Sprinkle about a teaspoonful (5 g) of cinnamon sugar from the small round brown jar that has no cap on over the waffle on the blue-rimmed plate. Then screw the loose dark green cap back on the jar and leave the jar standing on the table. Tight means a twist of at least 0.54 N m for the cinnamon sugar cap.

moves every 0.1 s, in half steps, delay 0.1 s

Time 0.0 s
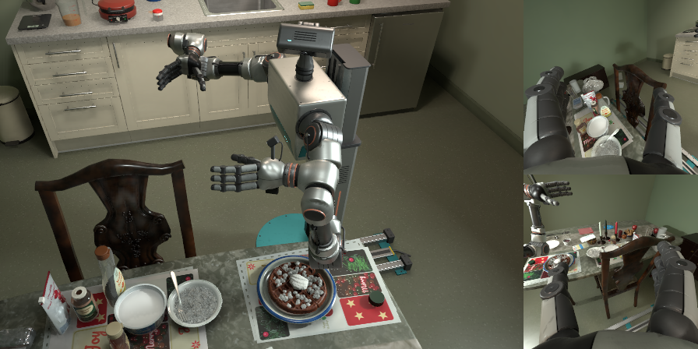C541 R437681575490520402401493509126t500425645i523574647m500574647r477574647e435726693 L485671453403507524525531592126t500576645i523426647m500426647r477426647e555748450

hold
R500498500 L500498500
R500490500e500490500 L500490500e500490500
R500480500e500478500 L500480500e500480500
R500470500e500470500 L500470500e500470500
R500462500e499464499 L500462500e500462500
R500454500e499456499 L500454500e500454497
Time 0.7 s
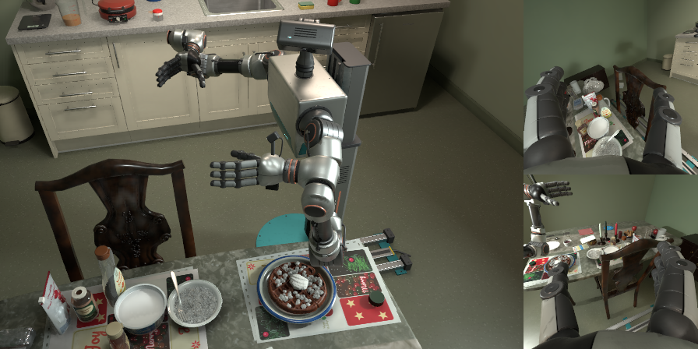C541 R437676575490519402401493509126t500425645i523574647m500574647r477574647e435719693 L485666453403507524525531592126t500576645i523426647m500426647r477426647e555742450

R500452500e499454499 L500452500e502452496
R500454500e499456499 L500454500e501454499
R500458500e500458500 L500458500e500458500
R500460500e500460500 L500460500e500462500
R500464500e500464500 L500464500e499464501
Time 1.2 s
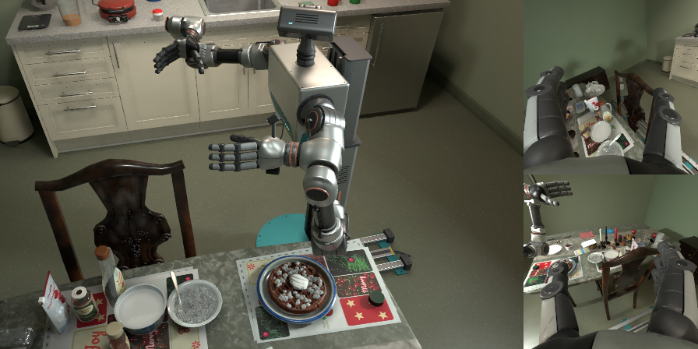C541 R437663575490520402401493509126t500425645i523574647m500574647r477574647e435707692 L485653453403507524525531592126t500576645i523426647m500426647r477426647e555729450

R500462500e500462500 L500462500e500462500
R500462500e500462500 L500462500e500462500
R500462500e501462501 L501462501e500464500
R500460500e500460500 L501460501e500460500
R500462500e500462500 L500462500e500462500
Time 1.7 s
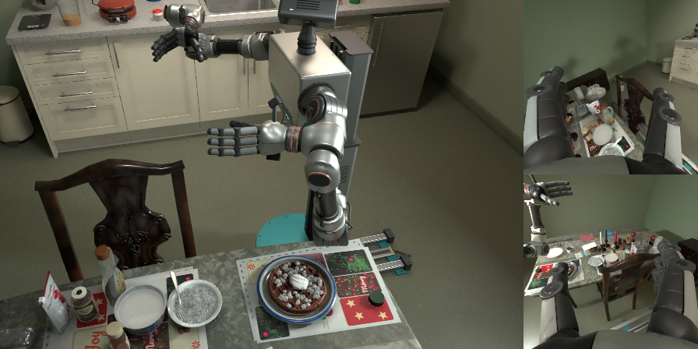C541 R437652575490519402401493509126t500425645i523574647m500574647r477574647e435696692 L485642453403507524525531592126t500576645i523426647m500426647r477426647e555718450

R500464500e500464500 L499464499e500464500
R500466500e501464501 L500466500e500464500
R500464500e501464501 L500464500e499464501
R501460501e500460500 L500460500e500460500
R500462500e500462500 L500462500e500462500
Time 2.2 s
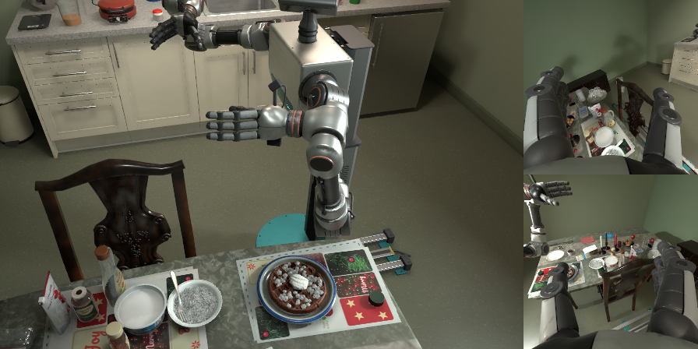C541 R437642575490519402401493509126t500425645i523574647m500574647r477574647e435686692 L485632453403507524525531592126t500576645i523426647m500426647r477426647e555708450

R500464500e500464500 L500464500e500464500
R500462500e500464500 L500462500e500462500
R500462500e500462500 L500462500e500462500
R500464500e500462500 L500462500e500464500
R500464500e500464500 L500464500e500464500
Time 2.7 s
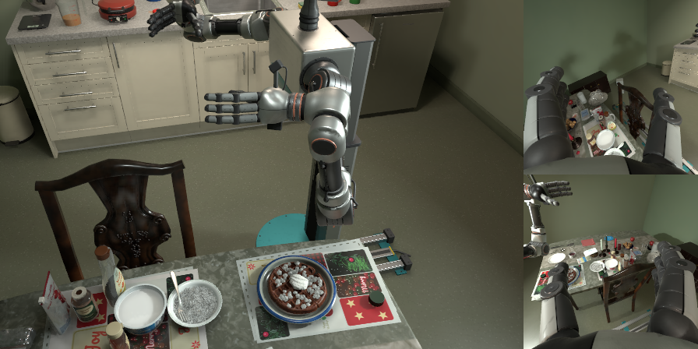C541 R437632575490520402401493509126t500425645i523574647m500574647r477574647e435675692 L485621453403507524525531592126t500576645i523426647m500426647r477426647e555698450

R500466500e500466500 L500466500e500466503
R500472500e503470503 L500474500e498472507
R500482500e504478504 L500482500e497482506
R500492500
hold
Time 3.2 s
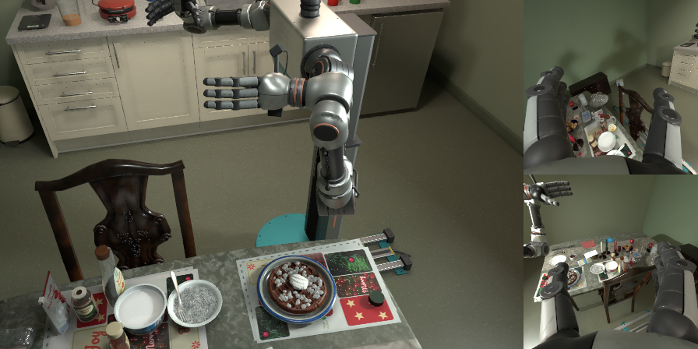C541 R437624575490520402401493509126t500425645i523574647m500574647r477574647e435669693 L485614453403507524525531592126t500576645i523426647m500426647r477426647e555692451

hold
hold
hold
hold
B501500503
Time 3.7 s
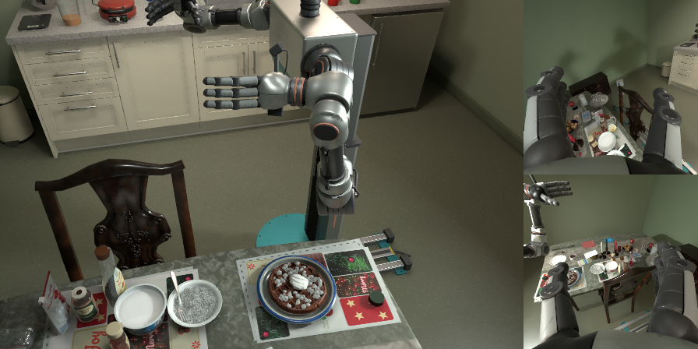C541 R437624575490519402401493509126t500425645i523574647m500574647r477574647e435669693 L485614453403507524525531592126t500576645i523426647m500426647r477426647e555691450

R500500500 B503500510
B505500519
B508500527
B511499534
B513499540
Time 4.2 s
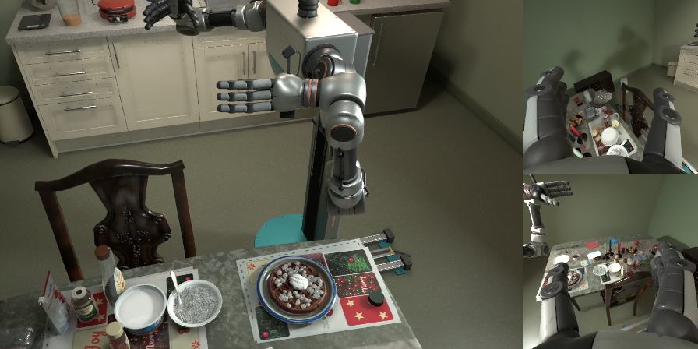C541 R436624565498519402400493501126t500425645i523574647m500574647r477574647e425669682 L494614447401507516517531594126t500576645i523426647m500426647r477426647e564691450

B515499547
B517498554
B519497560
B521495565
B523494569
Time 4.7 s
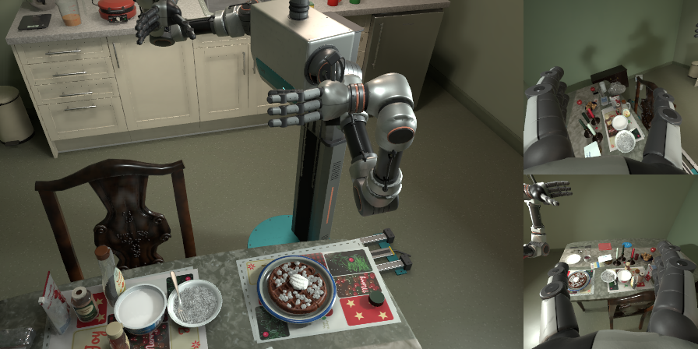C541 R437624538519520404402493479126t500425645i523574647m500574647r477574647e401669650 L519614435400507494497531595126t500576645i523426647m500426647r477426647e586691453

B524492573
B525490576
B526489578
B526486580
B525484581
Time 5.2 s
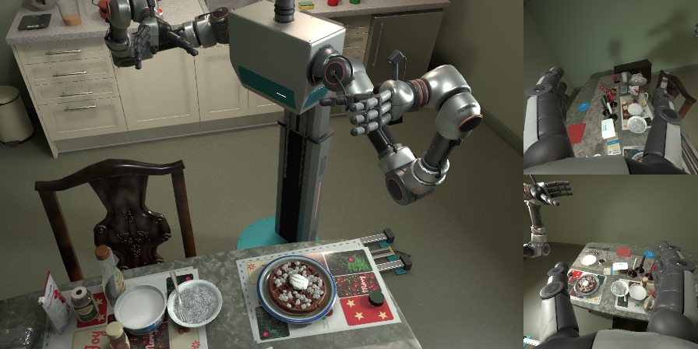C541 R444624506546520413413493452126t500425645i523574647m500574647r477574647e377669603 L553614432406507465469531590126t500576645i523426647m500426647r477426647e612691469

B524484581
B523482581
B521481580
B519481577
B516480573
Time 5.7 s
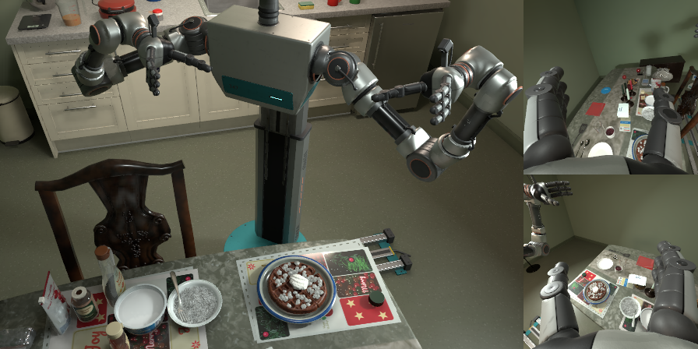C541 R460624480570520432432493427126t500425645i523574647m500574647r477574647e367669552 L586614443421507438443531576126t500576645i523426647m500426647r477426647e631691496

B514481570
B513482566
B511483561
B508484555
B506486549
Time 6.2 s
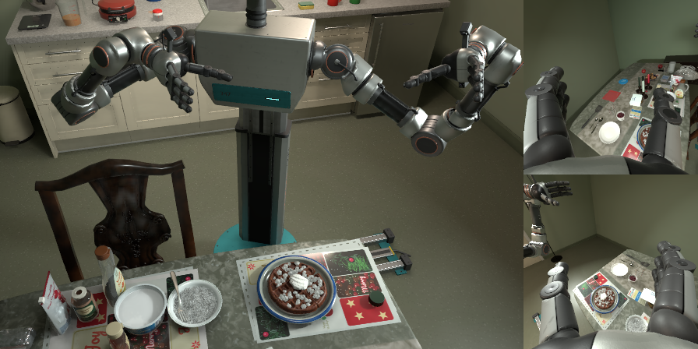C541 R477624467585520451451493413126t500425645i523574647m500574647r477574647e369669514 L608614462439507421426531560126t500576645i523426647m500426647r477426647e639691525

B506488542
B504490535
B502492528
B502494521
B501496513
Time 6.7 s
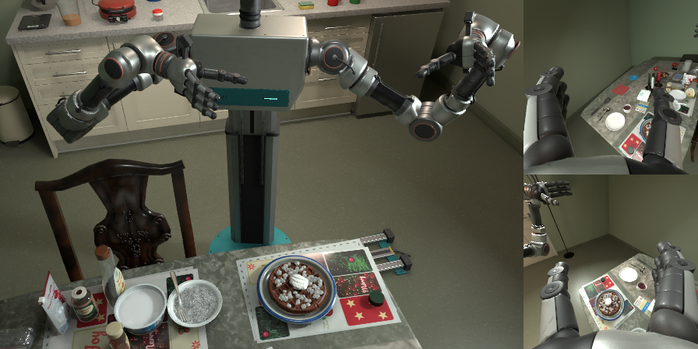C541 R487624464590519462463493407126t500425645i523574647m500574647r477574647e374669497 L618614475450507414419531550126t500576645i523426647m500426647r477426647e640691541

hold
hold
hold
hold
hold
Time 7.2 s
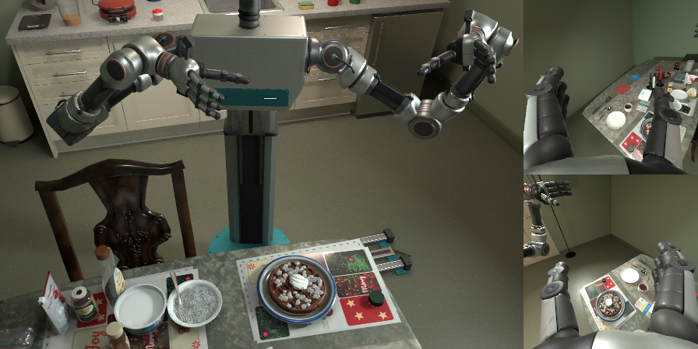C541 R487624464591519463464493407126t500425645i523574647m500574647r477574647e374669496 L618614476450507414419531549126t500576645i523426647m500426647r477426647e640691543

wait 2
R500498503503498497500
R505494509512496492500e494498503
R508490517521494484500e494492505
R510482526532490476500e488494508
R509472530547488468500e488496508
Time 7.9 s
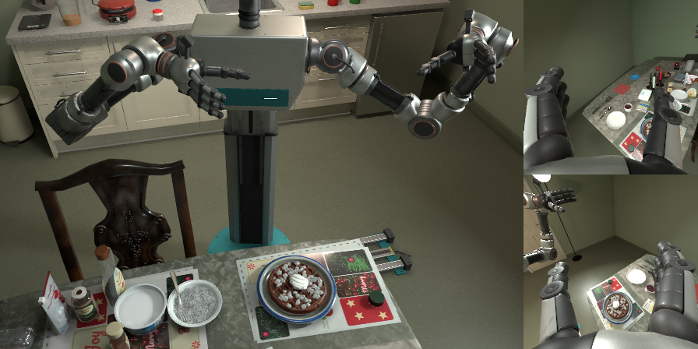C541 R489622467594515468467507406126t500425645i523574647m500574647r477574647e372668497 L618614476450507414419531549126t500576645i523426647m500426647r477426647e640691543

R504462529560486462500e485496511
R500454524571486454500e481496515
R490446509587486447500e477496519
R478440488600486441500e474498522
R466440458610490437500e472496523
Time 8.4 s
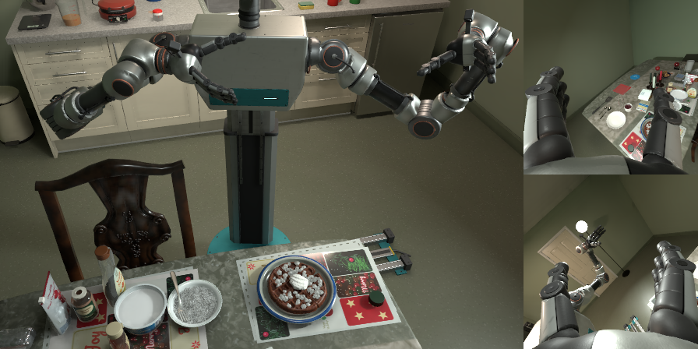C541 R488609473598490482496574433126t500425645i523574647m500574647r477574647e367665501 L618614477450507414419531549126t500576645i523426647m500426647r477426647e640691543

R452448424619494431500e475496523
R434468390628500426500
R417500359635508422500
R398538339637516418500
R381582332634526418500
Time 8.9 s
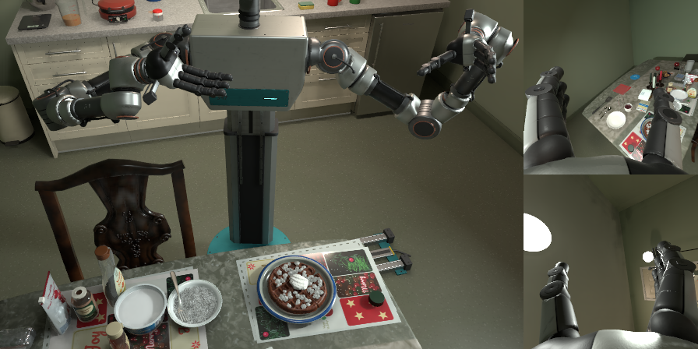C541 R470601444579463450558572538126t500425645i523574647m500574647r477574647e359663508 L618614476450507414419531549126t500576645i523426647m500426647r477426647e640691543

R367630340631538418500e472492534
R354670362624550419500e473488533
R347698399615560424500e475486531
R346712438608568431500e478486529
R349712481597572440500e479490530
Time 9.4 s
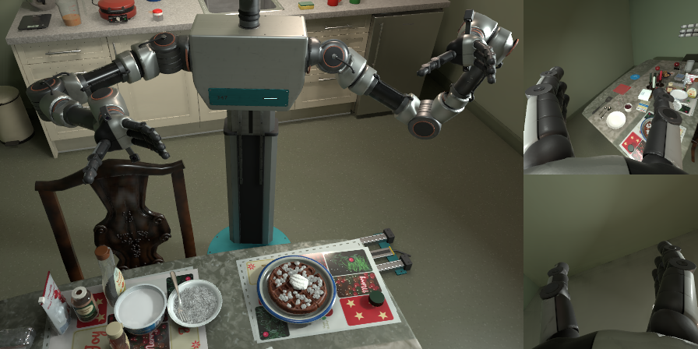C541 R431644407530510405588458523126t500425645i523574647m500574647r477574647e352661518 L618614476450507414419531549126t500576645i523426647m500426647r477426647e640691543

R360704520586574451500e482492528
R376684548575570464500e486490521
R394654565565566473500e488494519
R415624570553558481500e492494512
R433596567543548488500e492494512
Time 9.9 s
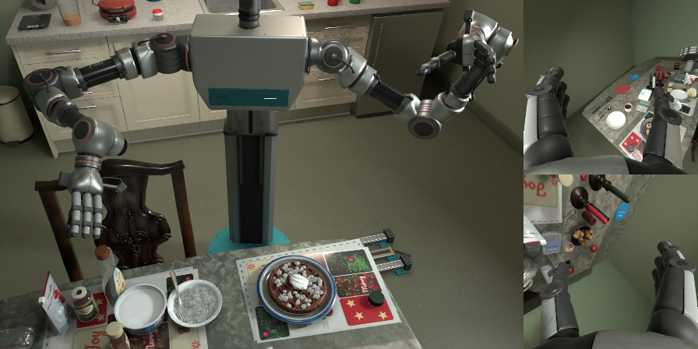C541 R396695417489568428551442437126t500425645i523574647m500574647r477574647e347660525 L618614477450507414419531549126t500576645i523426647m500426647r477426647e640691543

R452566555531536493500e497498506
R472540537521522497500e499494501
R486518518510510499500e499494501
R497506506e500500500
hold
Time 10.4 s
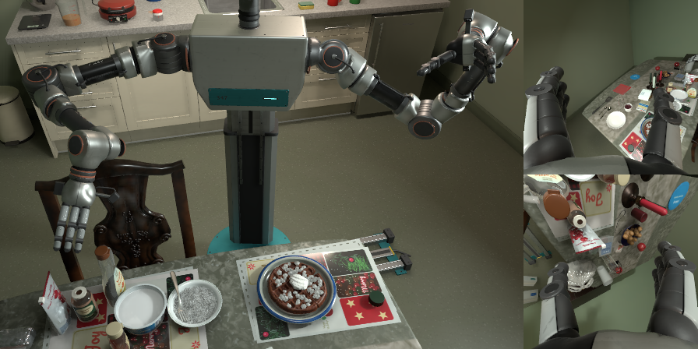C541 R386708428478582447530454416126t500425645i523574647m500574647r477574647e347659527 L618614476450507414419531549126t500576645i523426647m500426647r477426647e640691543

hold
hold
R499502499504502499500t500505500i500495500m500495500r500494500
R497508497507504499500t500511500i500489500m500489500r500489500
R495516494513506499500t500512500i500488500m500488500r500488500
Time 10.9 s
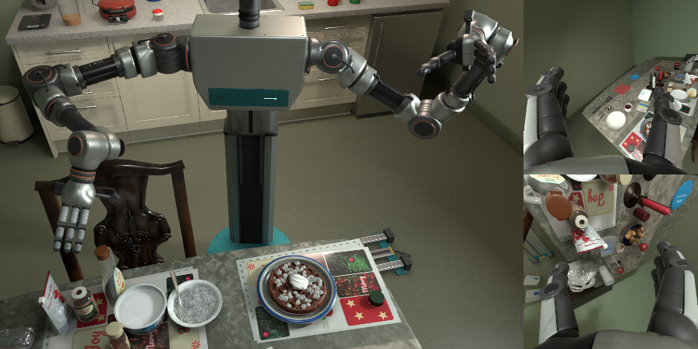C541 R386709428478584450529457415122t500429646i523569647m500569647r477568647e347659525 L618614477450507414419531549126t500576645i523426647m500426647r477426647e640691543

R492522491517508498500t500510499i500489499m500489499r500489499
R489528488523510495500t500507500i500489500m500489500r500489500
R486534488529512496500t500506500i500489500m500489500r500489500
R485536487529512496500t500506500i500495500m500495500r500495500
R486538485529514496500t500507500i500496500m500495500r500495500
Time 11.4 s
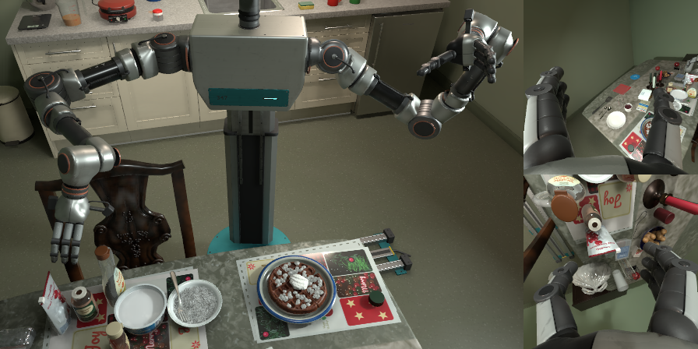C541 R382718425477593472519476405094t500441646i523552647m500552647r477552647e353660516 L618614476450507414419531549126t500576645i523426647m500426647r477426647e640691543

R486540485529514496500t500508499i500496500m500496500r500496500
R486540488527512497500t500502500i500499500m500499500r500499500
R489542491523510498500t500506500i500494500m500495500r500495500
R493544493517508498500t500499500i500498500m500498500r500499500
R496546496510504499500t500504500r500499500
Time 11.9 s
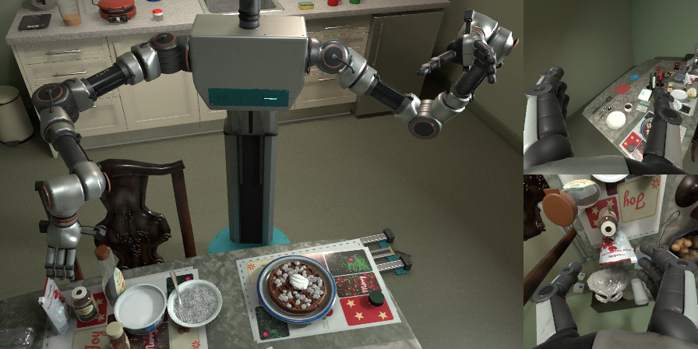C541 R379730423479598497507499400083t500447645i523548647m500548647r477548647e362663505 L618614476450507414419531549126t500576645i523426647m500426647r477426647e640691543

R496548498t500510500i500495500m500495500r500495500
R497550500500500500500t500502500i500501500m500501500r500501500e507514496
R500552500t500505500i500498500m500498500r500497500
R501552499t500498500i500502500m500502500r500502500
R500550500
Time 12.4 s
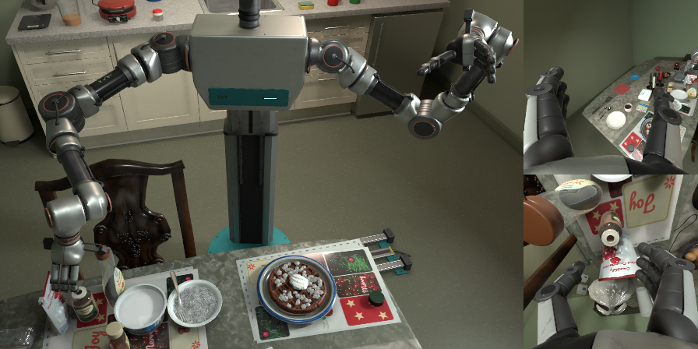C541 R379744423480598499507501400077t500452645i523546647m500546647r477546647e366668503 L618614477450507414419531549126t500576645i523426647m500426647r477426647e640691543

R500540500
R500532500i500501500m500501500
R500522500
R500516500
hold
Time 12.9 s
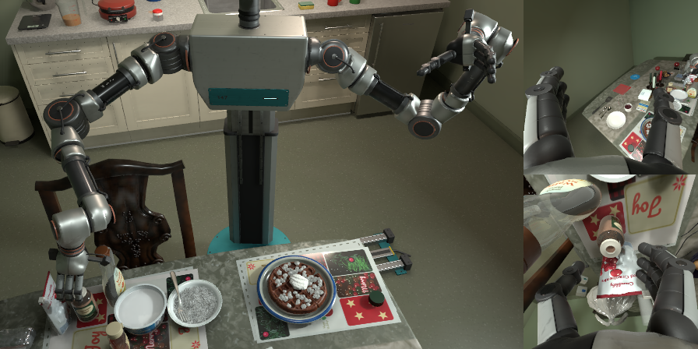C541 R379752423479598499507501400079t500451646i523547647m500547647r477547647e367672503 L618614477450507414419531549126t500576645i523426647m500426647r477426647e640691543

hold
hold
R500506500t500503500i500498500m500497500r500497500
R500514500t500504500m500498500r500498500
R500524497t500514499i500493500m500493500r500493500
R499532496t500500499i500499500m500499500r500499500
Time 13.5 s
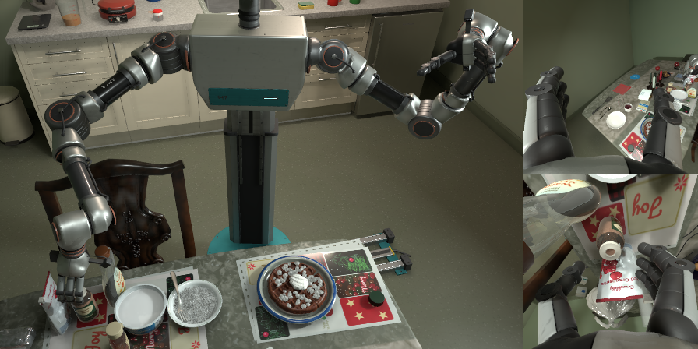C541 R379754422480598499507500400075t500453645i523546647m500546647r477546647e368674502 L618614477450507414419531549126t500576645i523426647m500426647r477426647e640691543

R497536497t500509499i500495500m500494500r500494500
R499536496t500496500i500501500m500501500r500501500
R500534497
R499534499
R500532500
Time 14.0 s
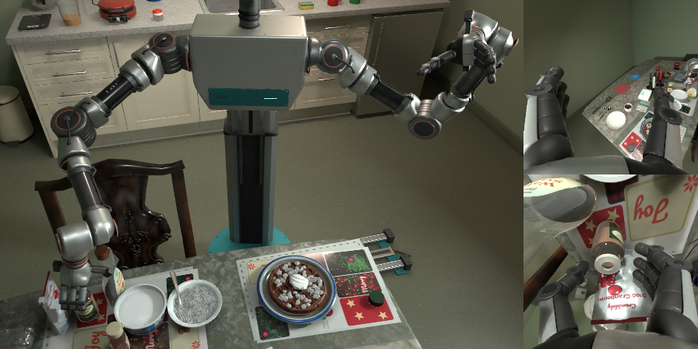C541 R379764421480598499507501400070t500456645i523543647m500543647r477543647e372679501 L618614476450507414419531549126t500576645i523426647m500426647r477426647e640691543

R500530500e510508496
R500530500499500501500
R501528499
R500522500
R500512500
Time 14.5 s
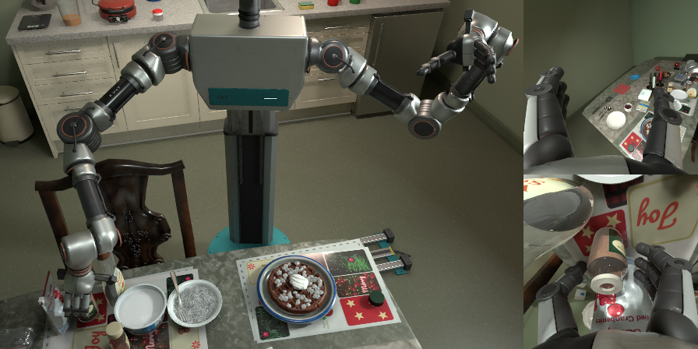C541 R379772421479598499507500400072t500455645i523544647m500544647r477544647e375682500 L618614476450507414419531549126t500576645i523426647m500426647r477426647e640691543

hold
hold
hold
Rt500505500i500495500m500495500r500495500
R500502500
Rm500495500r500495500
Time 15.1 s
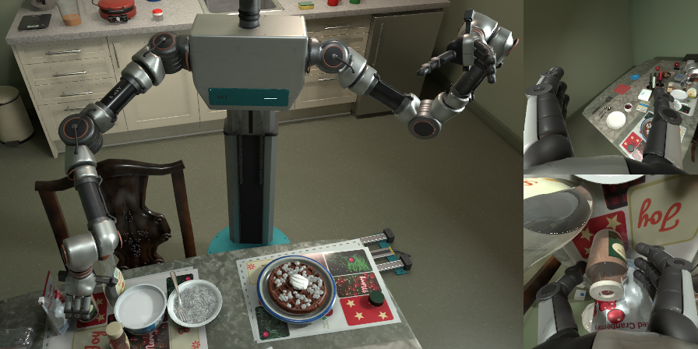C541 R379773421479598499507500400067t500457645i523541647m500541647r477541647e376683500 L618614476450507414419531549126t500576645i523426647m500426647r477426647e640691543

R500500500t500505500i500495500m500495500r500495500
Rt500505500i500495500m500495500r500495500
Rt500505500i500495500m500495500r500495500
Rt500505500i500495500m500495500r500495500
Rt500500499i500495500m500499500r500495500
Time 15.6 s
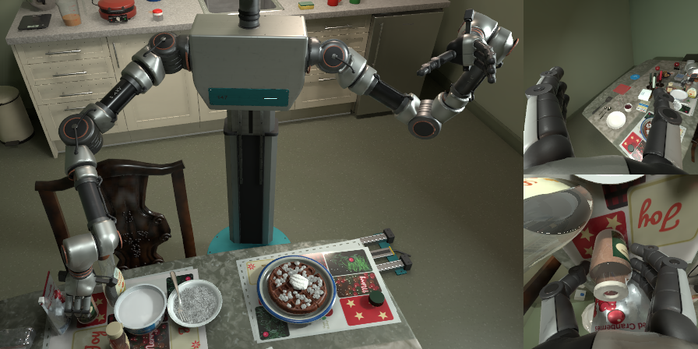C541 R379773421479598499507500400056t500462645i523535647m500535647r477534647e376683500 L618614476450507414419531549126t500576645i523426647m500426647r477426647e640691543

Ri500495500r500495500
Rt500499500i500495500r500495500
Ri500494500r500495500
Ri500494500r500494500
Ri500494500r500498500
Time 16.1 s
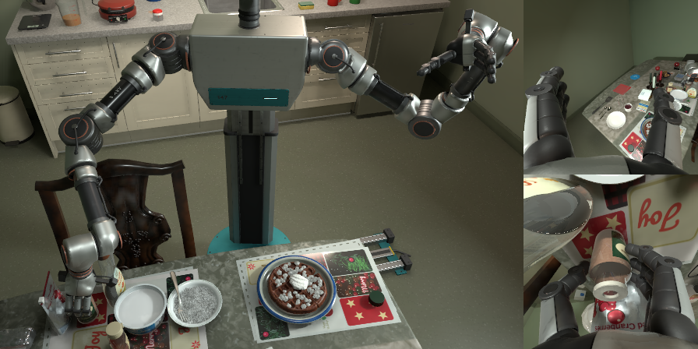C541 R379773421479598499507500400058t500460645i523527647m500535647r477528647e376683500 L618614476450507414419531549126t500576645i523426647m500426647r477426647e640691543

Ri500494500r500500499
Ri500494500
Rt500512498i500495498m500494499r500493498
Rt500524494i500489496m500488497r500487497
Rt500534489i500485494m500483496r500482495
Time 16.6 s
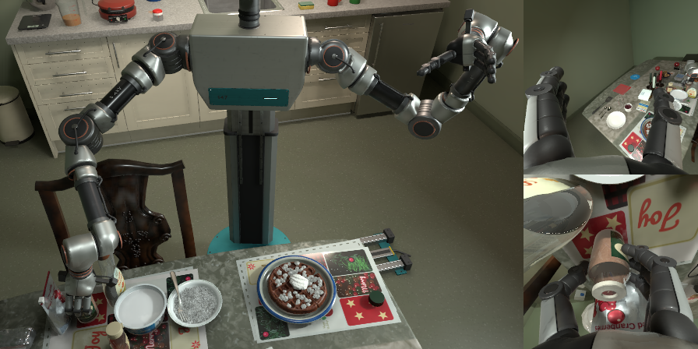C541 R379774421479598499507500400054t500462645i523524647m500533646r477527646e376683500 L618614476450507414419531549126t500576645i523426647m500426647r477426647e640691543

Rt500532491i500484495r500483496
Rt500532490i500483494m500484496r500482495
Rm500483497
hold
hold
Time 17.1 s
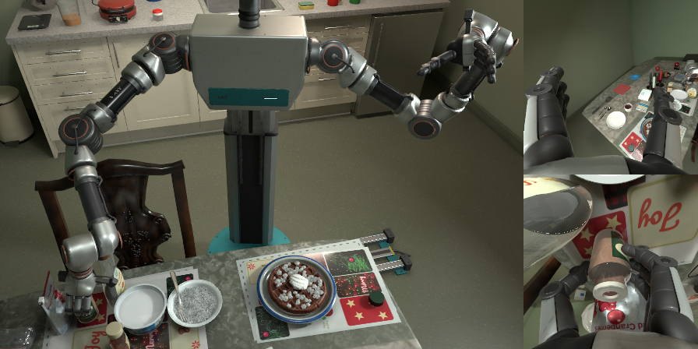C541 R379774421479598499507500400052t500463644i523524646m500533646r477526646e376683500 L618614476450507414419531549126t500576645i523426647m500426647r477426647e640691543

hold
R500492500 L497504497503500503500t500498500i500502500m500502500r500502500
R500484500 L495508494505500506500t500492500i500508500m500508500r500508500
R500472500 L488512490511498509500t500488500i500512500m500512500r500512500
R500458500 L484518485515498513500t500489500i500511500m500511500r500511500
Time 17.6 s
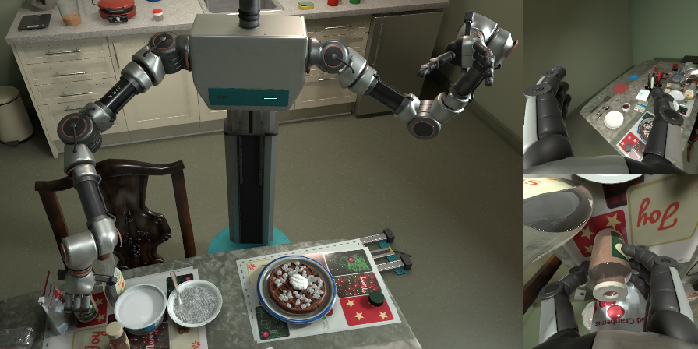C541 R379770421479598498507500400052t500463644i523524646m500533646r477526646e374681500 L617616475450509414417525550118t500569645i523433647m500433647r477433647e640692543

R500444500 L478524482520498519500t500491500i500511500m500511500r500511500
R500434500 L474530478526498522500t500493500i500511500m500511500r500511500
R500430500 L471532475527498524500t500494500i500511500m500511500r500511500
R500428500e480462505 L470532473527498524500t500494500i500504500m500504500r500504500
R500430500e483462502 L470534473527498524500t500493500i500504500m500504500r500504500
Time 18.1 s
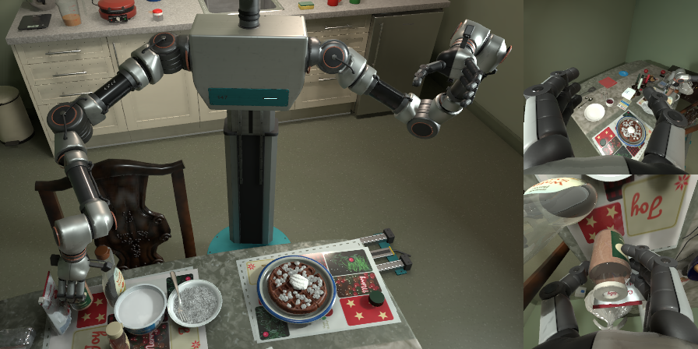C541 R379752421479598498507500400052t500463644i523524646m500533646r477526646e368673502 L609624469449519416414495551092t500558646i523449647m500449647r477449647e640692544

R499428499e486466502 L470534473529496522500t500492499i500503500m500503500r500503500
R500424497501496499500e487466504 L470534473529496522500t500500499i500502500m500502500r500502500
R502420496501490499500e489464502 L470534473529494522500t500489500i500508500m500508500r500508500
R502414493500486500500 L469534472529494520500t500499500i500501500m500501500r500501500
R505410490500482500500 L469534472529494520500t500493500i500503500m500503500r500503500
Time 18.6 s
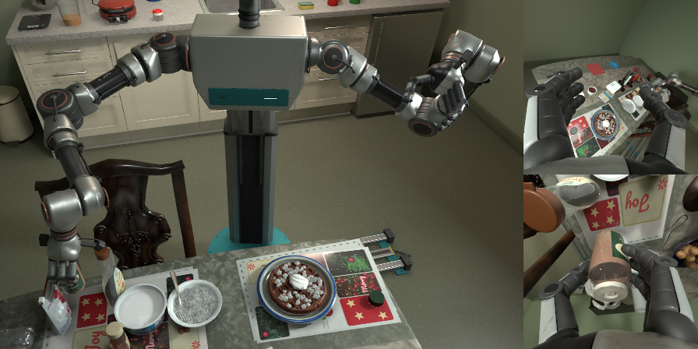C541 R379731420480598497514499401052t500463644i523524646m500533646r477526646e364663503 L600634461448531420416464541078t500550645i523454647m500454647r477454647e642689544

R506406489501476501500 L469534472530492521500t500484499i500507500m500507500r500507500
R508408488501472501500 L467536470529492520500t500500499i500499500m500499500r500499500
R519418491501470499500 L467536470530492518500i500497500m500497500r500497500
R534430496501470499500e502464496 L467536470530490518500
R554448499500470500500 L464536470529488517500
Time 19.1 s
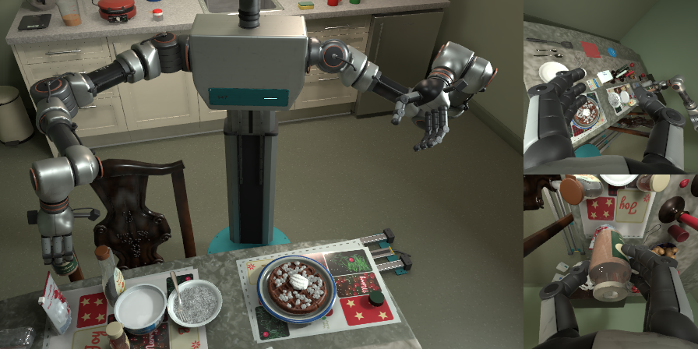C541 R384707418481598492540500408052t500463644i523524646m500533646r477526646e363653503 L591644453447544427423439519077t500548645i523453647m500453647r477453647e643684542

R572464504500468500500 L464538470530488515500
R587478509501468501500 L466538469531488513500
R596488513500468500500 L465540467531486513500
R599492513501466499500 L463540466531484513500
R597492514501466499500 L462540467529484511500e475504449
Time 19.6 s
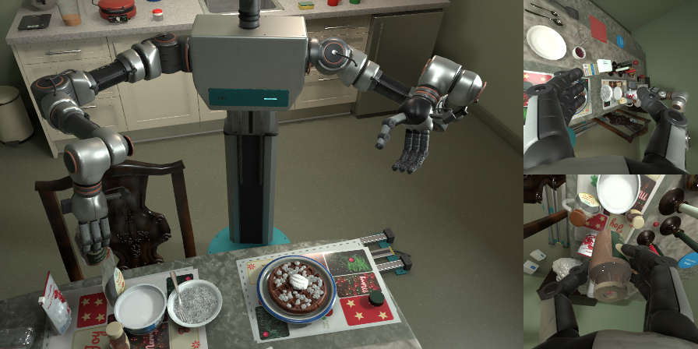C541 R407701420484598486566500425052t500463644i523524646m500533646r477526646e368651499 L581655444450557435431428490079t500549644i523452647m500452647r477452647e642679533

R597492514501468499500 L462540467528482510500
R599492513500468500500 L460542466529480508500
R600492514500468500500e535492473 L460542466529478506500
R600490514501468499500e539490472 L459544464527478505500
R597490514501466499500 L458544463527476505500
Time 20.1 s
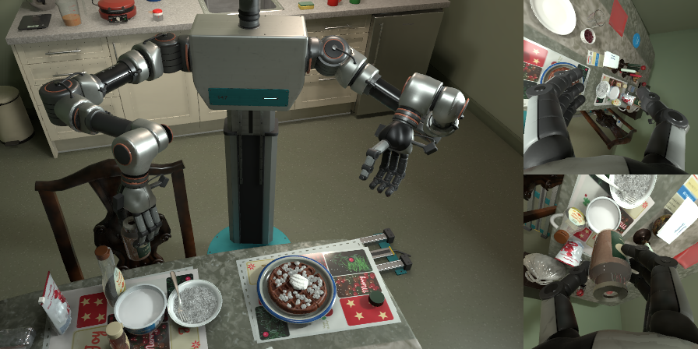C541 R435699424489598482586501449052t500463644i523524646m500533646r477526646e377650491 L570668435456571444442431457080t500549644i523452647m500452647r477452647e633681518

R597490514500466500500 L458544463527474503500
R597492514499468499500 L458544463524472500500
R600492514499468499500e554492473 L456544464521472499500e477500469
R600490514501466499500e556490473 L456544464520470498500e450504451
R600490514501466499500e561492474 L458546463520468495500
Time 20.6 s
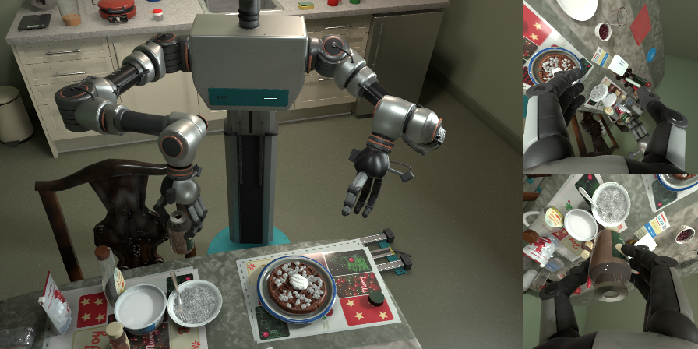C541 R463696428495598480598500479052t500463644i523524646m500533646r477526646e392648483 L558681424470582452458443429080t500549644i523452647m500452647r477452647e620681503

R596492513500468500500 L455548463517468495500
R590492512499470499500 L456544464513468493500
R579492512499474499500 L462538470510472493500
R565492508500478500500 L470528476507478496500
R545494508500484500500 L479520484506486497500
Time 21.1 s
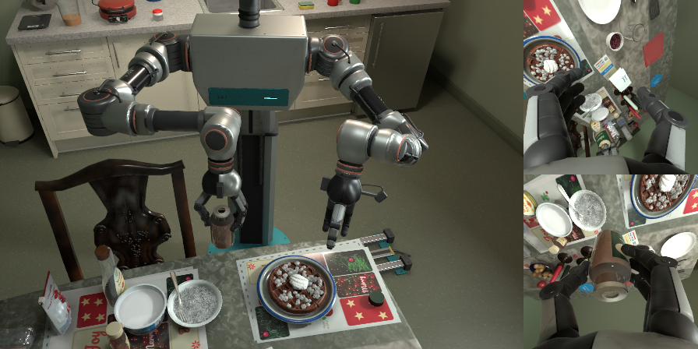C541 R486694430501598480600501506052t500463644i523524646m500533646r477526646e408647477 L548692415486589457477455414080t500549644i523452647m500452647r477452647e606681493

R528496504499490499500 L489512491503492497500
R513498502 L494506497
L497502500500498500500
hold
hold
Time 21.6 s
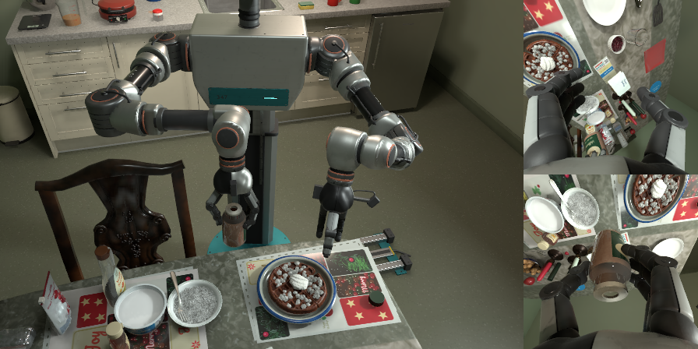C541 R490694431502598479599500510052t500463644i523524646m500533646r477526646e410647477 L546694414489590458481457412080t500549644i523452647m500452647r477452647e603681491

hold
B500502499
B499507498
B496514496
B493523493
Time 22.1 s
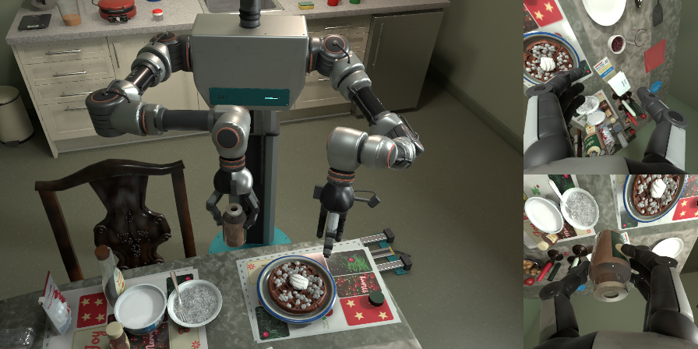C541 R491694431502598479600500510052t500463644i523524646m500533646r477526646e413647478 L547694414489590458480457412080t500549644i523452647m500452647r477452647e606681491

B491532490
B489539488
B487545486
B484551484
B482556483
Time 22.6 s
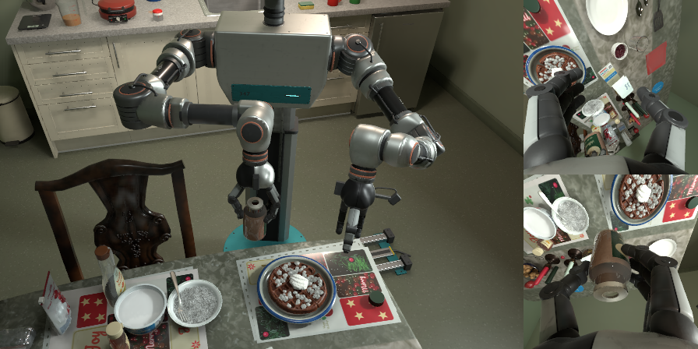C541 R507694438501598479600500505052t500463644i523524646m500533646r477526646e430647489 L562694418487590459476457413080t500549644i523452647m500452647r477452647e624681492

B480560482
B478562481
Rt500531491i500484495m500483496r500481494 B477563480
B476563480
B475562480
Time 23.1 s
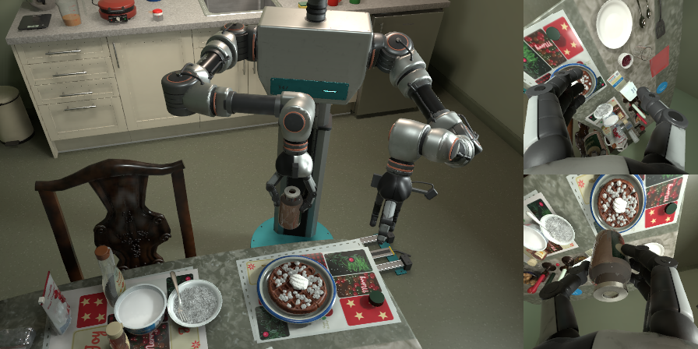C541 R531694449499598479600500497052t500463644i523524646m500533646r477526646e458647505 L585694425483590460470457415080t500549644i523452647m500452647r477452647e651681494

B475560480
B475557481
B475553483
B477549485
B480543486
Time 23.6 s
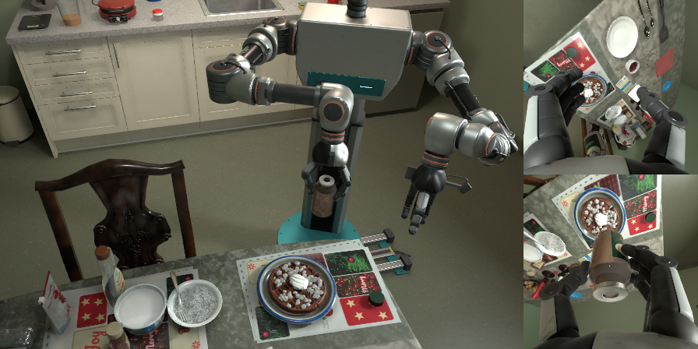C541 R553694461498598479600500491052t500463644i523524646m500533646r477526646e484647521 L605694433481590461464457418080t500549644i523452647m500452647r477452647e676681497

B482536488
B485528490
B489521493
B492514495
hold
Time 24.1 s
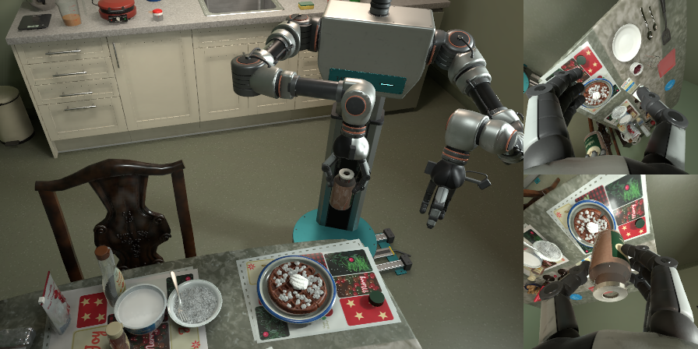C541 R564694466497598479599500487052t500463644i523524646m500533646r477526646e497647529 L615694437479590462461457419080t500549644i523452647m500452647r477452647e688681498

hold
hold
hold
hold
hold
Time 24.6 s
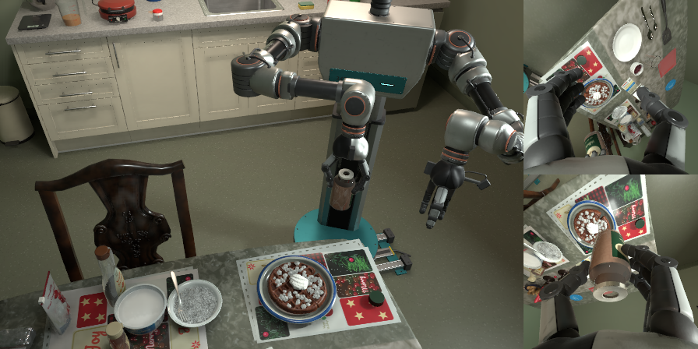C541 R563694466497598479599500487052t500463644i523524646m500533646r477526646e497647529 L614694436479590462461457419080t500549644i523452647m500452647r477452647e688681498

hold
hold
hold
hold
hold
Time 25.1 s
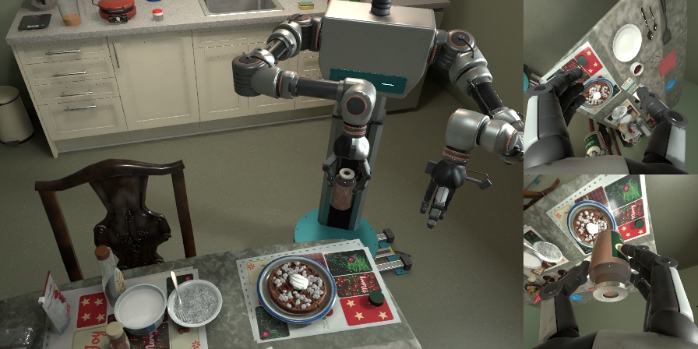C541 R564694466497598479599500487052t500463644i523524646m500533646r477526646e497647529 L615694436479590462461457419080t500549644i523452647m500452647r477452647e688681498

R501506501e500506500 L501506501e500506500
R500520500e500520500 L500520500e500520500
R500536500e500536500 L500536500e500536500
R499548499e500546500 L499548499e501546501
R499552499e500548500 L500552497e501548501
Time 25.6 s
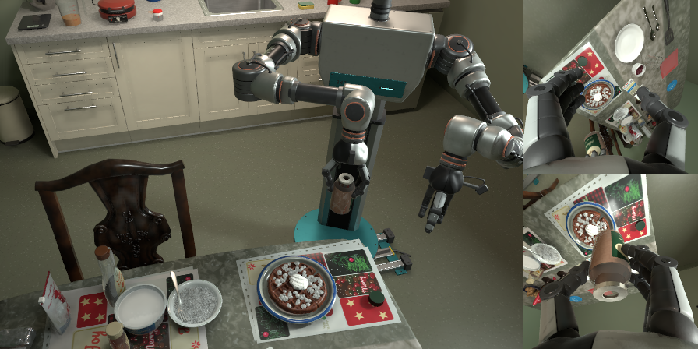C541 R564702466497598479599500487052t500463644i523524646m500533646r477526646e497654529 L615701437479590462461457419080t500549644i523452647m500452647r477452647e688688498

R500548500e500546500 L500548500e501546501
R501542501e500542500 L501542501e501542501
R501536501e500538500 L501538501e500538500
R500532500e500536500 L500534500e499536499
R500524500e500530500 L500524500e497530497
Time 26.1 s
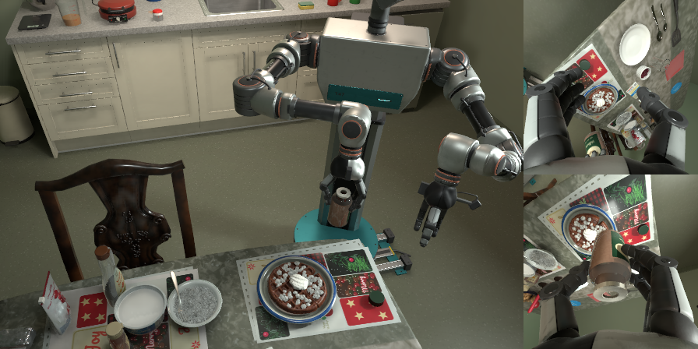C541 R564713466497598479599500487052t500463644i523524646m500533646r477526646e497666529 L615713436479590462461457419080t500549644i523452647m500452647r477452647e689700499

hold
hold
hold
hold
hold
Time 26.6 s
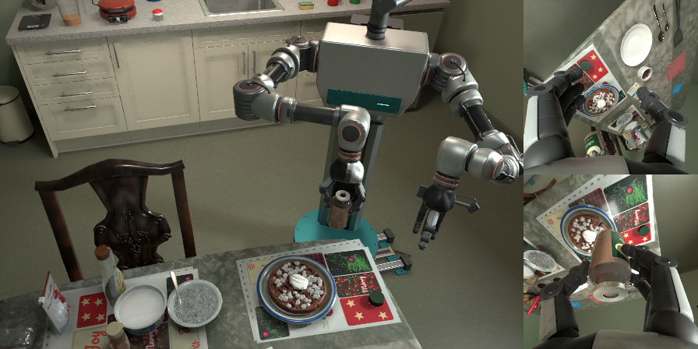C541 R564714466497598479599500487052t500463644i523524646m500533646r477526646e497668529 L615714437479590462461457419080t500549644i523452647m500452647r477452647e688702498

R501508501500496500500 L499502499
R503518506500494500500
R505534512500488500500
R506548516500482500500
R509564519500476500500
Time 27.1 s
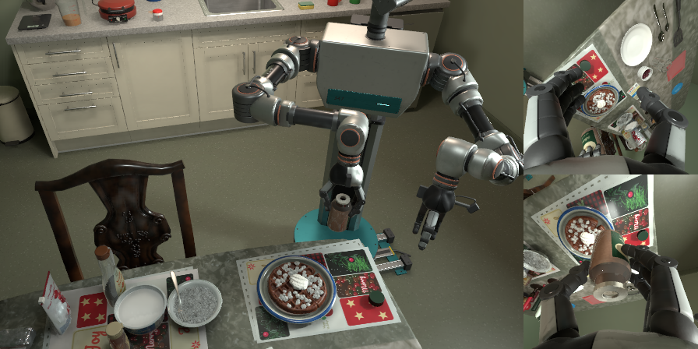C541 R565722468499598479600500496052t500463644i523524646m500533646r477526646e496672530 L615714436479590462461457419080t500549644i523452647m500452647r477452647e688702498

R513576523500472500500
R516582526500468500500
R515584525500468500500
R515580522500472500500
R515578519500476500500e500534506
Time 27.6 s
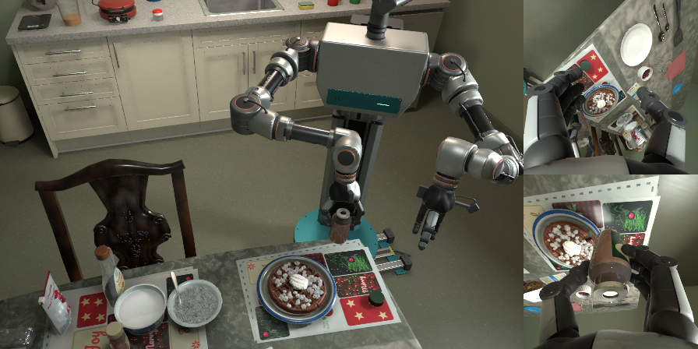C541 R569744475505598480597501524052t500463644i523524646m500533646r477526646e494685532 L615714436479590462461457419080t500549644i523452647m500452647r477452647e688702498

R515574516500482500500
R516570512500488500500
R517564506
R515558502499498499500
R514552501
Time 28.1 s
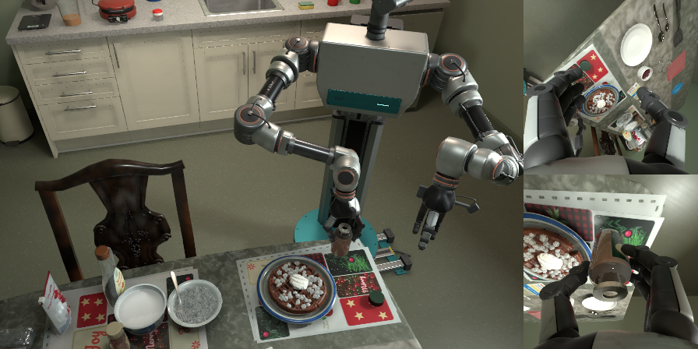C541 R574763477507598480594500534052t500463644i523524646m500533646r477526646e497694533 L615714436479590462461457419080t500549644i523452647m500452647r477452647e688702498

R510546502
R508534500500500500500
R504526502
R501518501
R500514500
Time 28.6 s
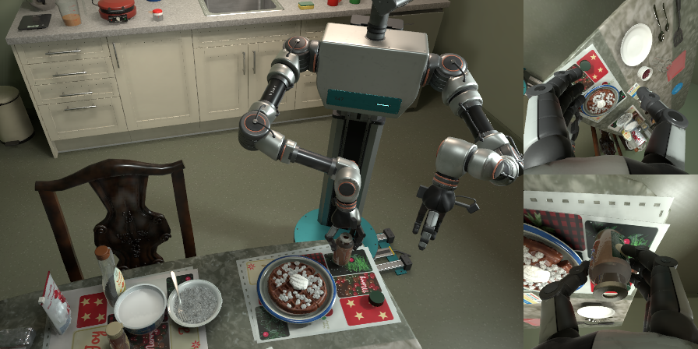C541 R575772477507598481594500534052t500463644i523524646m500533646r477526646e500700533 L615714436479590462461457419080t500549644i523452647m500452647r477452647e688702498

R500510500
hold
R500500500
hold
hold
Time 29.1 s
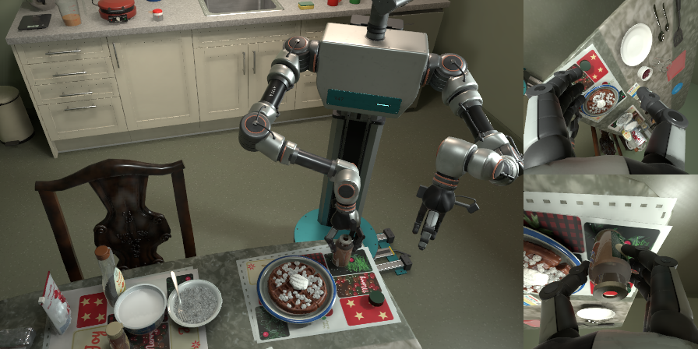C541 R575774477507598480594500534052t500463644i523524646m500533646r477526646e500701533 L615714436479590462461457419080t500549644i523452647m500452647r477452647e688702498

R500502500t500525494i500487497m500486497r500484495
Rt500510499i500495499m500495499r500494499
Rt500499500i500501500m500501500r500501500
Rt500499500i500501500
Rt500499500i500502500m500502500r500502500
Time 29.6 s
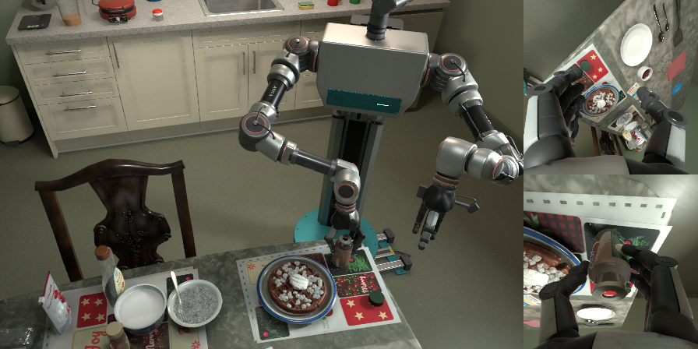C541 R575774477507598480594500534057t500460645i523525647m500534646r477528646e500701533 L615714436479590462461457419080t500549644i523452647m500452647r477452647e688702498

Rt500499500i500502500m500502500r500502500
Rt500496500i500507500m500505500r500507500
Rt500489500i500518500m500510500r500516500
Rt500488500i500518500r500515500
Rt500493500
Rt500499500m500503500r500505500
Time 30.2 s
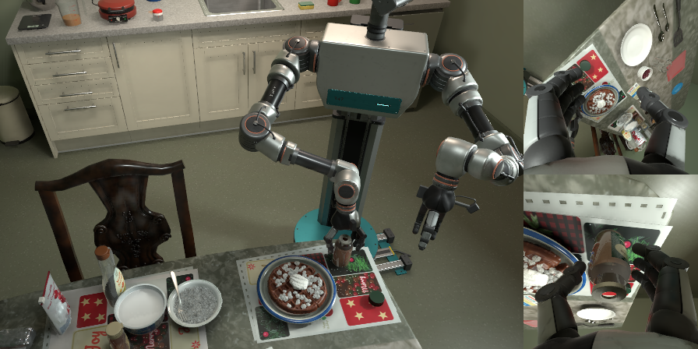C541 R576774477507598481594500534076t500450645i523543647m500544646r477543646e500701533 L615714436479590462461457419080t500549644i523452647m500452647r477452647e688702498

Rt500503500
hold
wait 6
R500500500496500498500
R499502501492500497500
R499506501483500494500
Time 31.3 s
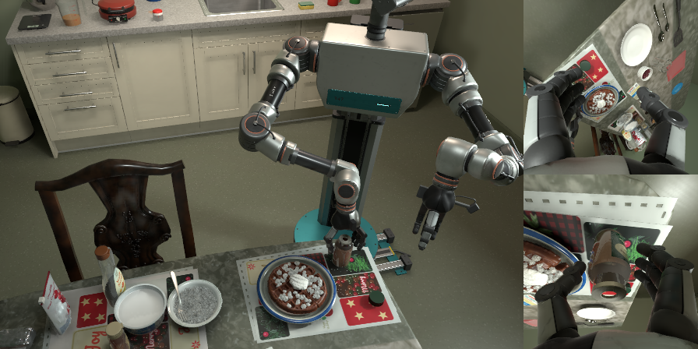C541 R576774477508597478594500534074t500453645i523545647m500545646r477545646e499701534 L615715436479590462461457419080t500549644i523452647m500452647r477452647e688702498

R499508501476500492500
R497508506471500489500
R500508506468500486500
R498510504467500487500
R498512504467500487500
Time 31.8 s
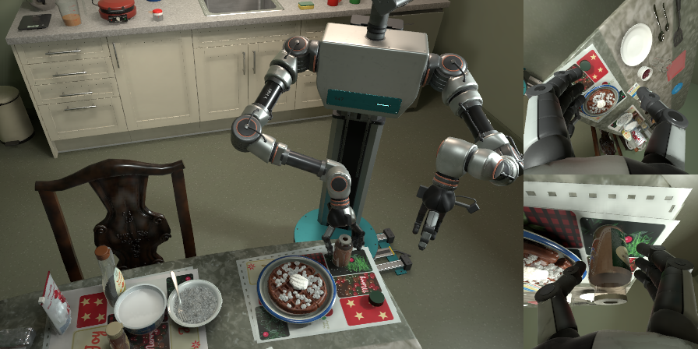C541 R575775478516588455594500534074t500453645i523545647m500545646r477545646e491711544 L615714436479590462461457419080t500549644i523452647m500452647r477452647e688702498

R498512504467500487500
R498510504465498486500
R498510504464498487500
R498512504464500487500e491552555
R498512504468500489500e495548554
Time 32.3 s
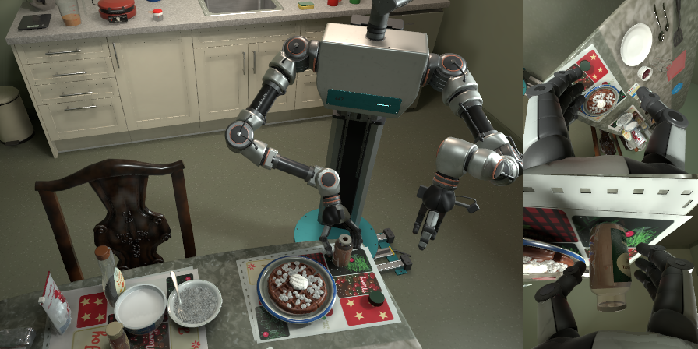C541 R575778478525567431594500534074t500453645i523545647m500545646r477545646e486724557 L615714436479590462461457419080t500549644i523452647m500452647r477452647e688702498

R498510504472500490500e501546551
R499508501479500492500
R500506500486500494500
R500504500
hold
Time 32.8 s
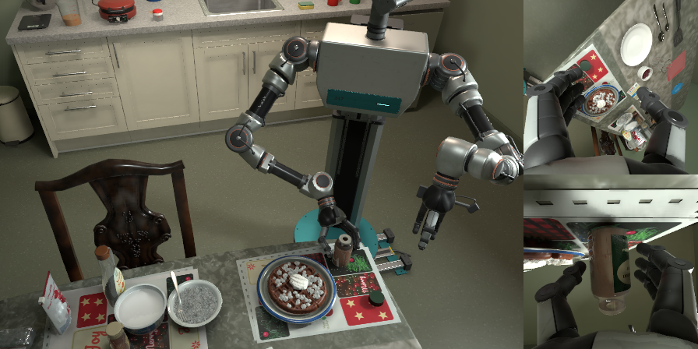C541 R575779479530551419594500534074t500453645i523545647m500545646r477545646e486732566 L615714436479590462461457419080t500549644i523452647m500452647r477452647e688702498

hold
Rt500502500i500498500m500498500r500498500
Rt500505500i500495500m500495500r500495500
Rt500505500
Rt500505500i500495500m500495500r500495500
Rt500505500i500495500m500495500r500495500
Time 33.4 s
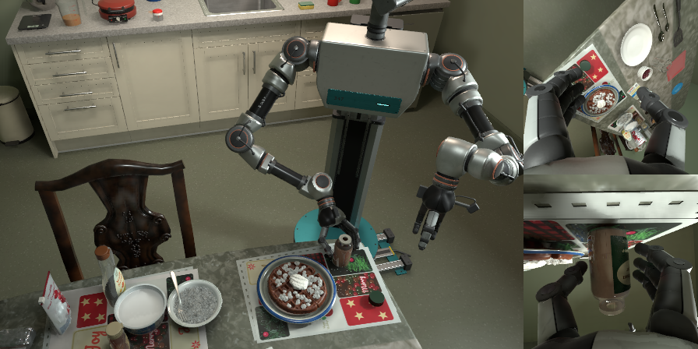C541 R575779479530550419594500534067t500456645i523541647m500541646r477541646e486732566 L615714436479590462461457419080t500549644i523452647m500452647r477452647e688702498

Rt500505500i500495500m500495500r500495500
Rt500505500i500495500m500495500r500495500
Rt500505500i500495500m500495500r500495500
Rt500505500i500495500m500495500r500495500
Rt500499500i500495500m500499500r500495500
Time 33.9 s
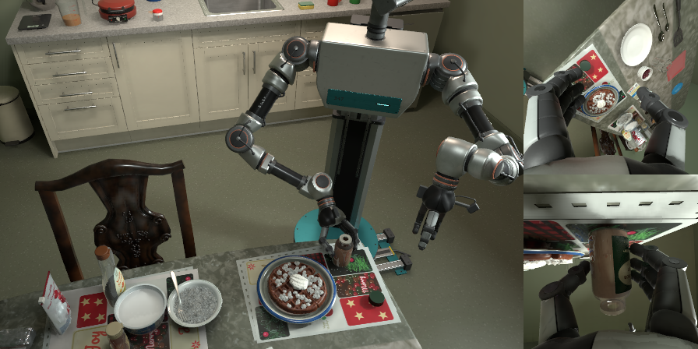C541 R575779479530550419594500534056t500462645i523534647m500535647r477534647e486732566 L615714436479590462461457419080t500549644i523452647m500452647r477452647e688702498

Rt500501500i500499500r500499500
Rt500512498i500495499m500495499r500496499
Rt500525494i500490498m500488498r500490498
Rt500534489i500484496m500483496r500485496
Rt500532490r500484496
Rt500532490i500482496m500481496r500483496
Rt500531490
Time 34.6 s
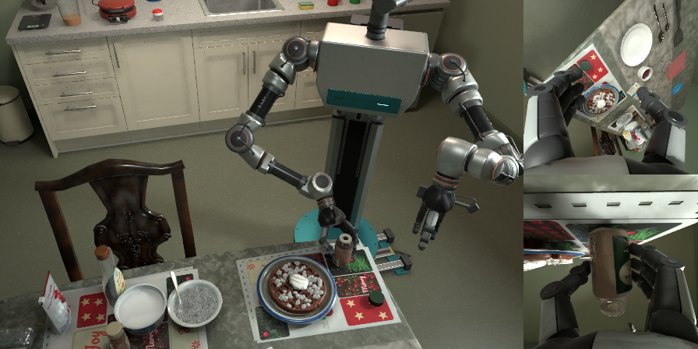C541 R575779479530551419594500534052t500464644i523533647m500534646r477532646e486732566 L615714436479590462461457419080t500549644i523452647m500452647r477452647e688702498

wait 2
R500494500 L499502501500496500500
R500486500 L496504501503492500500
R500474500 L492508500506488500500
R499464499 L487514501507482502500
R496454498497500503500 L483518502508474503500e483496494
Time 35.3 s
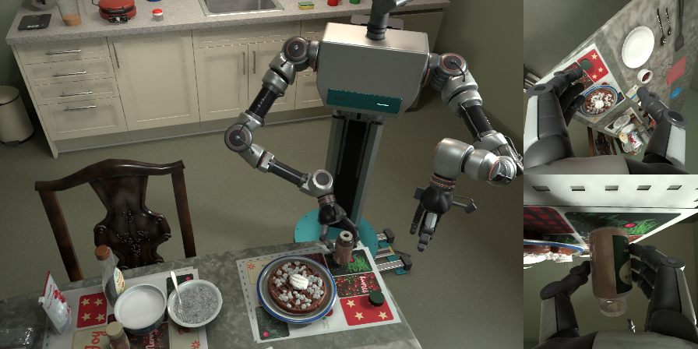C541 R575774479530550419594500534052t500464644i523533647m500534646r477532646e485730565 L613716437482591463469459414080t500549644i523452647m500452647r477452647e685702498

R492450497497500506500 L480522502510470502500e481488491
R486454491497502511500 L480522502511468500500e475490490
R481464485494502517500 L479522503513468502500e473492492
R471472480489502524500 L477524502511468503500e472488490
R464480476489504529500 L479522501510466502500e471490492
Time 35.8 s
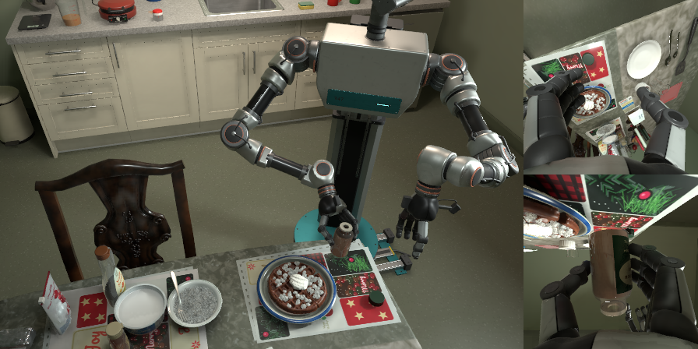C541 R570763475522549416593515533052t500464644i523533647m500534646r477532646e482723561 L607723437491595469498469405080t500549644i523452647m500452647r477452647e679699495

R461486476489504532500 L477522502511466503500e471490492
R460486474487504533500 L479524503511468503500e473488492
R459488473486504532500 L480524502513468502500e471492494
R462488473486504532500 L479522501513468502500e469492496
R460488474487504533500 L477524502511468503500e471490494
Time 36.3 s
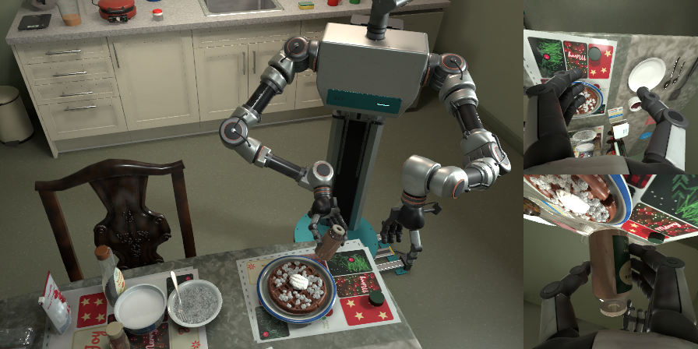C541 R557759467503541409583549525052t500464644i523533647m500534646r477532646e481719557 L601730438498598479532481407080t500549644i523452647m500452647r477452647e670697493

R460488474487504533500 L480524502510466502500
R460490474489502532500 L480522502510466502500
R461494479489500532500 L480522502511468503500
R460496480490498534500 L480522502511468503500
R463496480490496534500e492480491 L479524501513468502500
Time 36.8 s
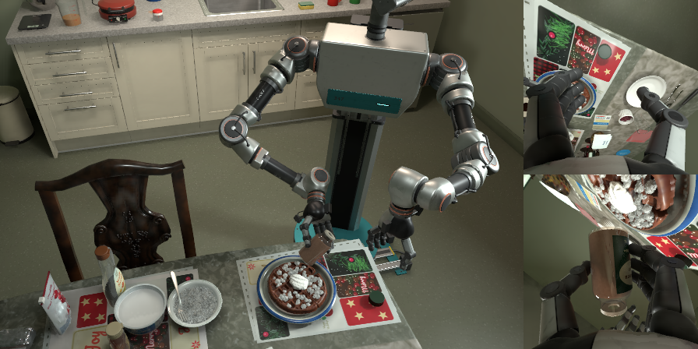C541 R547757461492532406566573519052t500464644i523533647m500534646r477532646e481715554 L596736439500599489558491419080t500549644i523452647m500452647r477452647e661697493

R464498481490494534500e490478493 L479524501511468503500
R463502483490492534500 L480524502510468502500
R463502483492492532500 L481524503510466505500
R463500483492494532500 L481524503507468507500
R464500481493494534500 L483526502504468510500
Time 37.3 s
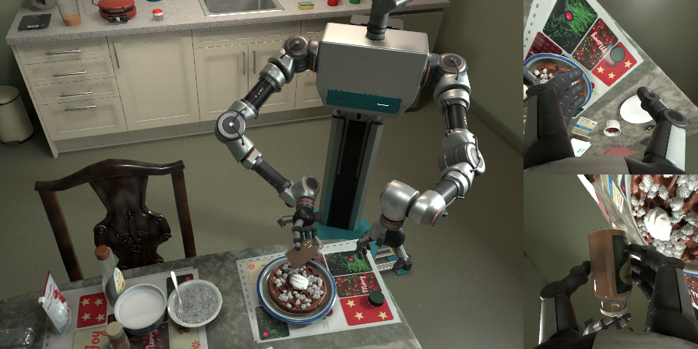C541 R537757456490520403538591515052t500464644i523533647m500534646r477532646e478710553 L590743440498600499580501441080t500549644i523452647m500452647r477452647e653699494

R464500481493492534500 L484528501504468513500
R465500483491492535500 L486528502502470514500
R470500485493494534500 L486528502499470514500
R475500488493494534500e500486492 L486528502498468515500
R481500491496496534500e503486489 L487528504499468517500
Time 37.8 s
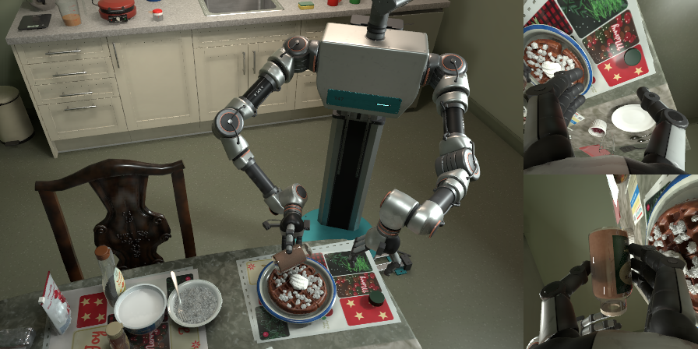C541 R528757452491510401505599509052t500464644i523533647m500534646r477532646e477706552 L586751440486599498594513468080t500549644i523452647m500452647r477452647e655706497

R489500494496498534500e506492489 L489530502499468517500
R496502496497498535500e508492488 L487530501499468517500
R497502497497498535500 L486528502501470516500
R499502499499500534500e504506499 L487528504499472514500
R499502499499500534500e503516506 L487524504498474513500
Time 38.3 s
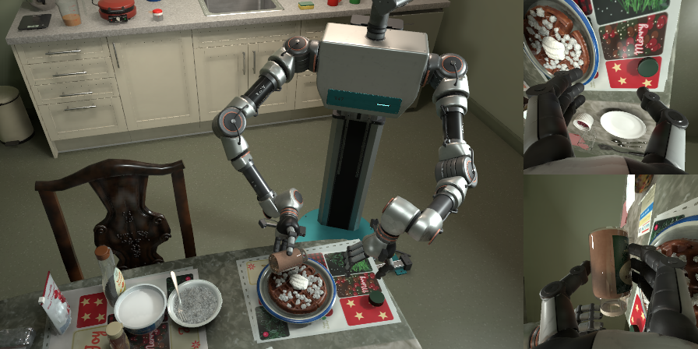C541 R526757451491504401472596507052t500464644i523533647m500534646r477532646e478705550 L582759440473596492596527497080t500549644i523452647m500452647r477452647e658716502

R499502499497498535500 L490518504500480511500
R499500499497498535500 L494512503500486508500
R499502499499500534500 L497510500500492506500
R500500497499500528500e504508502
R500500500498500521500
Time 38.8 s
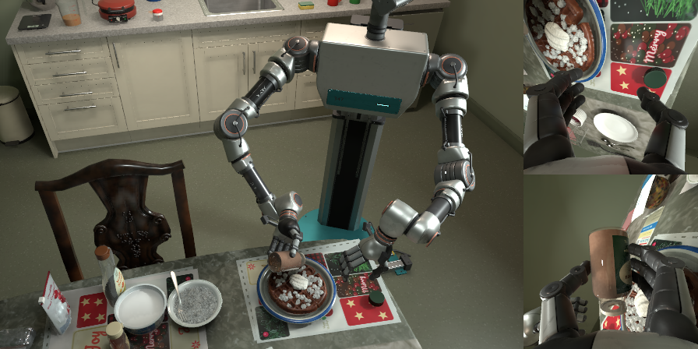C541 R526757450491500400443582505052t500464644i523533647m500534646r477532646e479707550 L580762441468594488594534508080t500549644i523452647m500452647r477452647e659720504

R499500501498500515500e500508506
R500502500501498510500 L499500501
hold
R500498500499500501500
hold
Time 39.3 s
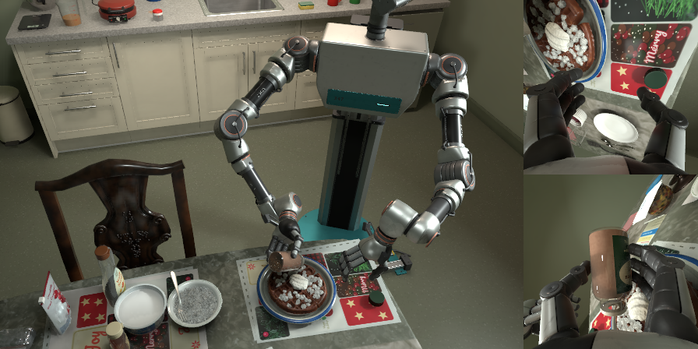C541 R525757450492498400436577504052t500464644i523533647m500534646r477532646e479707551 L580762441468594488594534508080t500549644i523452647m500452647r477452647e659720504

hold
hold
hold
hold
hold
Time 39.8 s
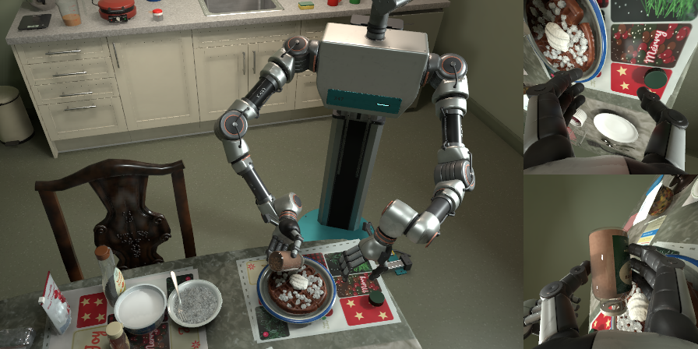C541 R525757450492498400436577504052t500464644i523533647m500534646r477532646e479708551 L580762441468594488594534508080t500549644i523452647m500452647r477452647e659720504

hold
hold
hold
hold
hold
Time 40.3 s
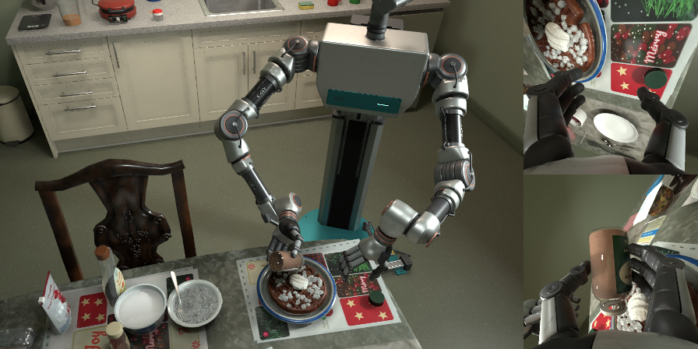C541 R526757450492498400436577504052t500464644i523533647m500534646r477532646e479708551 L580762441468594488594534508080t500549644i523452647m500452647r477452647e659720504

hold
hold
hold
R524494491496502517500
R549488479492502532500
R554486470490502539500
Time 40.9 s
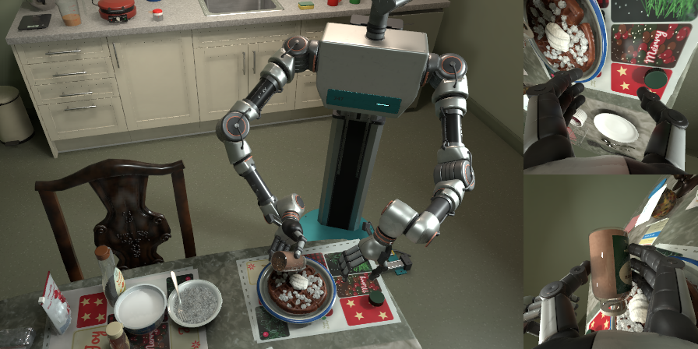C541 R531756448492494401427569502052t500464644i523533647m500534646r477532646e484709547 L580762441468594488594533508080t500549644i523452647m500452647r477452647e659720504

R543488464491504535500
R517496457498502507500
R492508450507498475500
R474514451510496461500
R468514456509498462500
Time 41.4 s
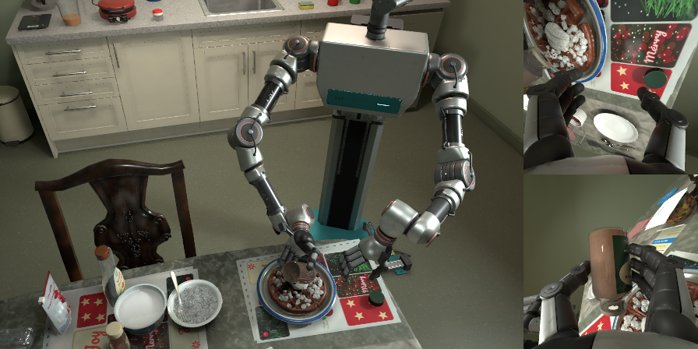C541 R533756436491494401428570502052t500464644i523533647m500534646r477532646e492710542 L580762441468594488594533508080t500549644i523452647m500452647r477452647e659720504

R476508473505500476500
hold
hold
R500500500501500499500
R500500500e499492496
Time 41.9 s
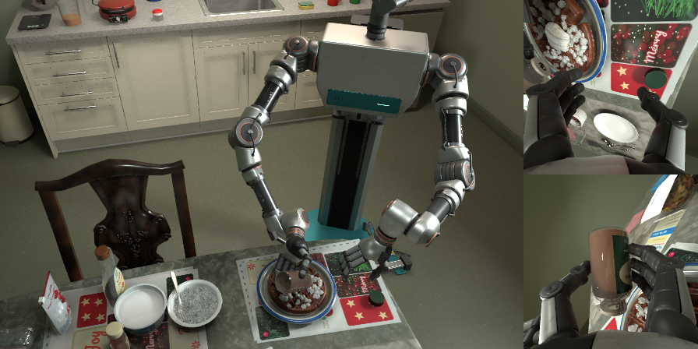C541 R530757432491498400436577504052t500464644i523533647m500534646r477532646e492710542 L580762441468594488594534508080t500549644i523452647m500452647r477452647e659720504

hold
hold
hold
hold
hold
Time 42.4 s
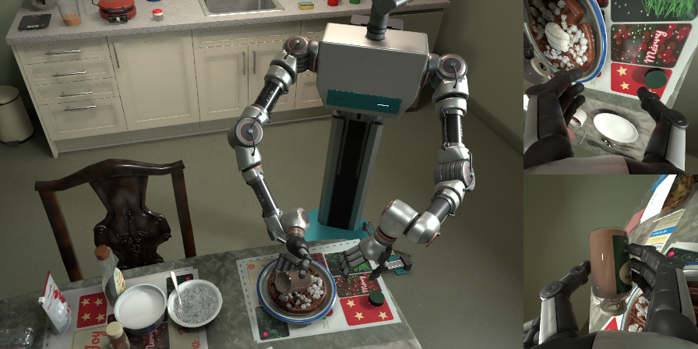C541 R530757432491498400437577504052t500464644i523533647m500534646r477532646e492709542 L580762441468594488594534508080t500549644i523452647m500452647r477452647e659720504

hold
hold
hold
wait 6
R489490491493500522500
R477482483490500545500
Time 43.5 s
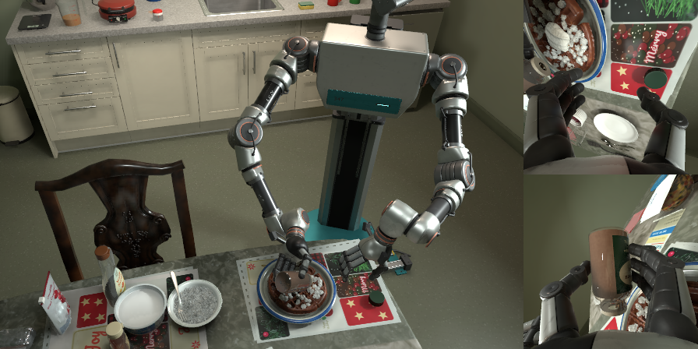C541 R530757432491497400435576504052t500464644i523533647m500534646r477532646e492709541 L580762441468594488594534508080t500549644i523452647m500452647r477452647e659720504

R474482489488502552500
R470486503488504546500e494508508
R457496512498502507500
R441510519507498466500
R445516526511496449500
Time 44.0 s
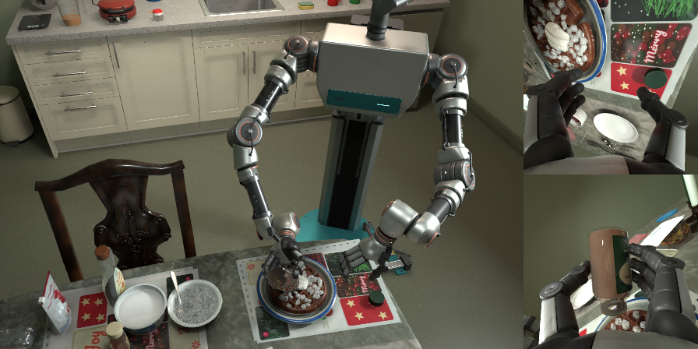C541 R520754432492489401417556501052t500464644i523533647m500534646r477532646e487709545 L580762441467594488594534508080t500549644i523452647m500452647r477452647e659720504

R456518532512496451500
R476510522508498471500
R493502507
hold
hold
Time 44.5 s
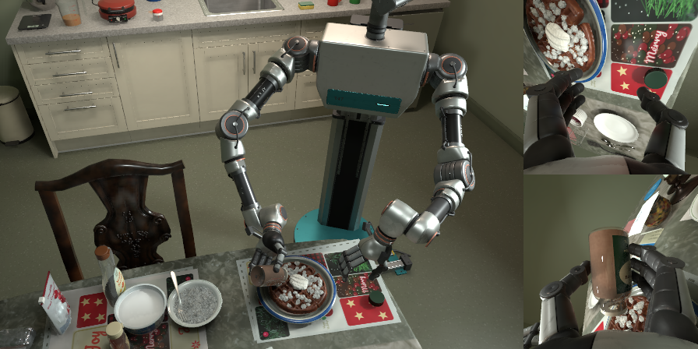C541 R512757437492498400436577504052t500464644i523533647m500534646r477532646e480708550 L580762441468594488594534508080t500549644i523452647m500452647r477452647e659720504

hold
hold
hold
R500500500499500499500
hold
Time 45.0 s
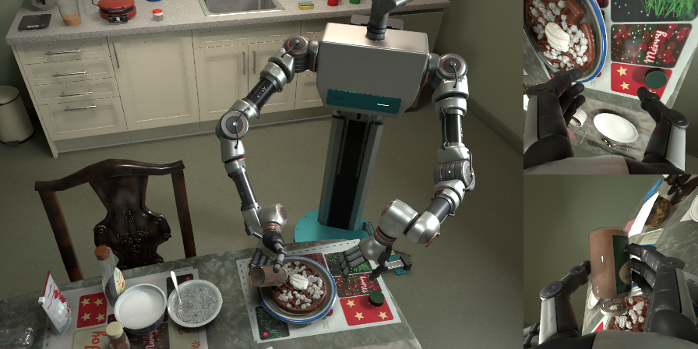C541 R512757437492498400436577504052t500464644i523533647m500534646r477532646e481708550 L580762441468594488594534508080t500549644i523452647m500452647r477452647e659720504

hold
hold
hold
hold
hold
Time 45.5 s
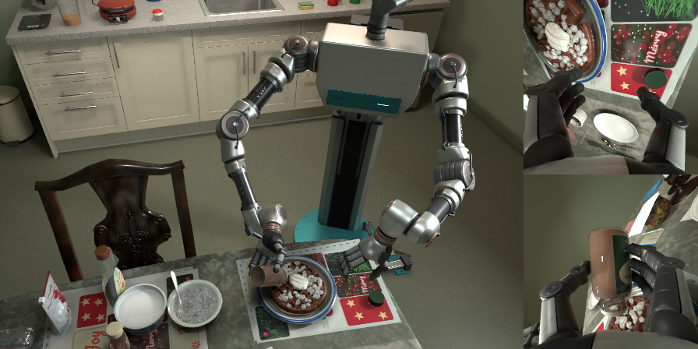C541 R512757437492498400437577503052t500464644i523533647m500534646r477532646e481708550 L580762441468594488594534508080t500549644i523452647m500452647r477452647e659720504

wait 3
R514500479
R530500459
R551500461
R566498477498500504500
R573490503495502524500e538508479
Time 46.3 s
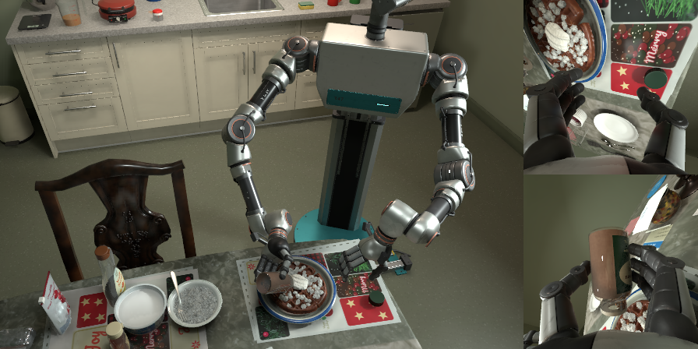C541 R521757430492497400436577503052t500464644i523533647m500534646r477532646e490711544 L580762441468594488594533508080t500549644i523452647m500452647r477452647e659720504

R574482527490504545500e529504484
R565480541486504553500e519506491
R549486547488504546500e509506498
R518498546498502507500
R488512543507496466500
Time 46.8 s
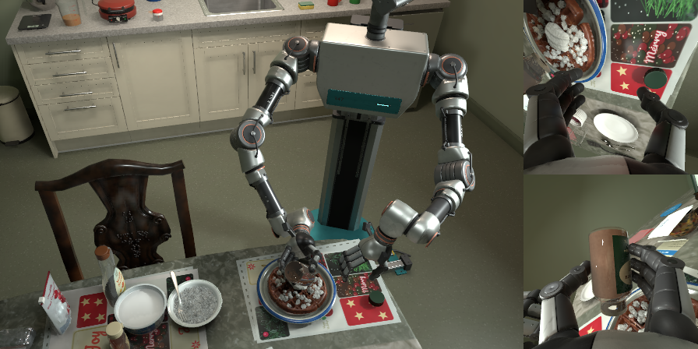C541 R537753439492486401413549500052t500464644i523533647m500534646r477532646e492712543 L580762441467594488594534508080t500549644i523452647m500452647r477452647e659720504

R467518541511494447500
R460516537511496447500
R474510522507498469500
hold
hold
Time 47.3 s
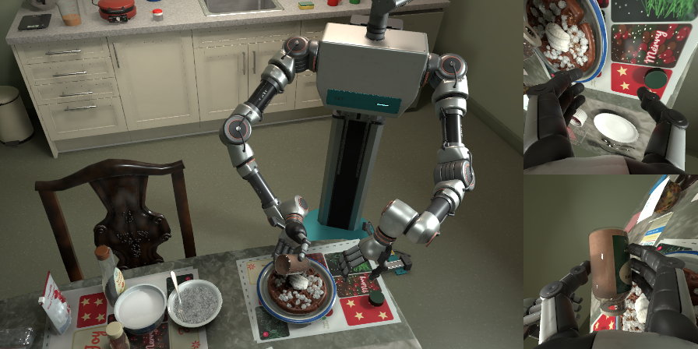C541 R530757447492497400436577503052t500464644i523533647m500534646r477532646e483712550 L580762441468594488594533508080t500549644i523452647m500452647r477452647e659720504

hold
hold
hold
hold
hold
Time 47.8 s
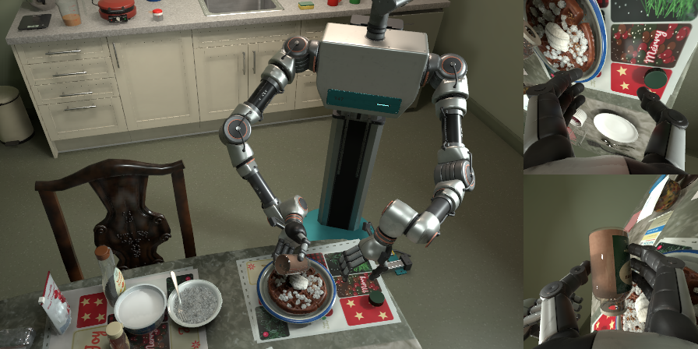C541 R530757447492497400436577503052t500464644i523533647m500534646r477532646e483712550 L580762441468594488594533508080t500549644i523452647m500452647r477452647e659720504

hold
hold
hold
hold
R500500500500500494500 L503500500
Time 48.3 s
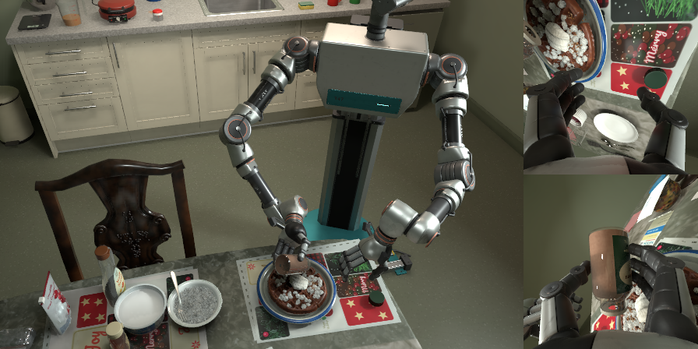C541 R530757447492497400436577503052t500464644i523533647m500534646r477532646e483712550 L580762441468594488594533508080t500549644i523452647m500452647r477452647e659720504

R497500500500500492500 L504502499500504497500
R496500498501500486500 L507504499500508494500
R493498495502502479500 L510506499500510494500
R492498494501502472500 L511506498499514493500
R490498495501500466500e493496504 L514508498500518492500
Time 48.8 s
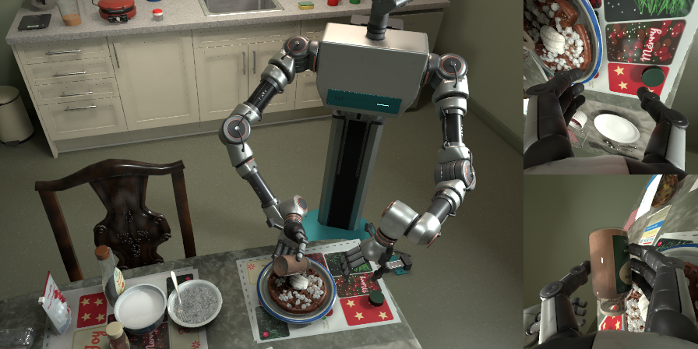C541 R529757446491499400447585504052t500464644i523533647m500534646r477532646e482713551 L582763441470595490595530502080t500549644i523452647m500452647r477452647e659719503

R489498494503500465500 L516510496502520490500
R489498494504502463500 L516510496499520490500
R489500494504502463500 L516508496499518490500
R490498495504502463500 L517510498500518489500
R496500498504502463500 L517510498500520489500
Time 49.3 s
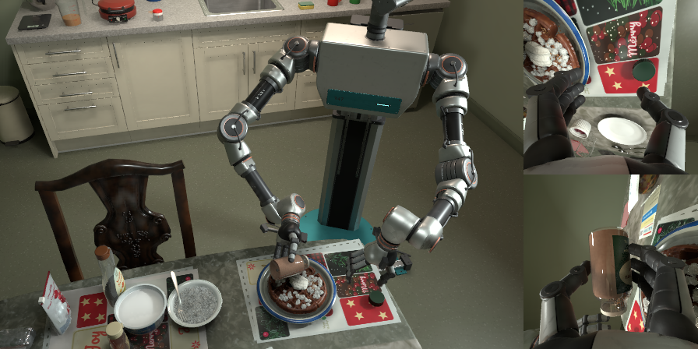C541 R526757445490506401480598507052t500464644i523533647m500534646r477532646e480713554 L586765440478597495596521484080t500549644i523452647m500452647r477452647e658715501

R500500503504502463500 L516508496499520490500
R508498509504504463500 L516508496500518492500
R518498514506506465500 L517510498500518492500
R528500518507506466500e503508503 L517510498499520490500
R532500523506508465500e503510506 L517510498500520489500
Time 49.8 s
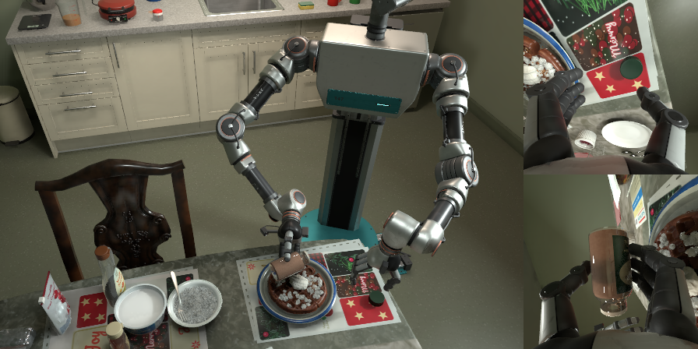C541 R528757447490514402515598512052t500464644i523533647m500534646r477532646e479715556 L591768439486599498593512466080t500549644i523452647m500452647r477452647e657713500

R533500524507508464500e505514506 L514508498500520489500
R533502524509508465500 L514508498499518490500
R533500524509508465500 L514510498499518490500
R533500524509508465500 L517512498500518492500
R533500524507508466500 L514510498500516492500
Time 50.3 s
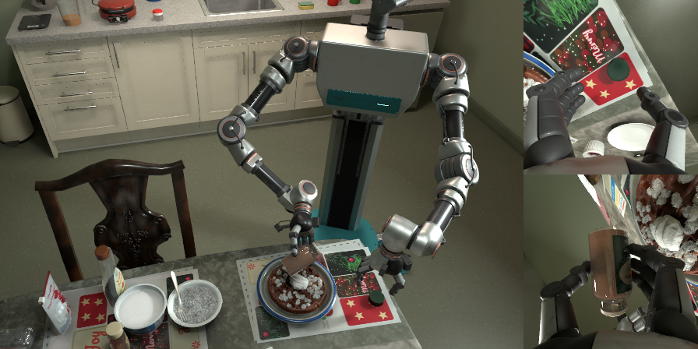C541 R538758454489525404548586517052t500464644i523533647m500534646r477532646e480719558 L596771438496600499586503449080t500549644i523452647m500452647r477452647e656710499

R533500524509508465500 L510512499499512493500
R536504527509506465500 L506516500499508496500
R538506527510504466500 L504518499500506497500
R543508529513502467500 L501518499
R547512530514498465500e504512507 L500520500
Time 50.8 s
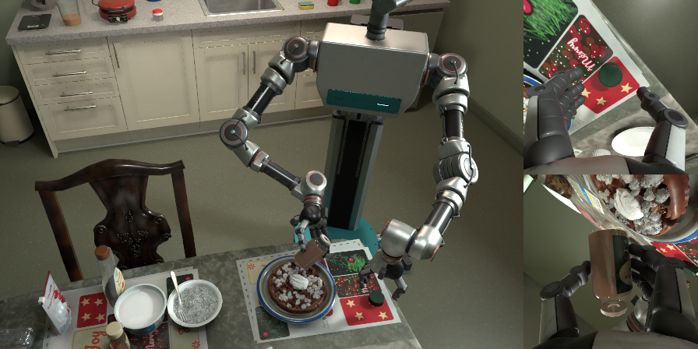C541 R548759461494537407575564520052t500464644i523533647m500534646r477532646e483725561 L598775438500600500581500441080t500549644i523452647m500452647r477452647e654710499

R548514532514498465500e504512507 L501518501
R550516533513498467500e505514512 L500512500
R550516533514496468500e505516514 L501508499
R550516533516496467500e505518514 L500506500
R547518533514496465500 L500504500
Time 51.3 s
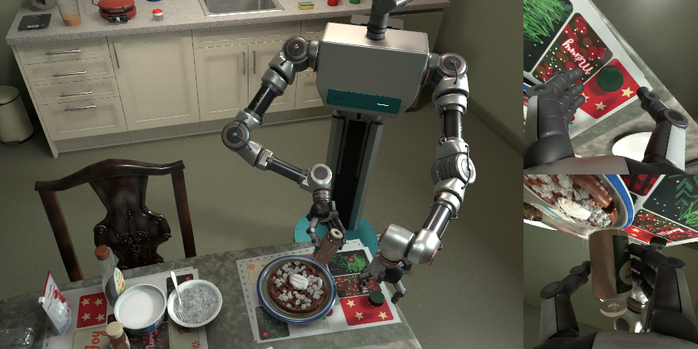C541 R562763470510548413590533529052t500464644i523533647m500534646r477532646e484729564 L598779438500600500581500441080t500549644i523452647m500452647r477452647e654711500

R547518530513496467500
R541522527513496472500
R534528526511496476500
R525534518508498482500
R515536511505498490500
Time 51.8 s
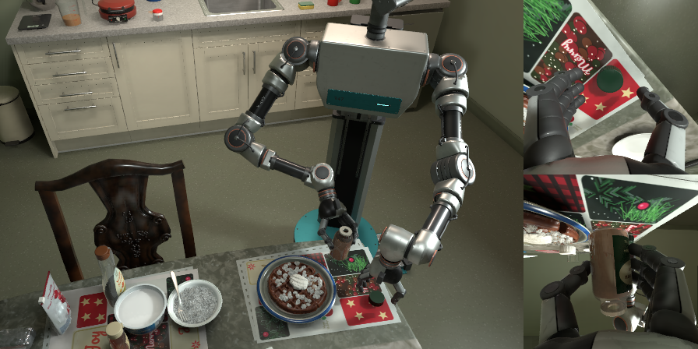C541 R574770478527553419594504534052t500464644i523533647m500534646r477532646e487735569 L598779438500600499581500441080t500549644i523452647m500452647r477452647e654712500

R507534505502498496500
R503532503
R500524500
R500516500
R500508500
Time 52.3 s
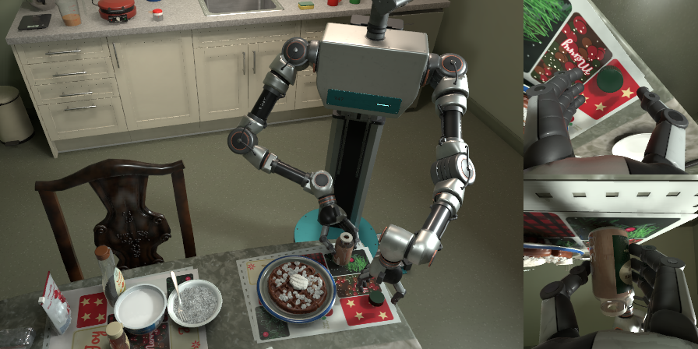C541 R575778479529553420594500534052t500464644i523533647m500534646r477532646e489738572 L598779438500600499581499441080t500549644i523452647m500452647r477452647e654712500

hold
R499502501
hold
hold
hold
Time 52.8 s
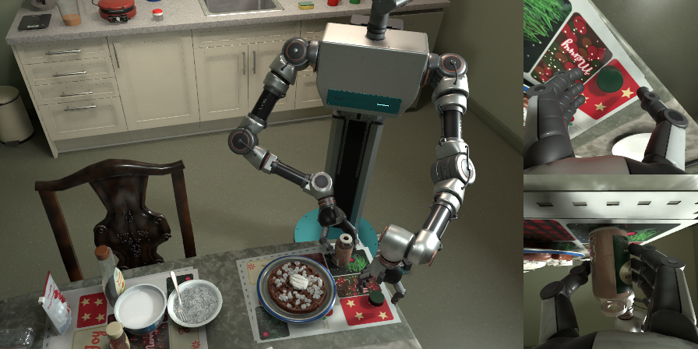C541 R575779479529553420594500534052t500464644i523533647m500534646r477532646e489739572 L598779438500600499581499441080t500549644i523452647m500452647r477452647e654712500

hold
hold
L500506500t500498501i500501500m500501500r500501500
L500516500t500494501i500504500m500504500r500504500
L500526503
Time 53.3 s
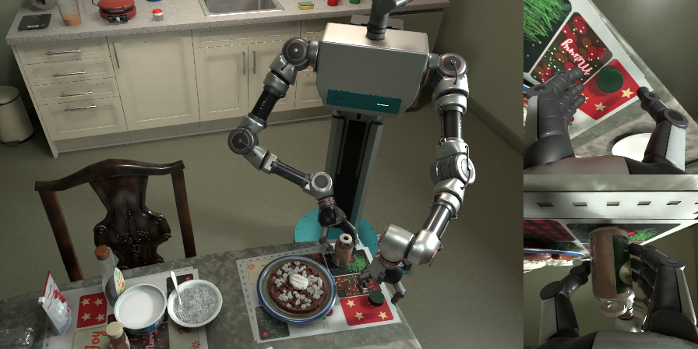C541 R575779479529553420594500534052t500464644i523533647m500534646r477532646e489739572 L598780438500600499581499441079t500549645i523452647m500452647r477452647e653712500

L500534503503502500500t500496500i500505500m500505500r500505500
L500530500i500505500m500505500r500505500
L500518500i500505500m500505500r500505500
L500508500t500496500i500505500m500505500r500505500
Lt500496500i500505500m500505500r500505500
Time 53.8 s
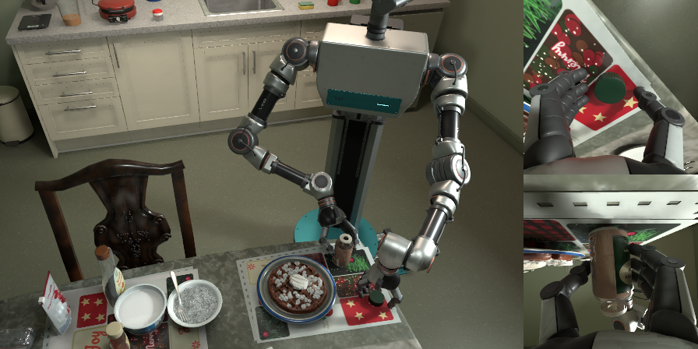C541 R575779479529553420594500534052t500464644i523533647m500534646r477532646e489739572 L598787438500600501580500441067t500544645i523459647m500459647r477459647e650713501

Lt500495500i500505500m500505500r500505500
Lt500495500i500505500m500505500r500505500
Lt500495500i500505500m500505500r500505500
Lt500495500i500505500m500505500r500505500
Lt500495500i500505500m500505500r500505500
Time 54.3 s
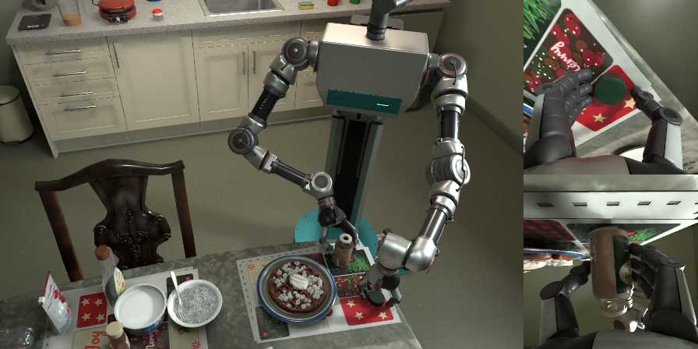C541 R575779479529553420594500534052t500464644i523533647m500534646r477532646e489739572 L598787438500600501580500441054t500538645i523466647m500466647r477466647e651713501

Lt500495500i500506500m500506500r500506500
Lt500495500i500506500m500506500r500506500
Lt500495500i500506500m500506500r500506500
Lt500498500i500506500m500502500r500506500
Lt500500499i500506500m500501500r500506500
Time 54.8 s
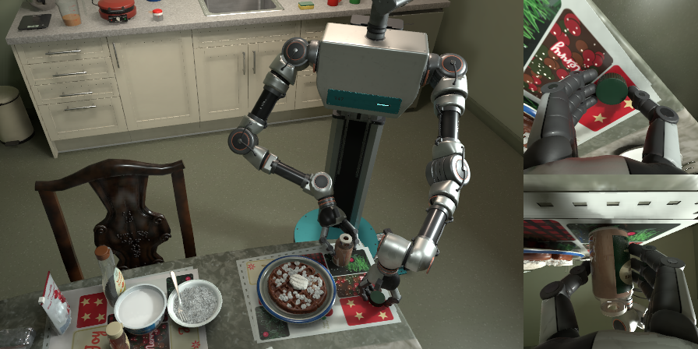C541 R575779479529553420594500534052t500464644i523533647m500534646r477532646e489739572 L598787438500600501580500441043t500533645i523474647m500472647r477474647e651713501

Li500506500r500506500
L500502500i500506500r500506500
Li500506500m500501499r500506500
Li500506499r500506499
Lt500500501i500506500r500506500
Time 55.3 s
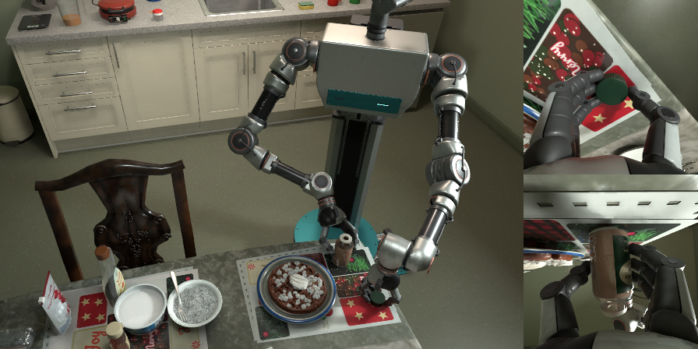C541 R575779479529553420594500534052t500464644i523533647m500534646r477532646e489739572 L598787438500600501580500441044t500534644i523482647m500472647r477482647e650713501

Li500501500r500506500
Lt500489498i500505498m500506499r500505498
Lt500476493i500510495m500511497r500509495
Lt500467487i500515493m500516495r500514493
Lt500469489m500515496
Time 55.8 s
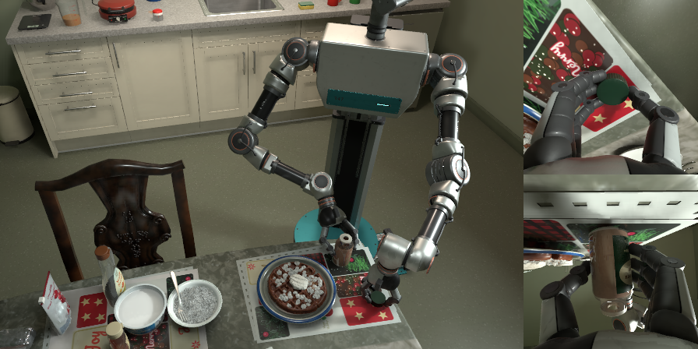C541 R575779479529553420594500534052t500464644i523533647m500534646r477532646e489739572 L598787438500600501580500441040t500532644i523485646m500474646r477485646e650713501

L500498500t500470489i500516494m500517495r500515494
L500492500
L500484500
L499470501
L498458504499500501500
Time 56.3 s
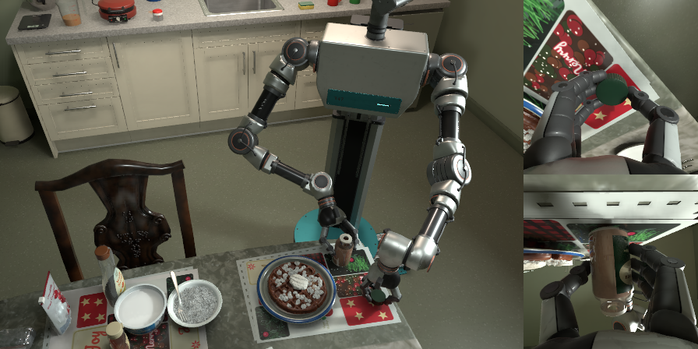C541 R575779479529553420594500534052t500464644i523533647m500534646r477532646e489739572 L598784438500600501580500441040t500531644i523485646m500474646r477485646e652712500

L494446511
L489436521
L480432532e516500499
L474432543
L468434551
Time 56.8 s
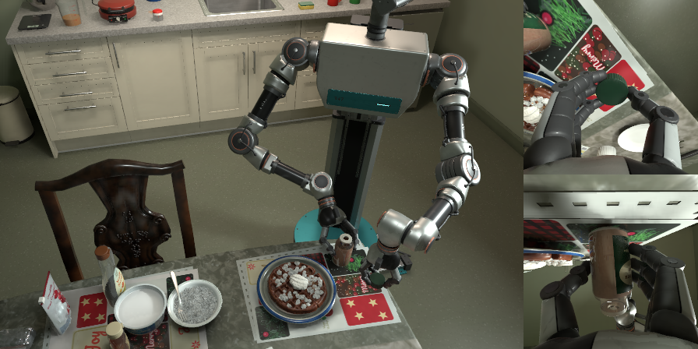C541 R575779479529553420594500534052t500464644i523533647m500534646r477532646e489739572 L594766446499600499580500441040t500531644i523485646m500474646r477485646e658712499

L465434557
L464436558e497486494
L463440561501500499500e499470487
L462452562e495468486
L460464563e491476490
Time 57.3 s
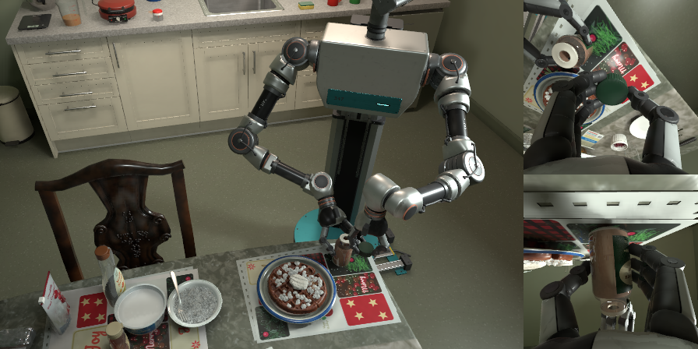C541 R575779479529553420594500534052t500464644i523533647m500534646r477532646e489738572 L584750462500600499580499441040t500531644i523485646m500474646r477485646e659707497

L460478563e489476491
L464490558e489476491
L471502548e489490497
L477508537
L485514522
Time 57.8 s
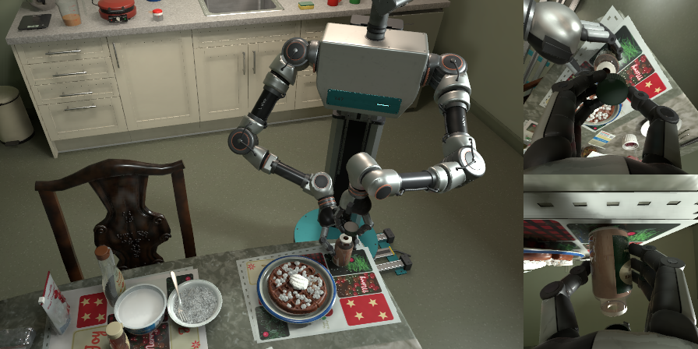C541 R575779479529553420594500534052t500464644i523533647m500534646r477532646e489739572 L576748476500600499581499441040t500531644i523485646m500474646r477485646e655704496

L493516510
L499514501
L500512500
L500508500
L500504500
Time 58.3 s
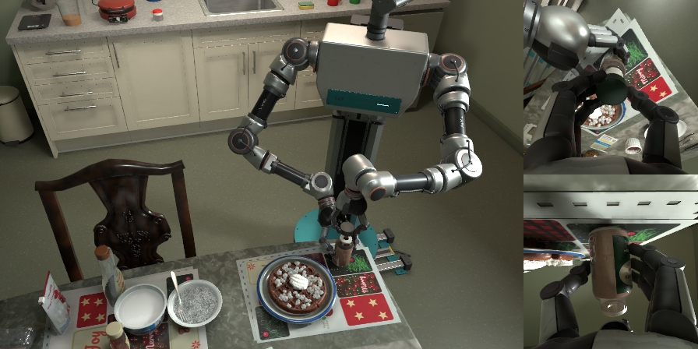C541 R575779479529553420594500534052t500464644i523533647m500534646r477532646e489739572 L575751478500600500581500441040t500531644i523485646m500474646r477485646e655705497

L500502500
hold
hold
L500502500
L501506499
L502510496
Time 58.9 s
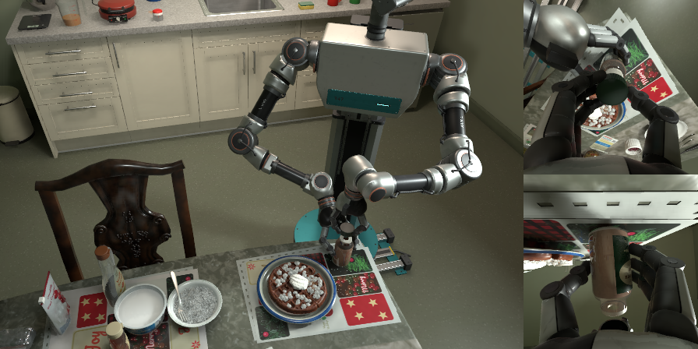C541 R575779479529553420594500534052t500464644i523533647m500534646r477532646e489739572 L575752478500600500580500441040t500531644i523485646m500474646r477485646e655706497

L500512497
L500510500
L500510500
L500510500
L500510500
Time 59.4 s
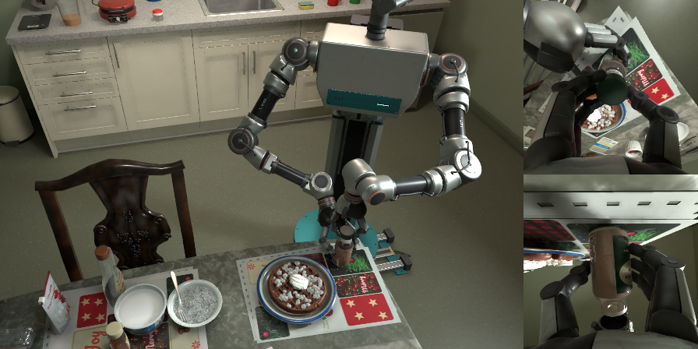C541 R575779479529553420594500534052t500464644i523533647m500534646r477532646e489739572 L575755477500600500581500441040t500531644i523485646m500474646r477485646e655707497

L500510500
L501510499
L501510499500498500500
L500510500500494500500
L500508500500488500500
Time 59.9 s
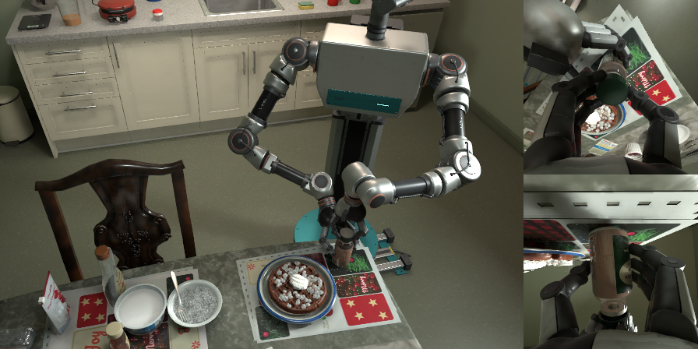C541 R575779479529553420594500534052t500464644i523533647m500534646r477532646e489739572 L575758477500600500582500443040t500531644i523485646m500474646r477485646e655708498

L500506500500480500500
L500506500500472500500m500518495r500514495
L500504500500470500500
L499504499500470500500
L499504499499468501500
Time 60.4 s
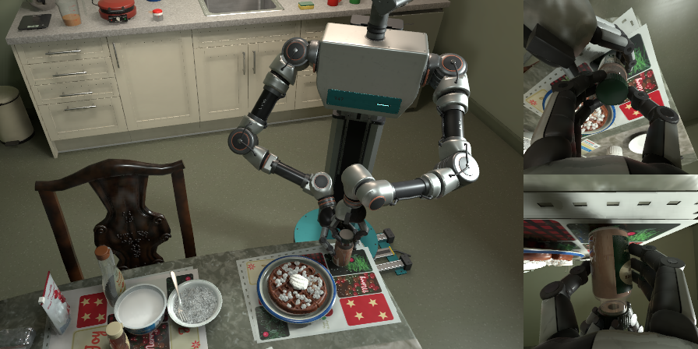C541 R575779479529553420594500534052t500464644i523533647m500534646r477532646e489739572 L575760477500600500595500467040t500531644i523485646m500474646r477485646e655710499

L500504500499472501500
L500506500500480500500
L500510500500488500500
L500510500500492500500
L500510500
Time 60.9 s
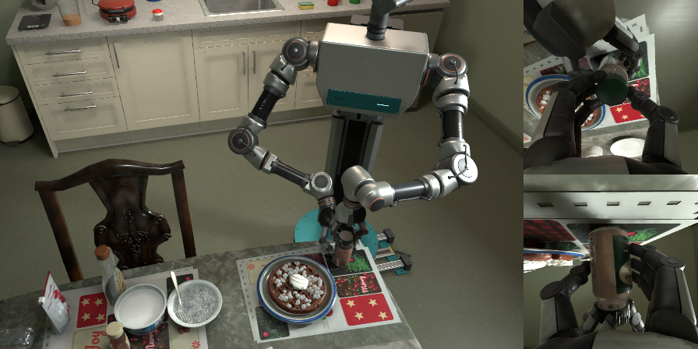C541 R575779479529553420594500534052t500464644i523533647m500534646r477532646e489739572 L575761477500600500598500482040t500531644i523485646m500474646r477485646e655712500

L500508500
L500506500
L500506500
R500500500500500500500
L500506500
hold
L500500500500500500500
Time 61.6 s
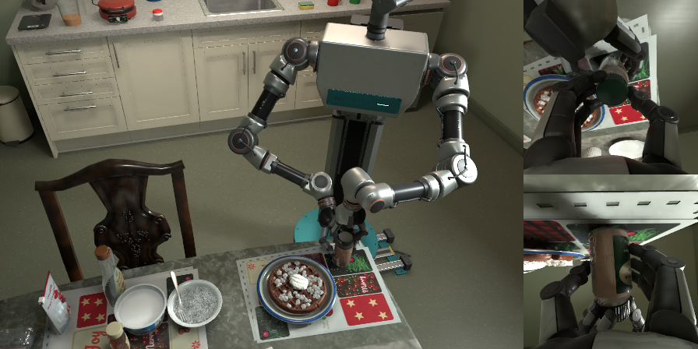C541 R575779479529553420594500534052t500464644i523533647m500534646r477532646e489739572 L575762477499600500598501482040t500531644i523485646m500474646r477486646e655713500

hold
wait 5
L500502500500514497500
L500502500499534499500
L500502500499554499500i500515495
L500504500499570499500
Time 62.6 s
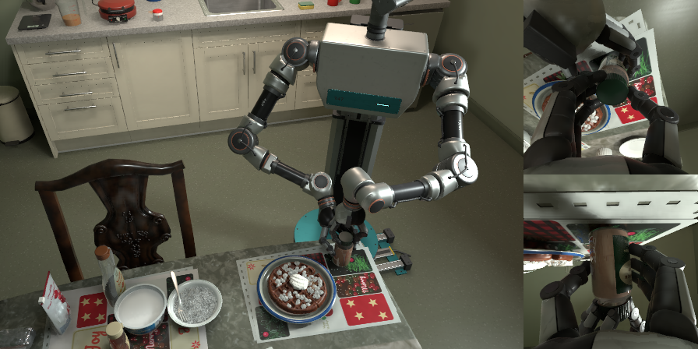C541 R575779479529553420594500534052t500464644i523533647m500534646r477532646e489739572 L575762477500600499591500459040t500531644i523485646m500474646r477486646e655711499

L501504501500586500500
L501502501500598500500
L503502500499604499500
L503504500499604499500
L501504499500604500500
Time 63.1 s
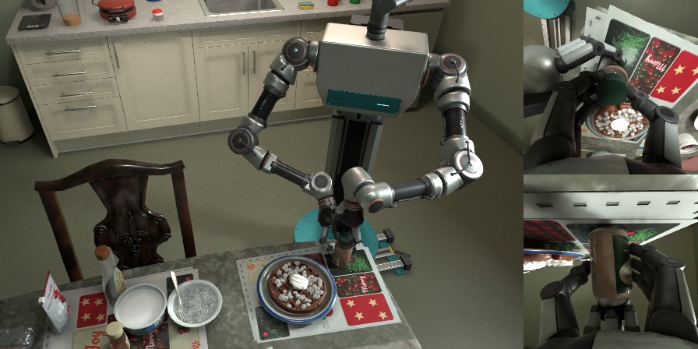C541 R575779479529553420594500534052t500464644i523533647m500534646r477532646e489739572 L576763478499600500513500401040t500531644i523485647m500474646r477486646e657706497

L501502499500604500500
L501504499500604500500
L501504499500604500500
L501504499500606500500
L501506499499606501500
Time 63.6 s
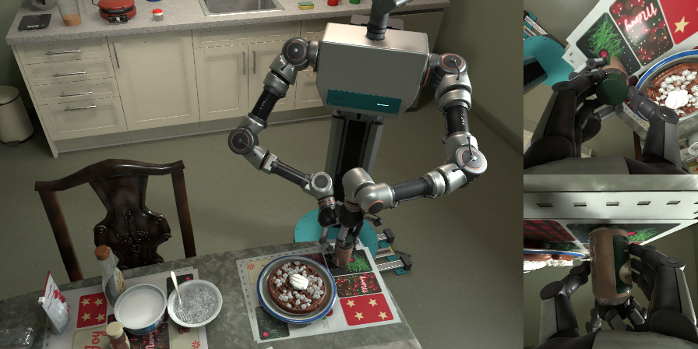C541 R575779479529553420594500534052t500464644i523533647m500534646r477532646e489739572 L576763477500600501430500429040t500531644i523485647m500474646r477486646e657701495

L501506499499604501500
L501506499500604500500
L500506497500604500500
L500506497501604501500
L500506497501604501500
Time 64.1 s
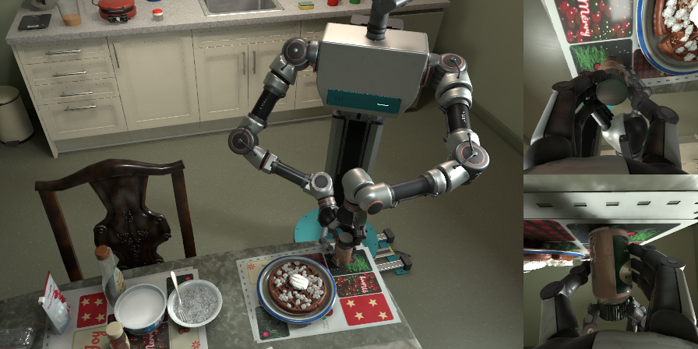C541 R575779479529553420594500534052t500464644i523533647m500534646r477532646e489739572 L576763477500600500402500521040t500531644i523485647m500474646r477486646e657697494

L500508497500604500500
L499506499500600500500
L499506499501596501500
L499506499501586501500
L500506500501574501500
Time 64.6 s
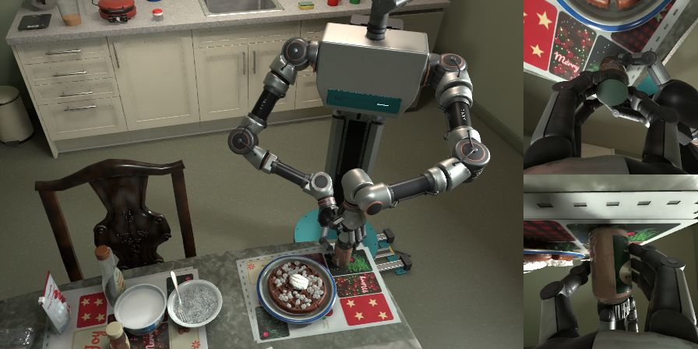C541 R575779479529553420594500534052t500464644i523533647m500534646r477532646e489739572 L576763476500600500458500591040t500531644i523485647m500474646r477486646e656694493

L500506500501564499500
L499504499501554499500
L499504499500546500500
L500504500501540501500
L500504500503536500500
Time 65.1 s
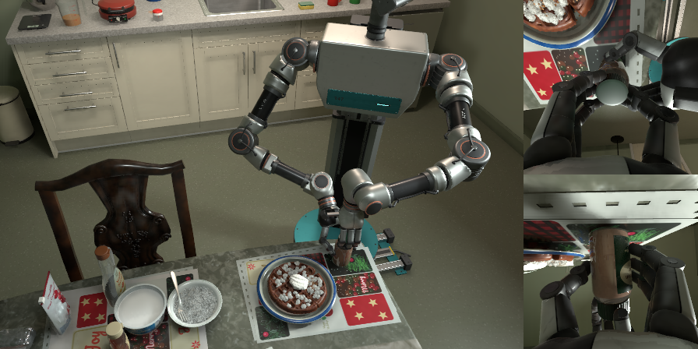C541 R575779479528553420594499533052t500465644i523533647m500534647r477532646e489739572 L576763476500600499505501600040t500531644i523485647m500474646r477486646e656693492

L500504500501532499500
L499504499501528499500i500516494m500519494r500512496
L499504499501524499500
L500504500500518500500
hold
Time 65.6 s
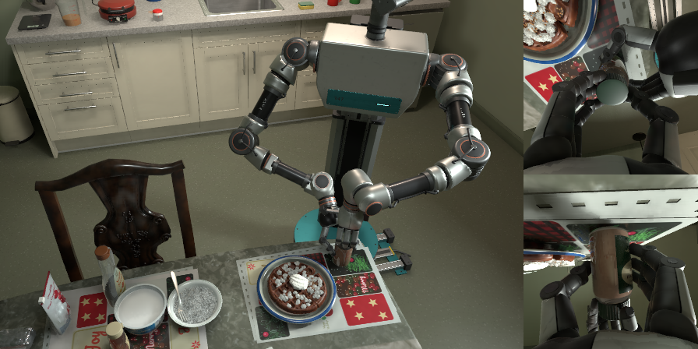C541 R575779479527553420595499532052t500466644i523533647m500535647r477533647e490739572 L576763476500600499525500597040t500531644i523485647m500474646r477487646e656692492

hold
Ri500481495r500481495 L500500500500500500500
hold
hold
hold
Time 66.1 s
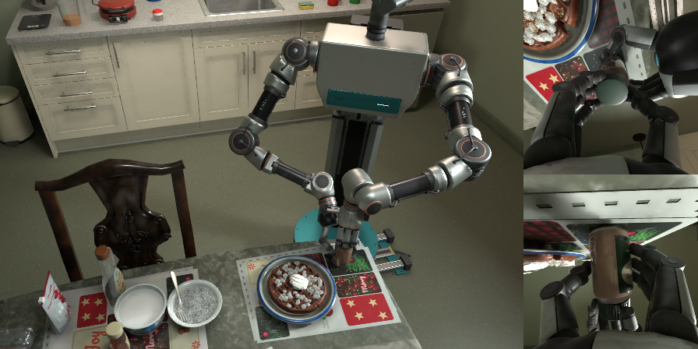C541 R575779479527553420595499532052t500465644i523533647m500535647r477533647e490739572 L576763476500600499523501597040t500531644i523485647m500474646r477486647e656692492

hold
L500500500500500500500
hold
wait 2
Rt500518496i500488498m500488498r500489498 L499502499501502499500t500481495i500510497m500511497r500507498
Rt500503500i500498500m500498500r500498500 L497504500501500499500t500497500i500502500m500502500r500501500
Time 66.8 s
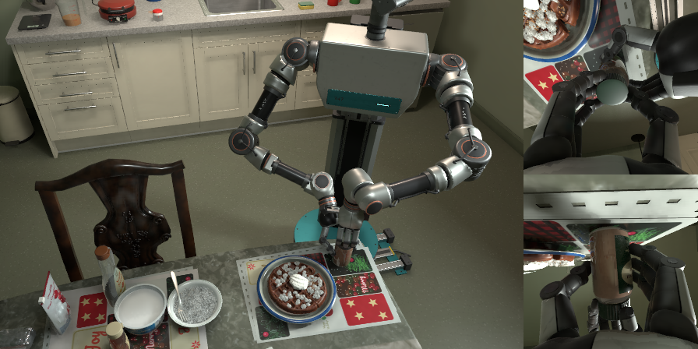C541 R575779479528553420595499532052t500465644i523533647m500535647r477533647e490739572 L576763476500600499521501598040t500531644i523485647m500474646r477486647e656692492

Rt500499500i500501500m500501500r500501500 Lt500501500i500499500m500499500r500499500
Rt500499500i500502500m500502500r500502500 Lt500501500i500498500m500498500r500498500
Rt500499500i500502500m500502500r500502500 L500504500503502500500t500501500i500498500m500498500r500498500
R499500499500498500500t500499500i500503500m500503500r500503500 Lt500502500i500497500m500497500r500497500
Rt500494501i500508500m500507500r500508500 L500498500t500507500i500489500m500493500r500488500
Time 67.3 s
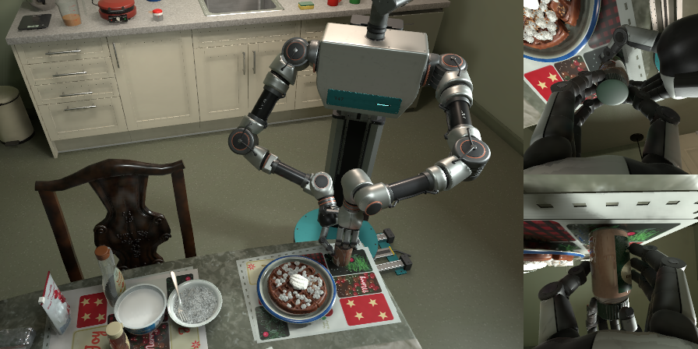C541 R575779479529553420594500534058t500462644i523535647m500537647r477535647e489739572 L576763476500600500521500598045t500534645i523482647m500471646r477484647e656693492

Rt500486501i500513500m500512500r500513500 L500492500t500515500i500482499m500488500r500478499
Rt500481500i500516499m500515499r500516499 L500482500t500515500i500472498m500486500r500467498
R500500500t500487500m500511499 L501472501t500510500i500481499m500491500r500479499
R498496507t500493500 L507460502499498501500t500503500i500490500r500490500
R495490515i500503500r500503500 L513450502497496503500t500499500r500500501
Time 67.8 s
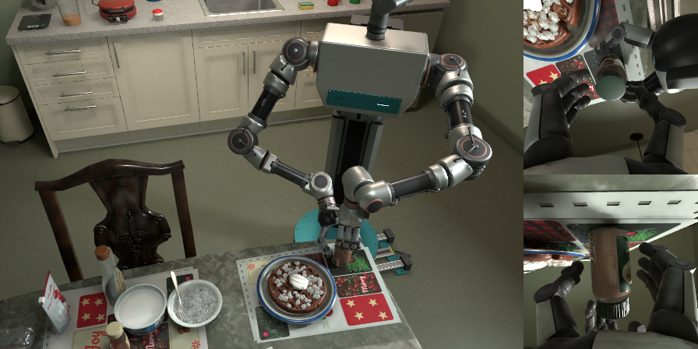C541 R575779479529553421594500534088t500446645i523551646m500552647r477551647e489738572 L576758477500600500521500598072t500548645i523457646m500458646r477456646e657689491

R492484524m500501500 L525446507494492505500t500497500
R490480531 L536446510491486508500t500497500
R487472539 L552448515490482512500
R482464546 L563448518488478514500
R475458547 L567450520487476515500
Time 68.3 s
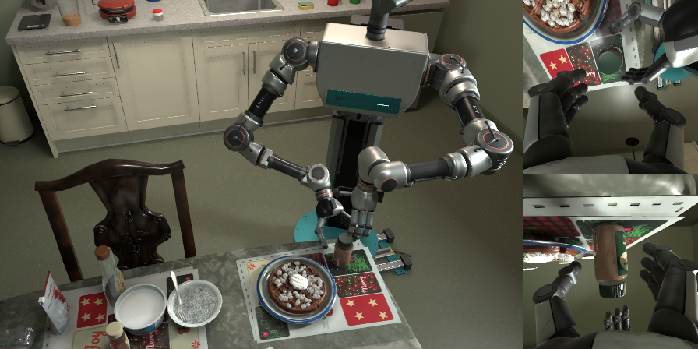C541 R572773487529553421594500534091t500445645i523553647m500553646r477553647e482736578 L586744479492599491508510599070t500546645i523457647m500457646r477457647e676682491

R471454548 L564454520487476515500
R470450550 L556460517487480512500
R468448548 L546466512490484509500
R470452541 L532478508494488505500
R476462533 L518488505497492503500
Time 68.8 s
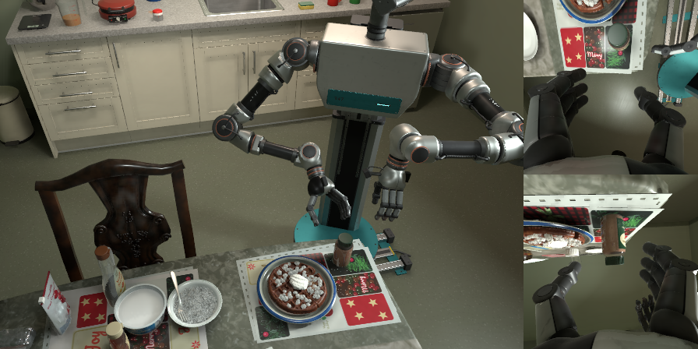C541 R564760501529553421594499534091t500445645i523553647m500553646r477553647e471730586 L601732483483596476487522597070t500545645i523457647m500457646r477457647e695678495

R483474523 L507494502
R490484512 L501498499
R496492504 L500500500500500500500
L500500500
hold
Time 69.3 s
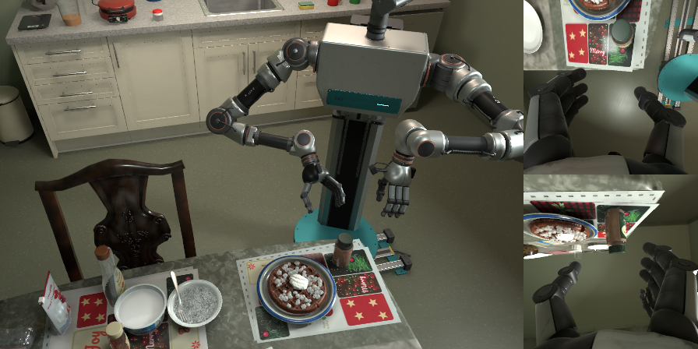C541 R561754506529553421594499534091t500445645i523553647m500553646r477553647e468727588 L603731484482595475485523596070t500545645i523457647m500457646r477457647e696677495

R500500500
hold
hold
hold
hold
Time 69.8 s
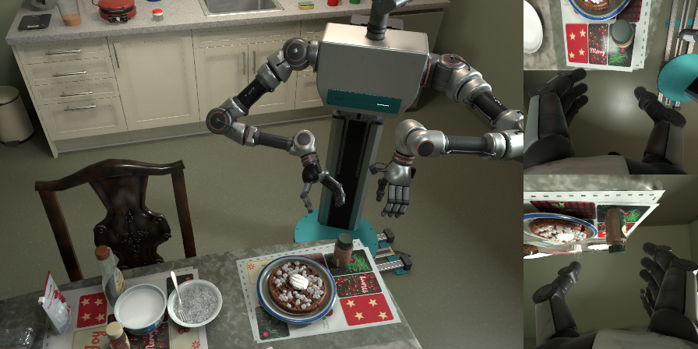C541 R561754506529553421594500534091t500445645i523553647m500553646r477553647e468727588 L603731484482595475485523596070t500545645i523457647m500457646r477457647e696677495

hold
hold
hold
hold
hold
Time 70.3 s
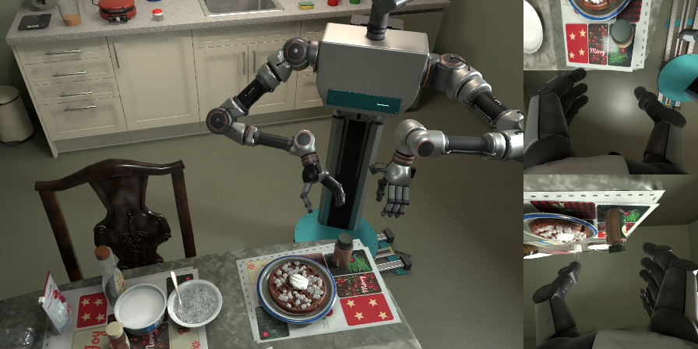C541 R561754506529553421594500534091t500445645i523553647m500553646r477553647e468727588 L603731484482595475485523596070t500545645i523457647m500457646r477457647e696677495

done
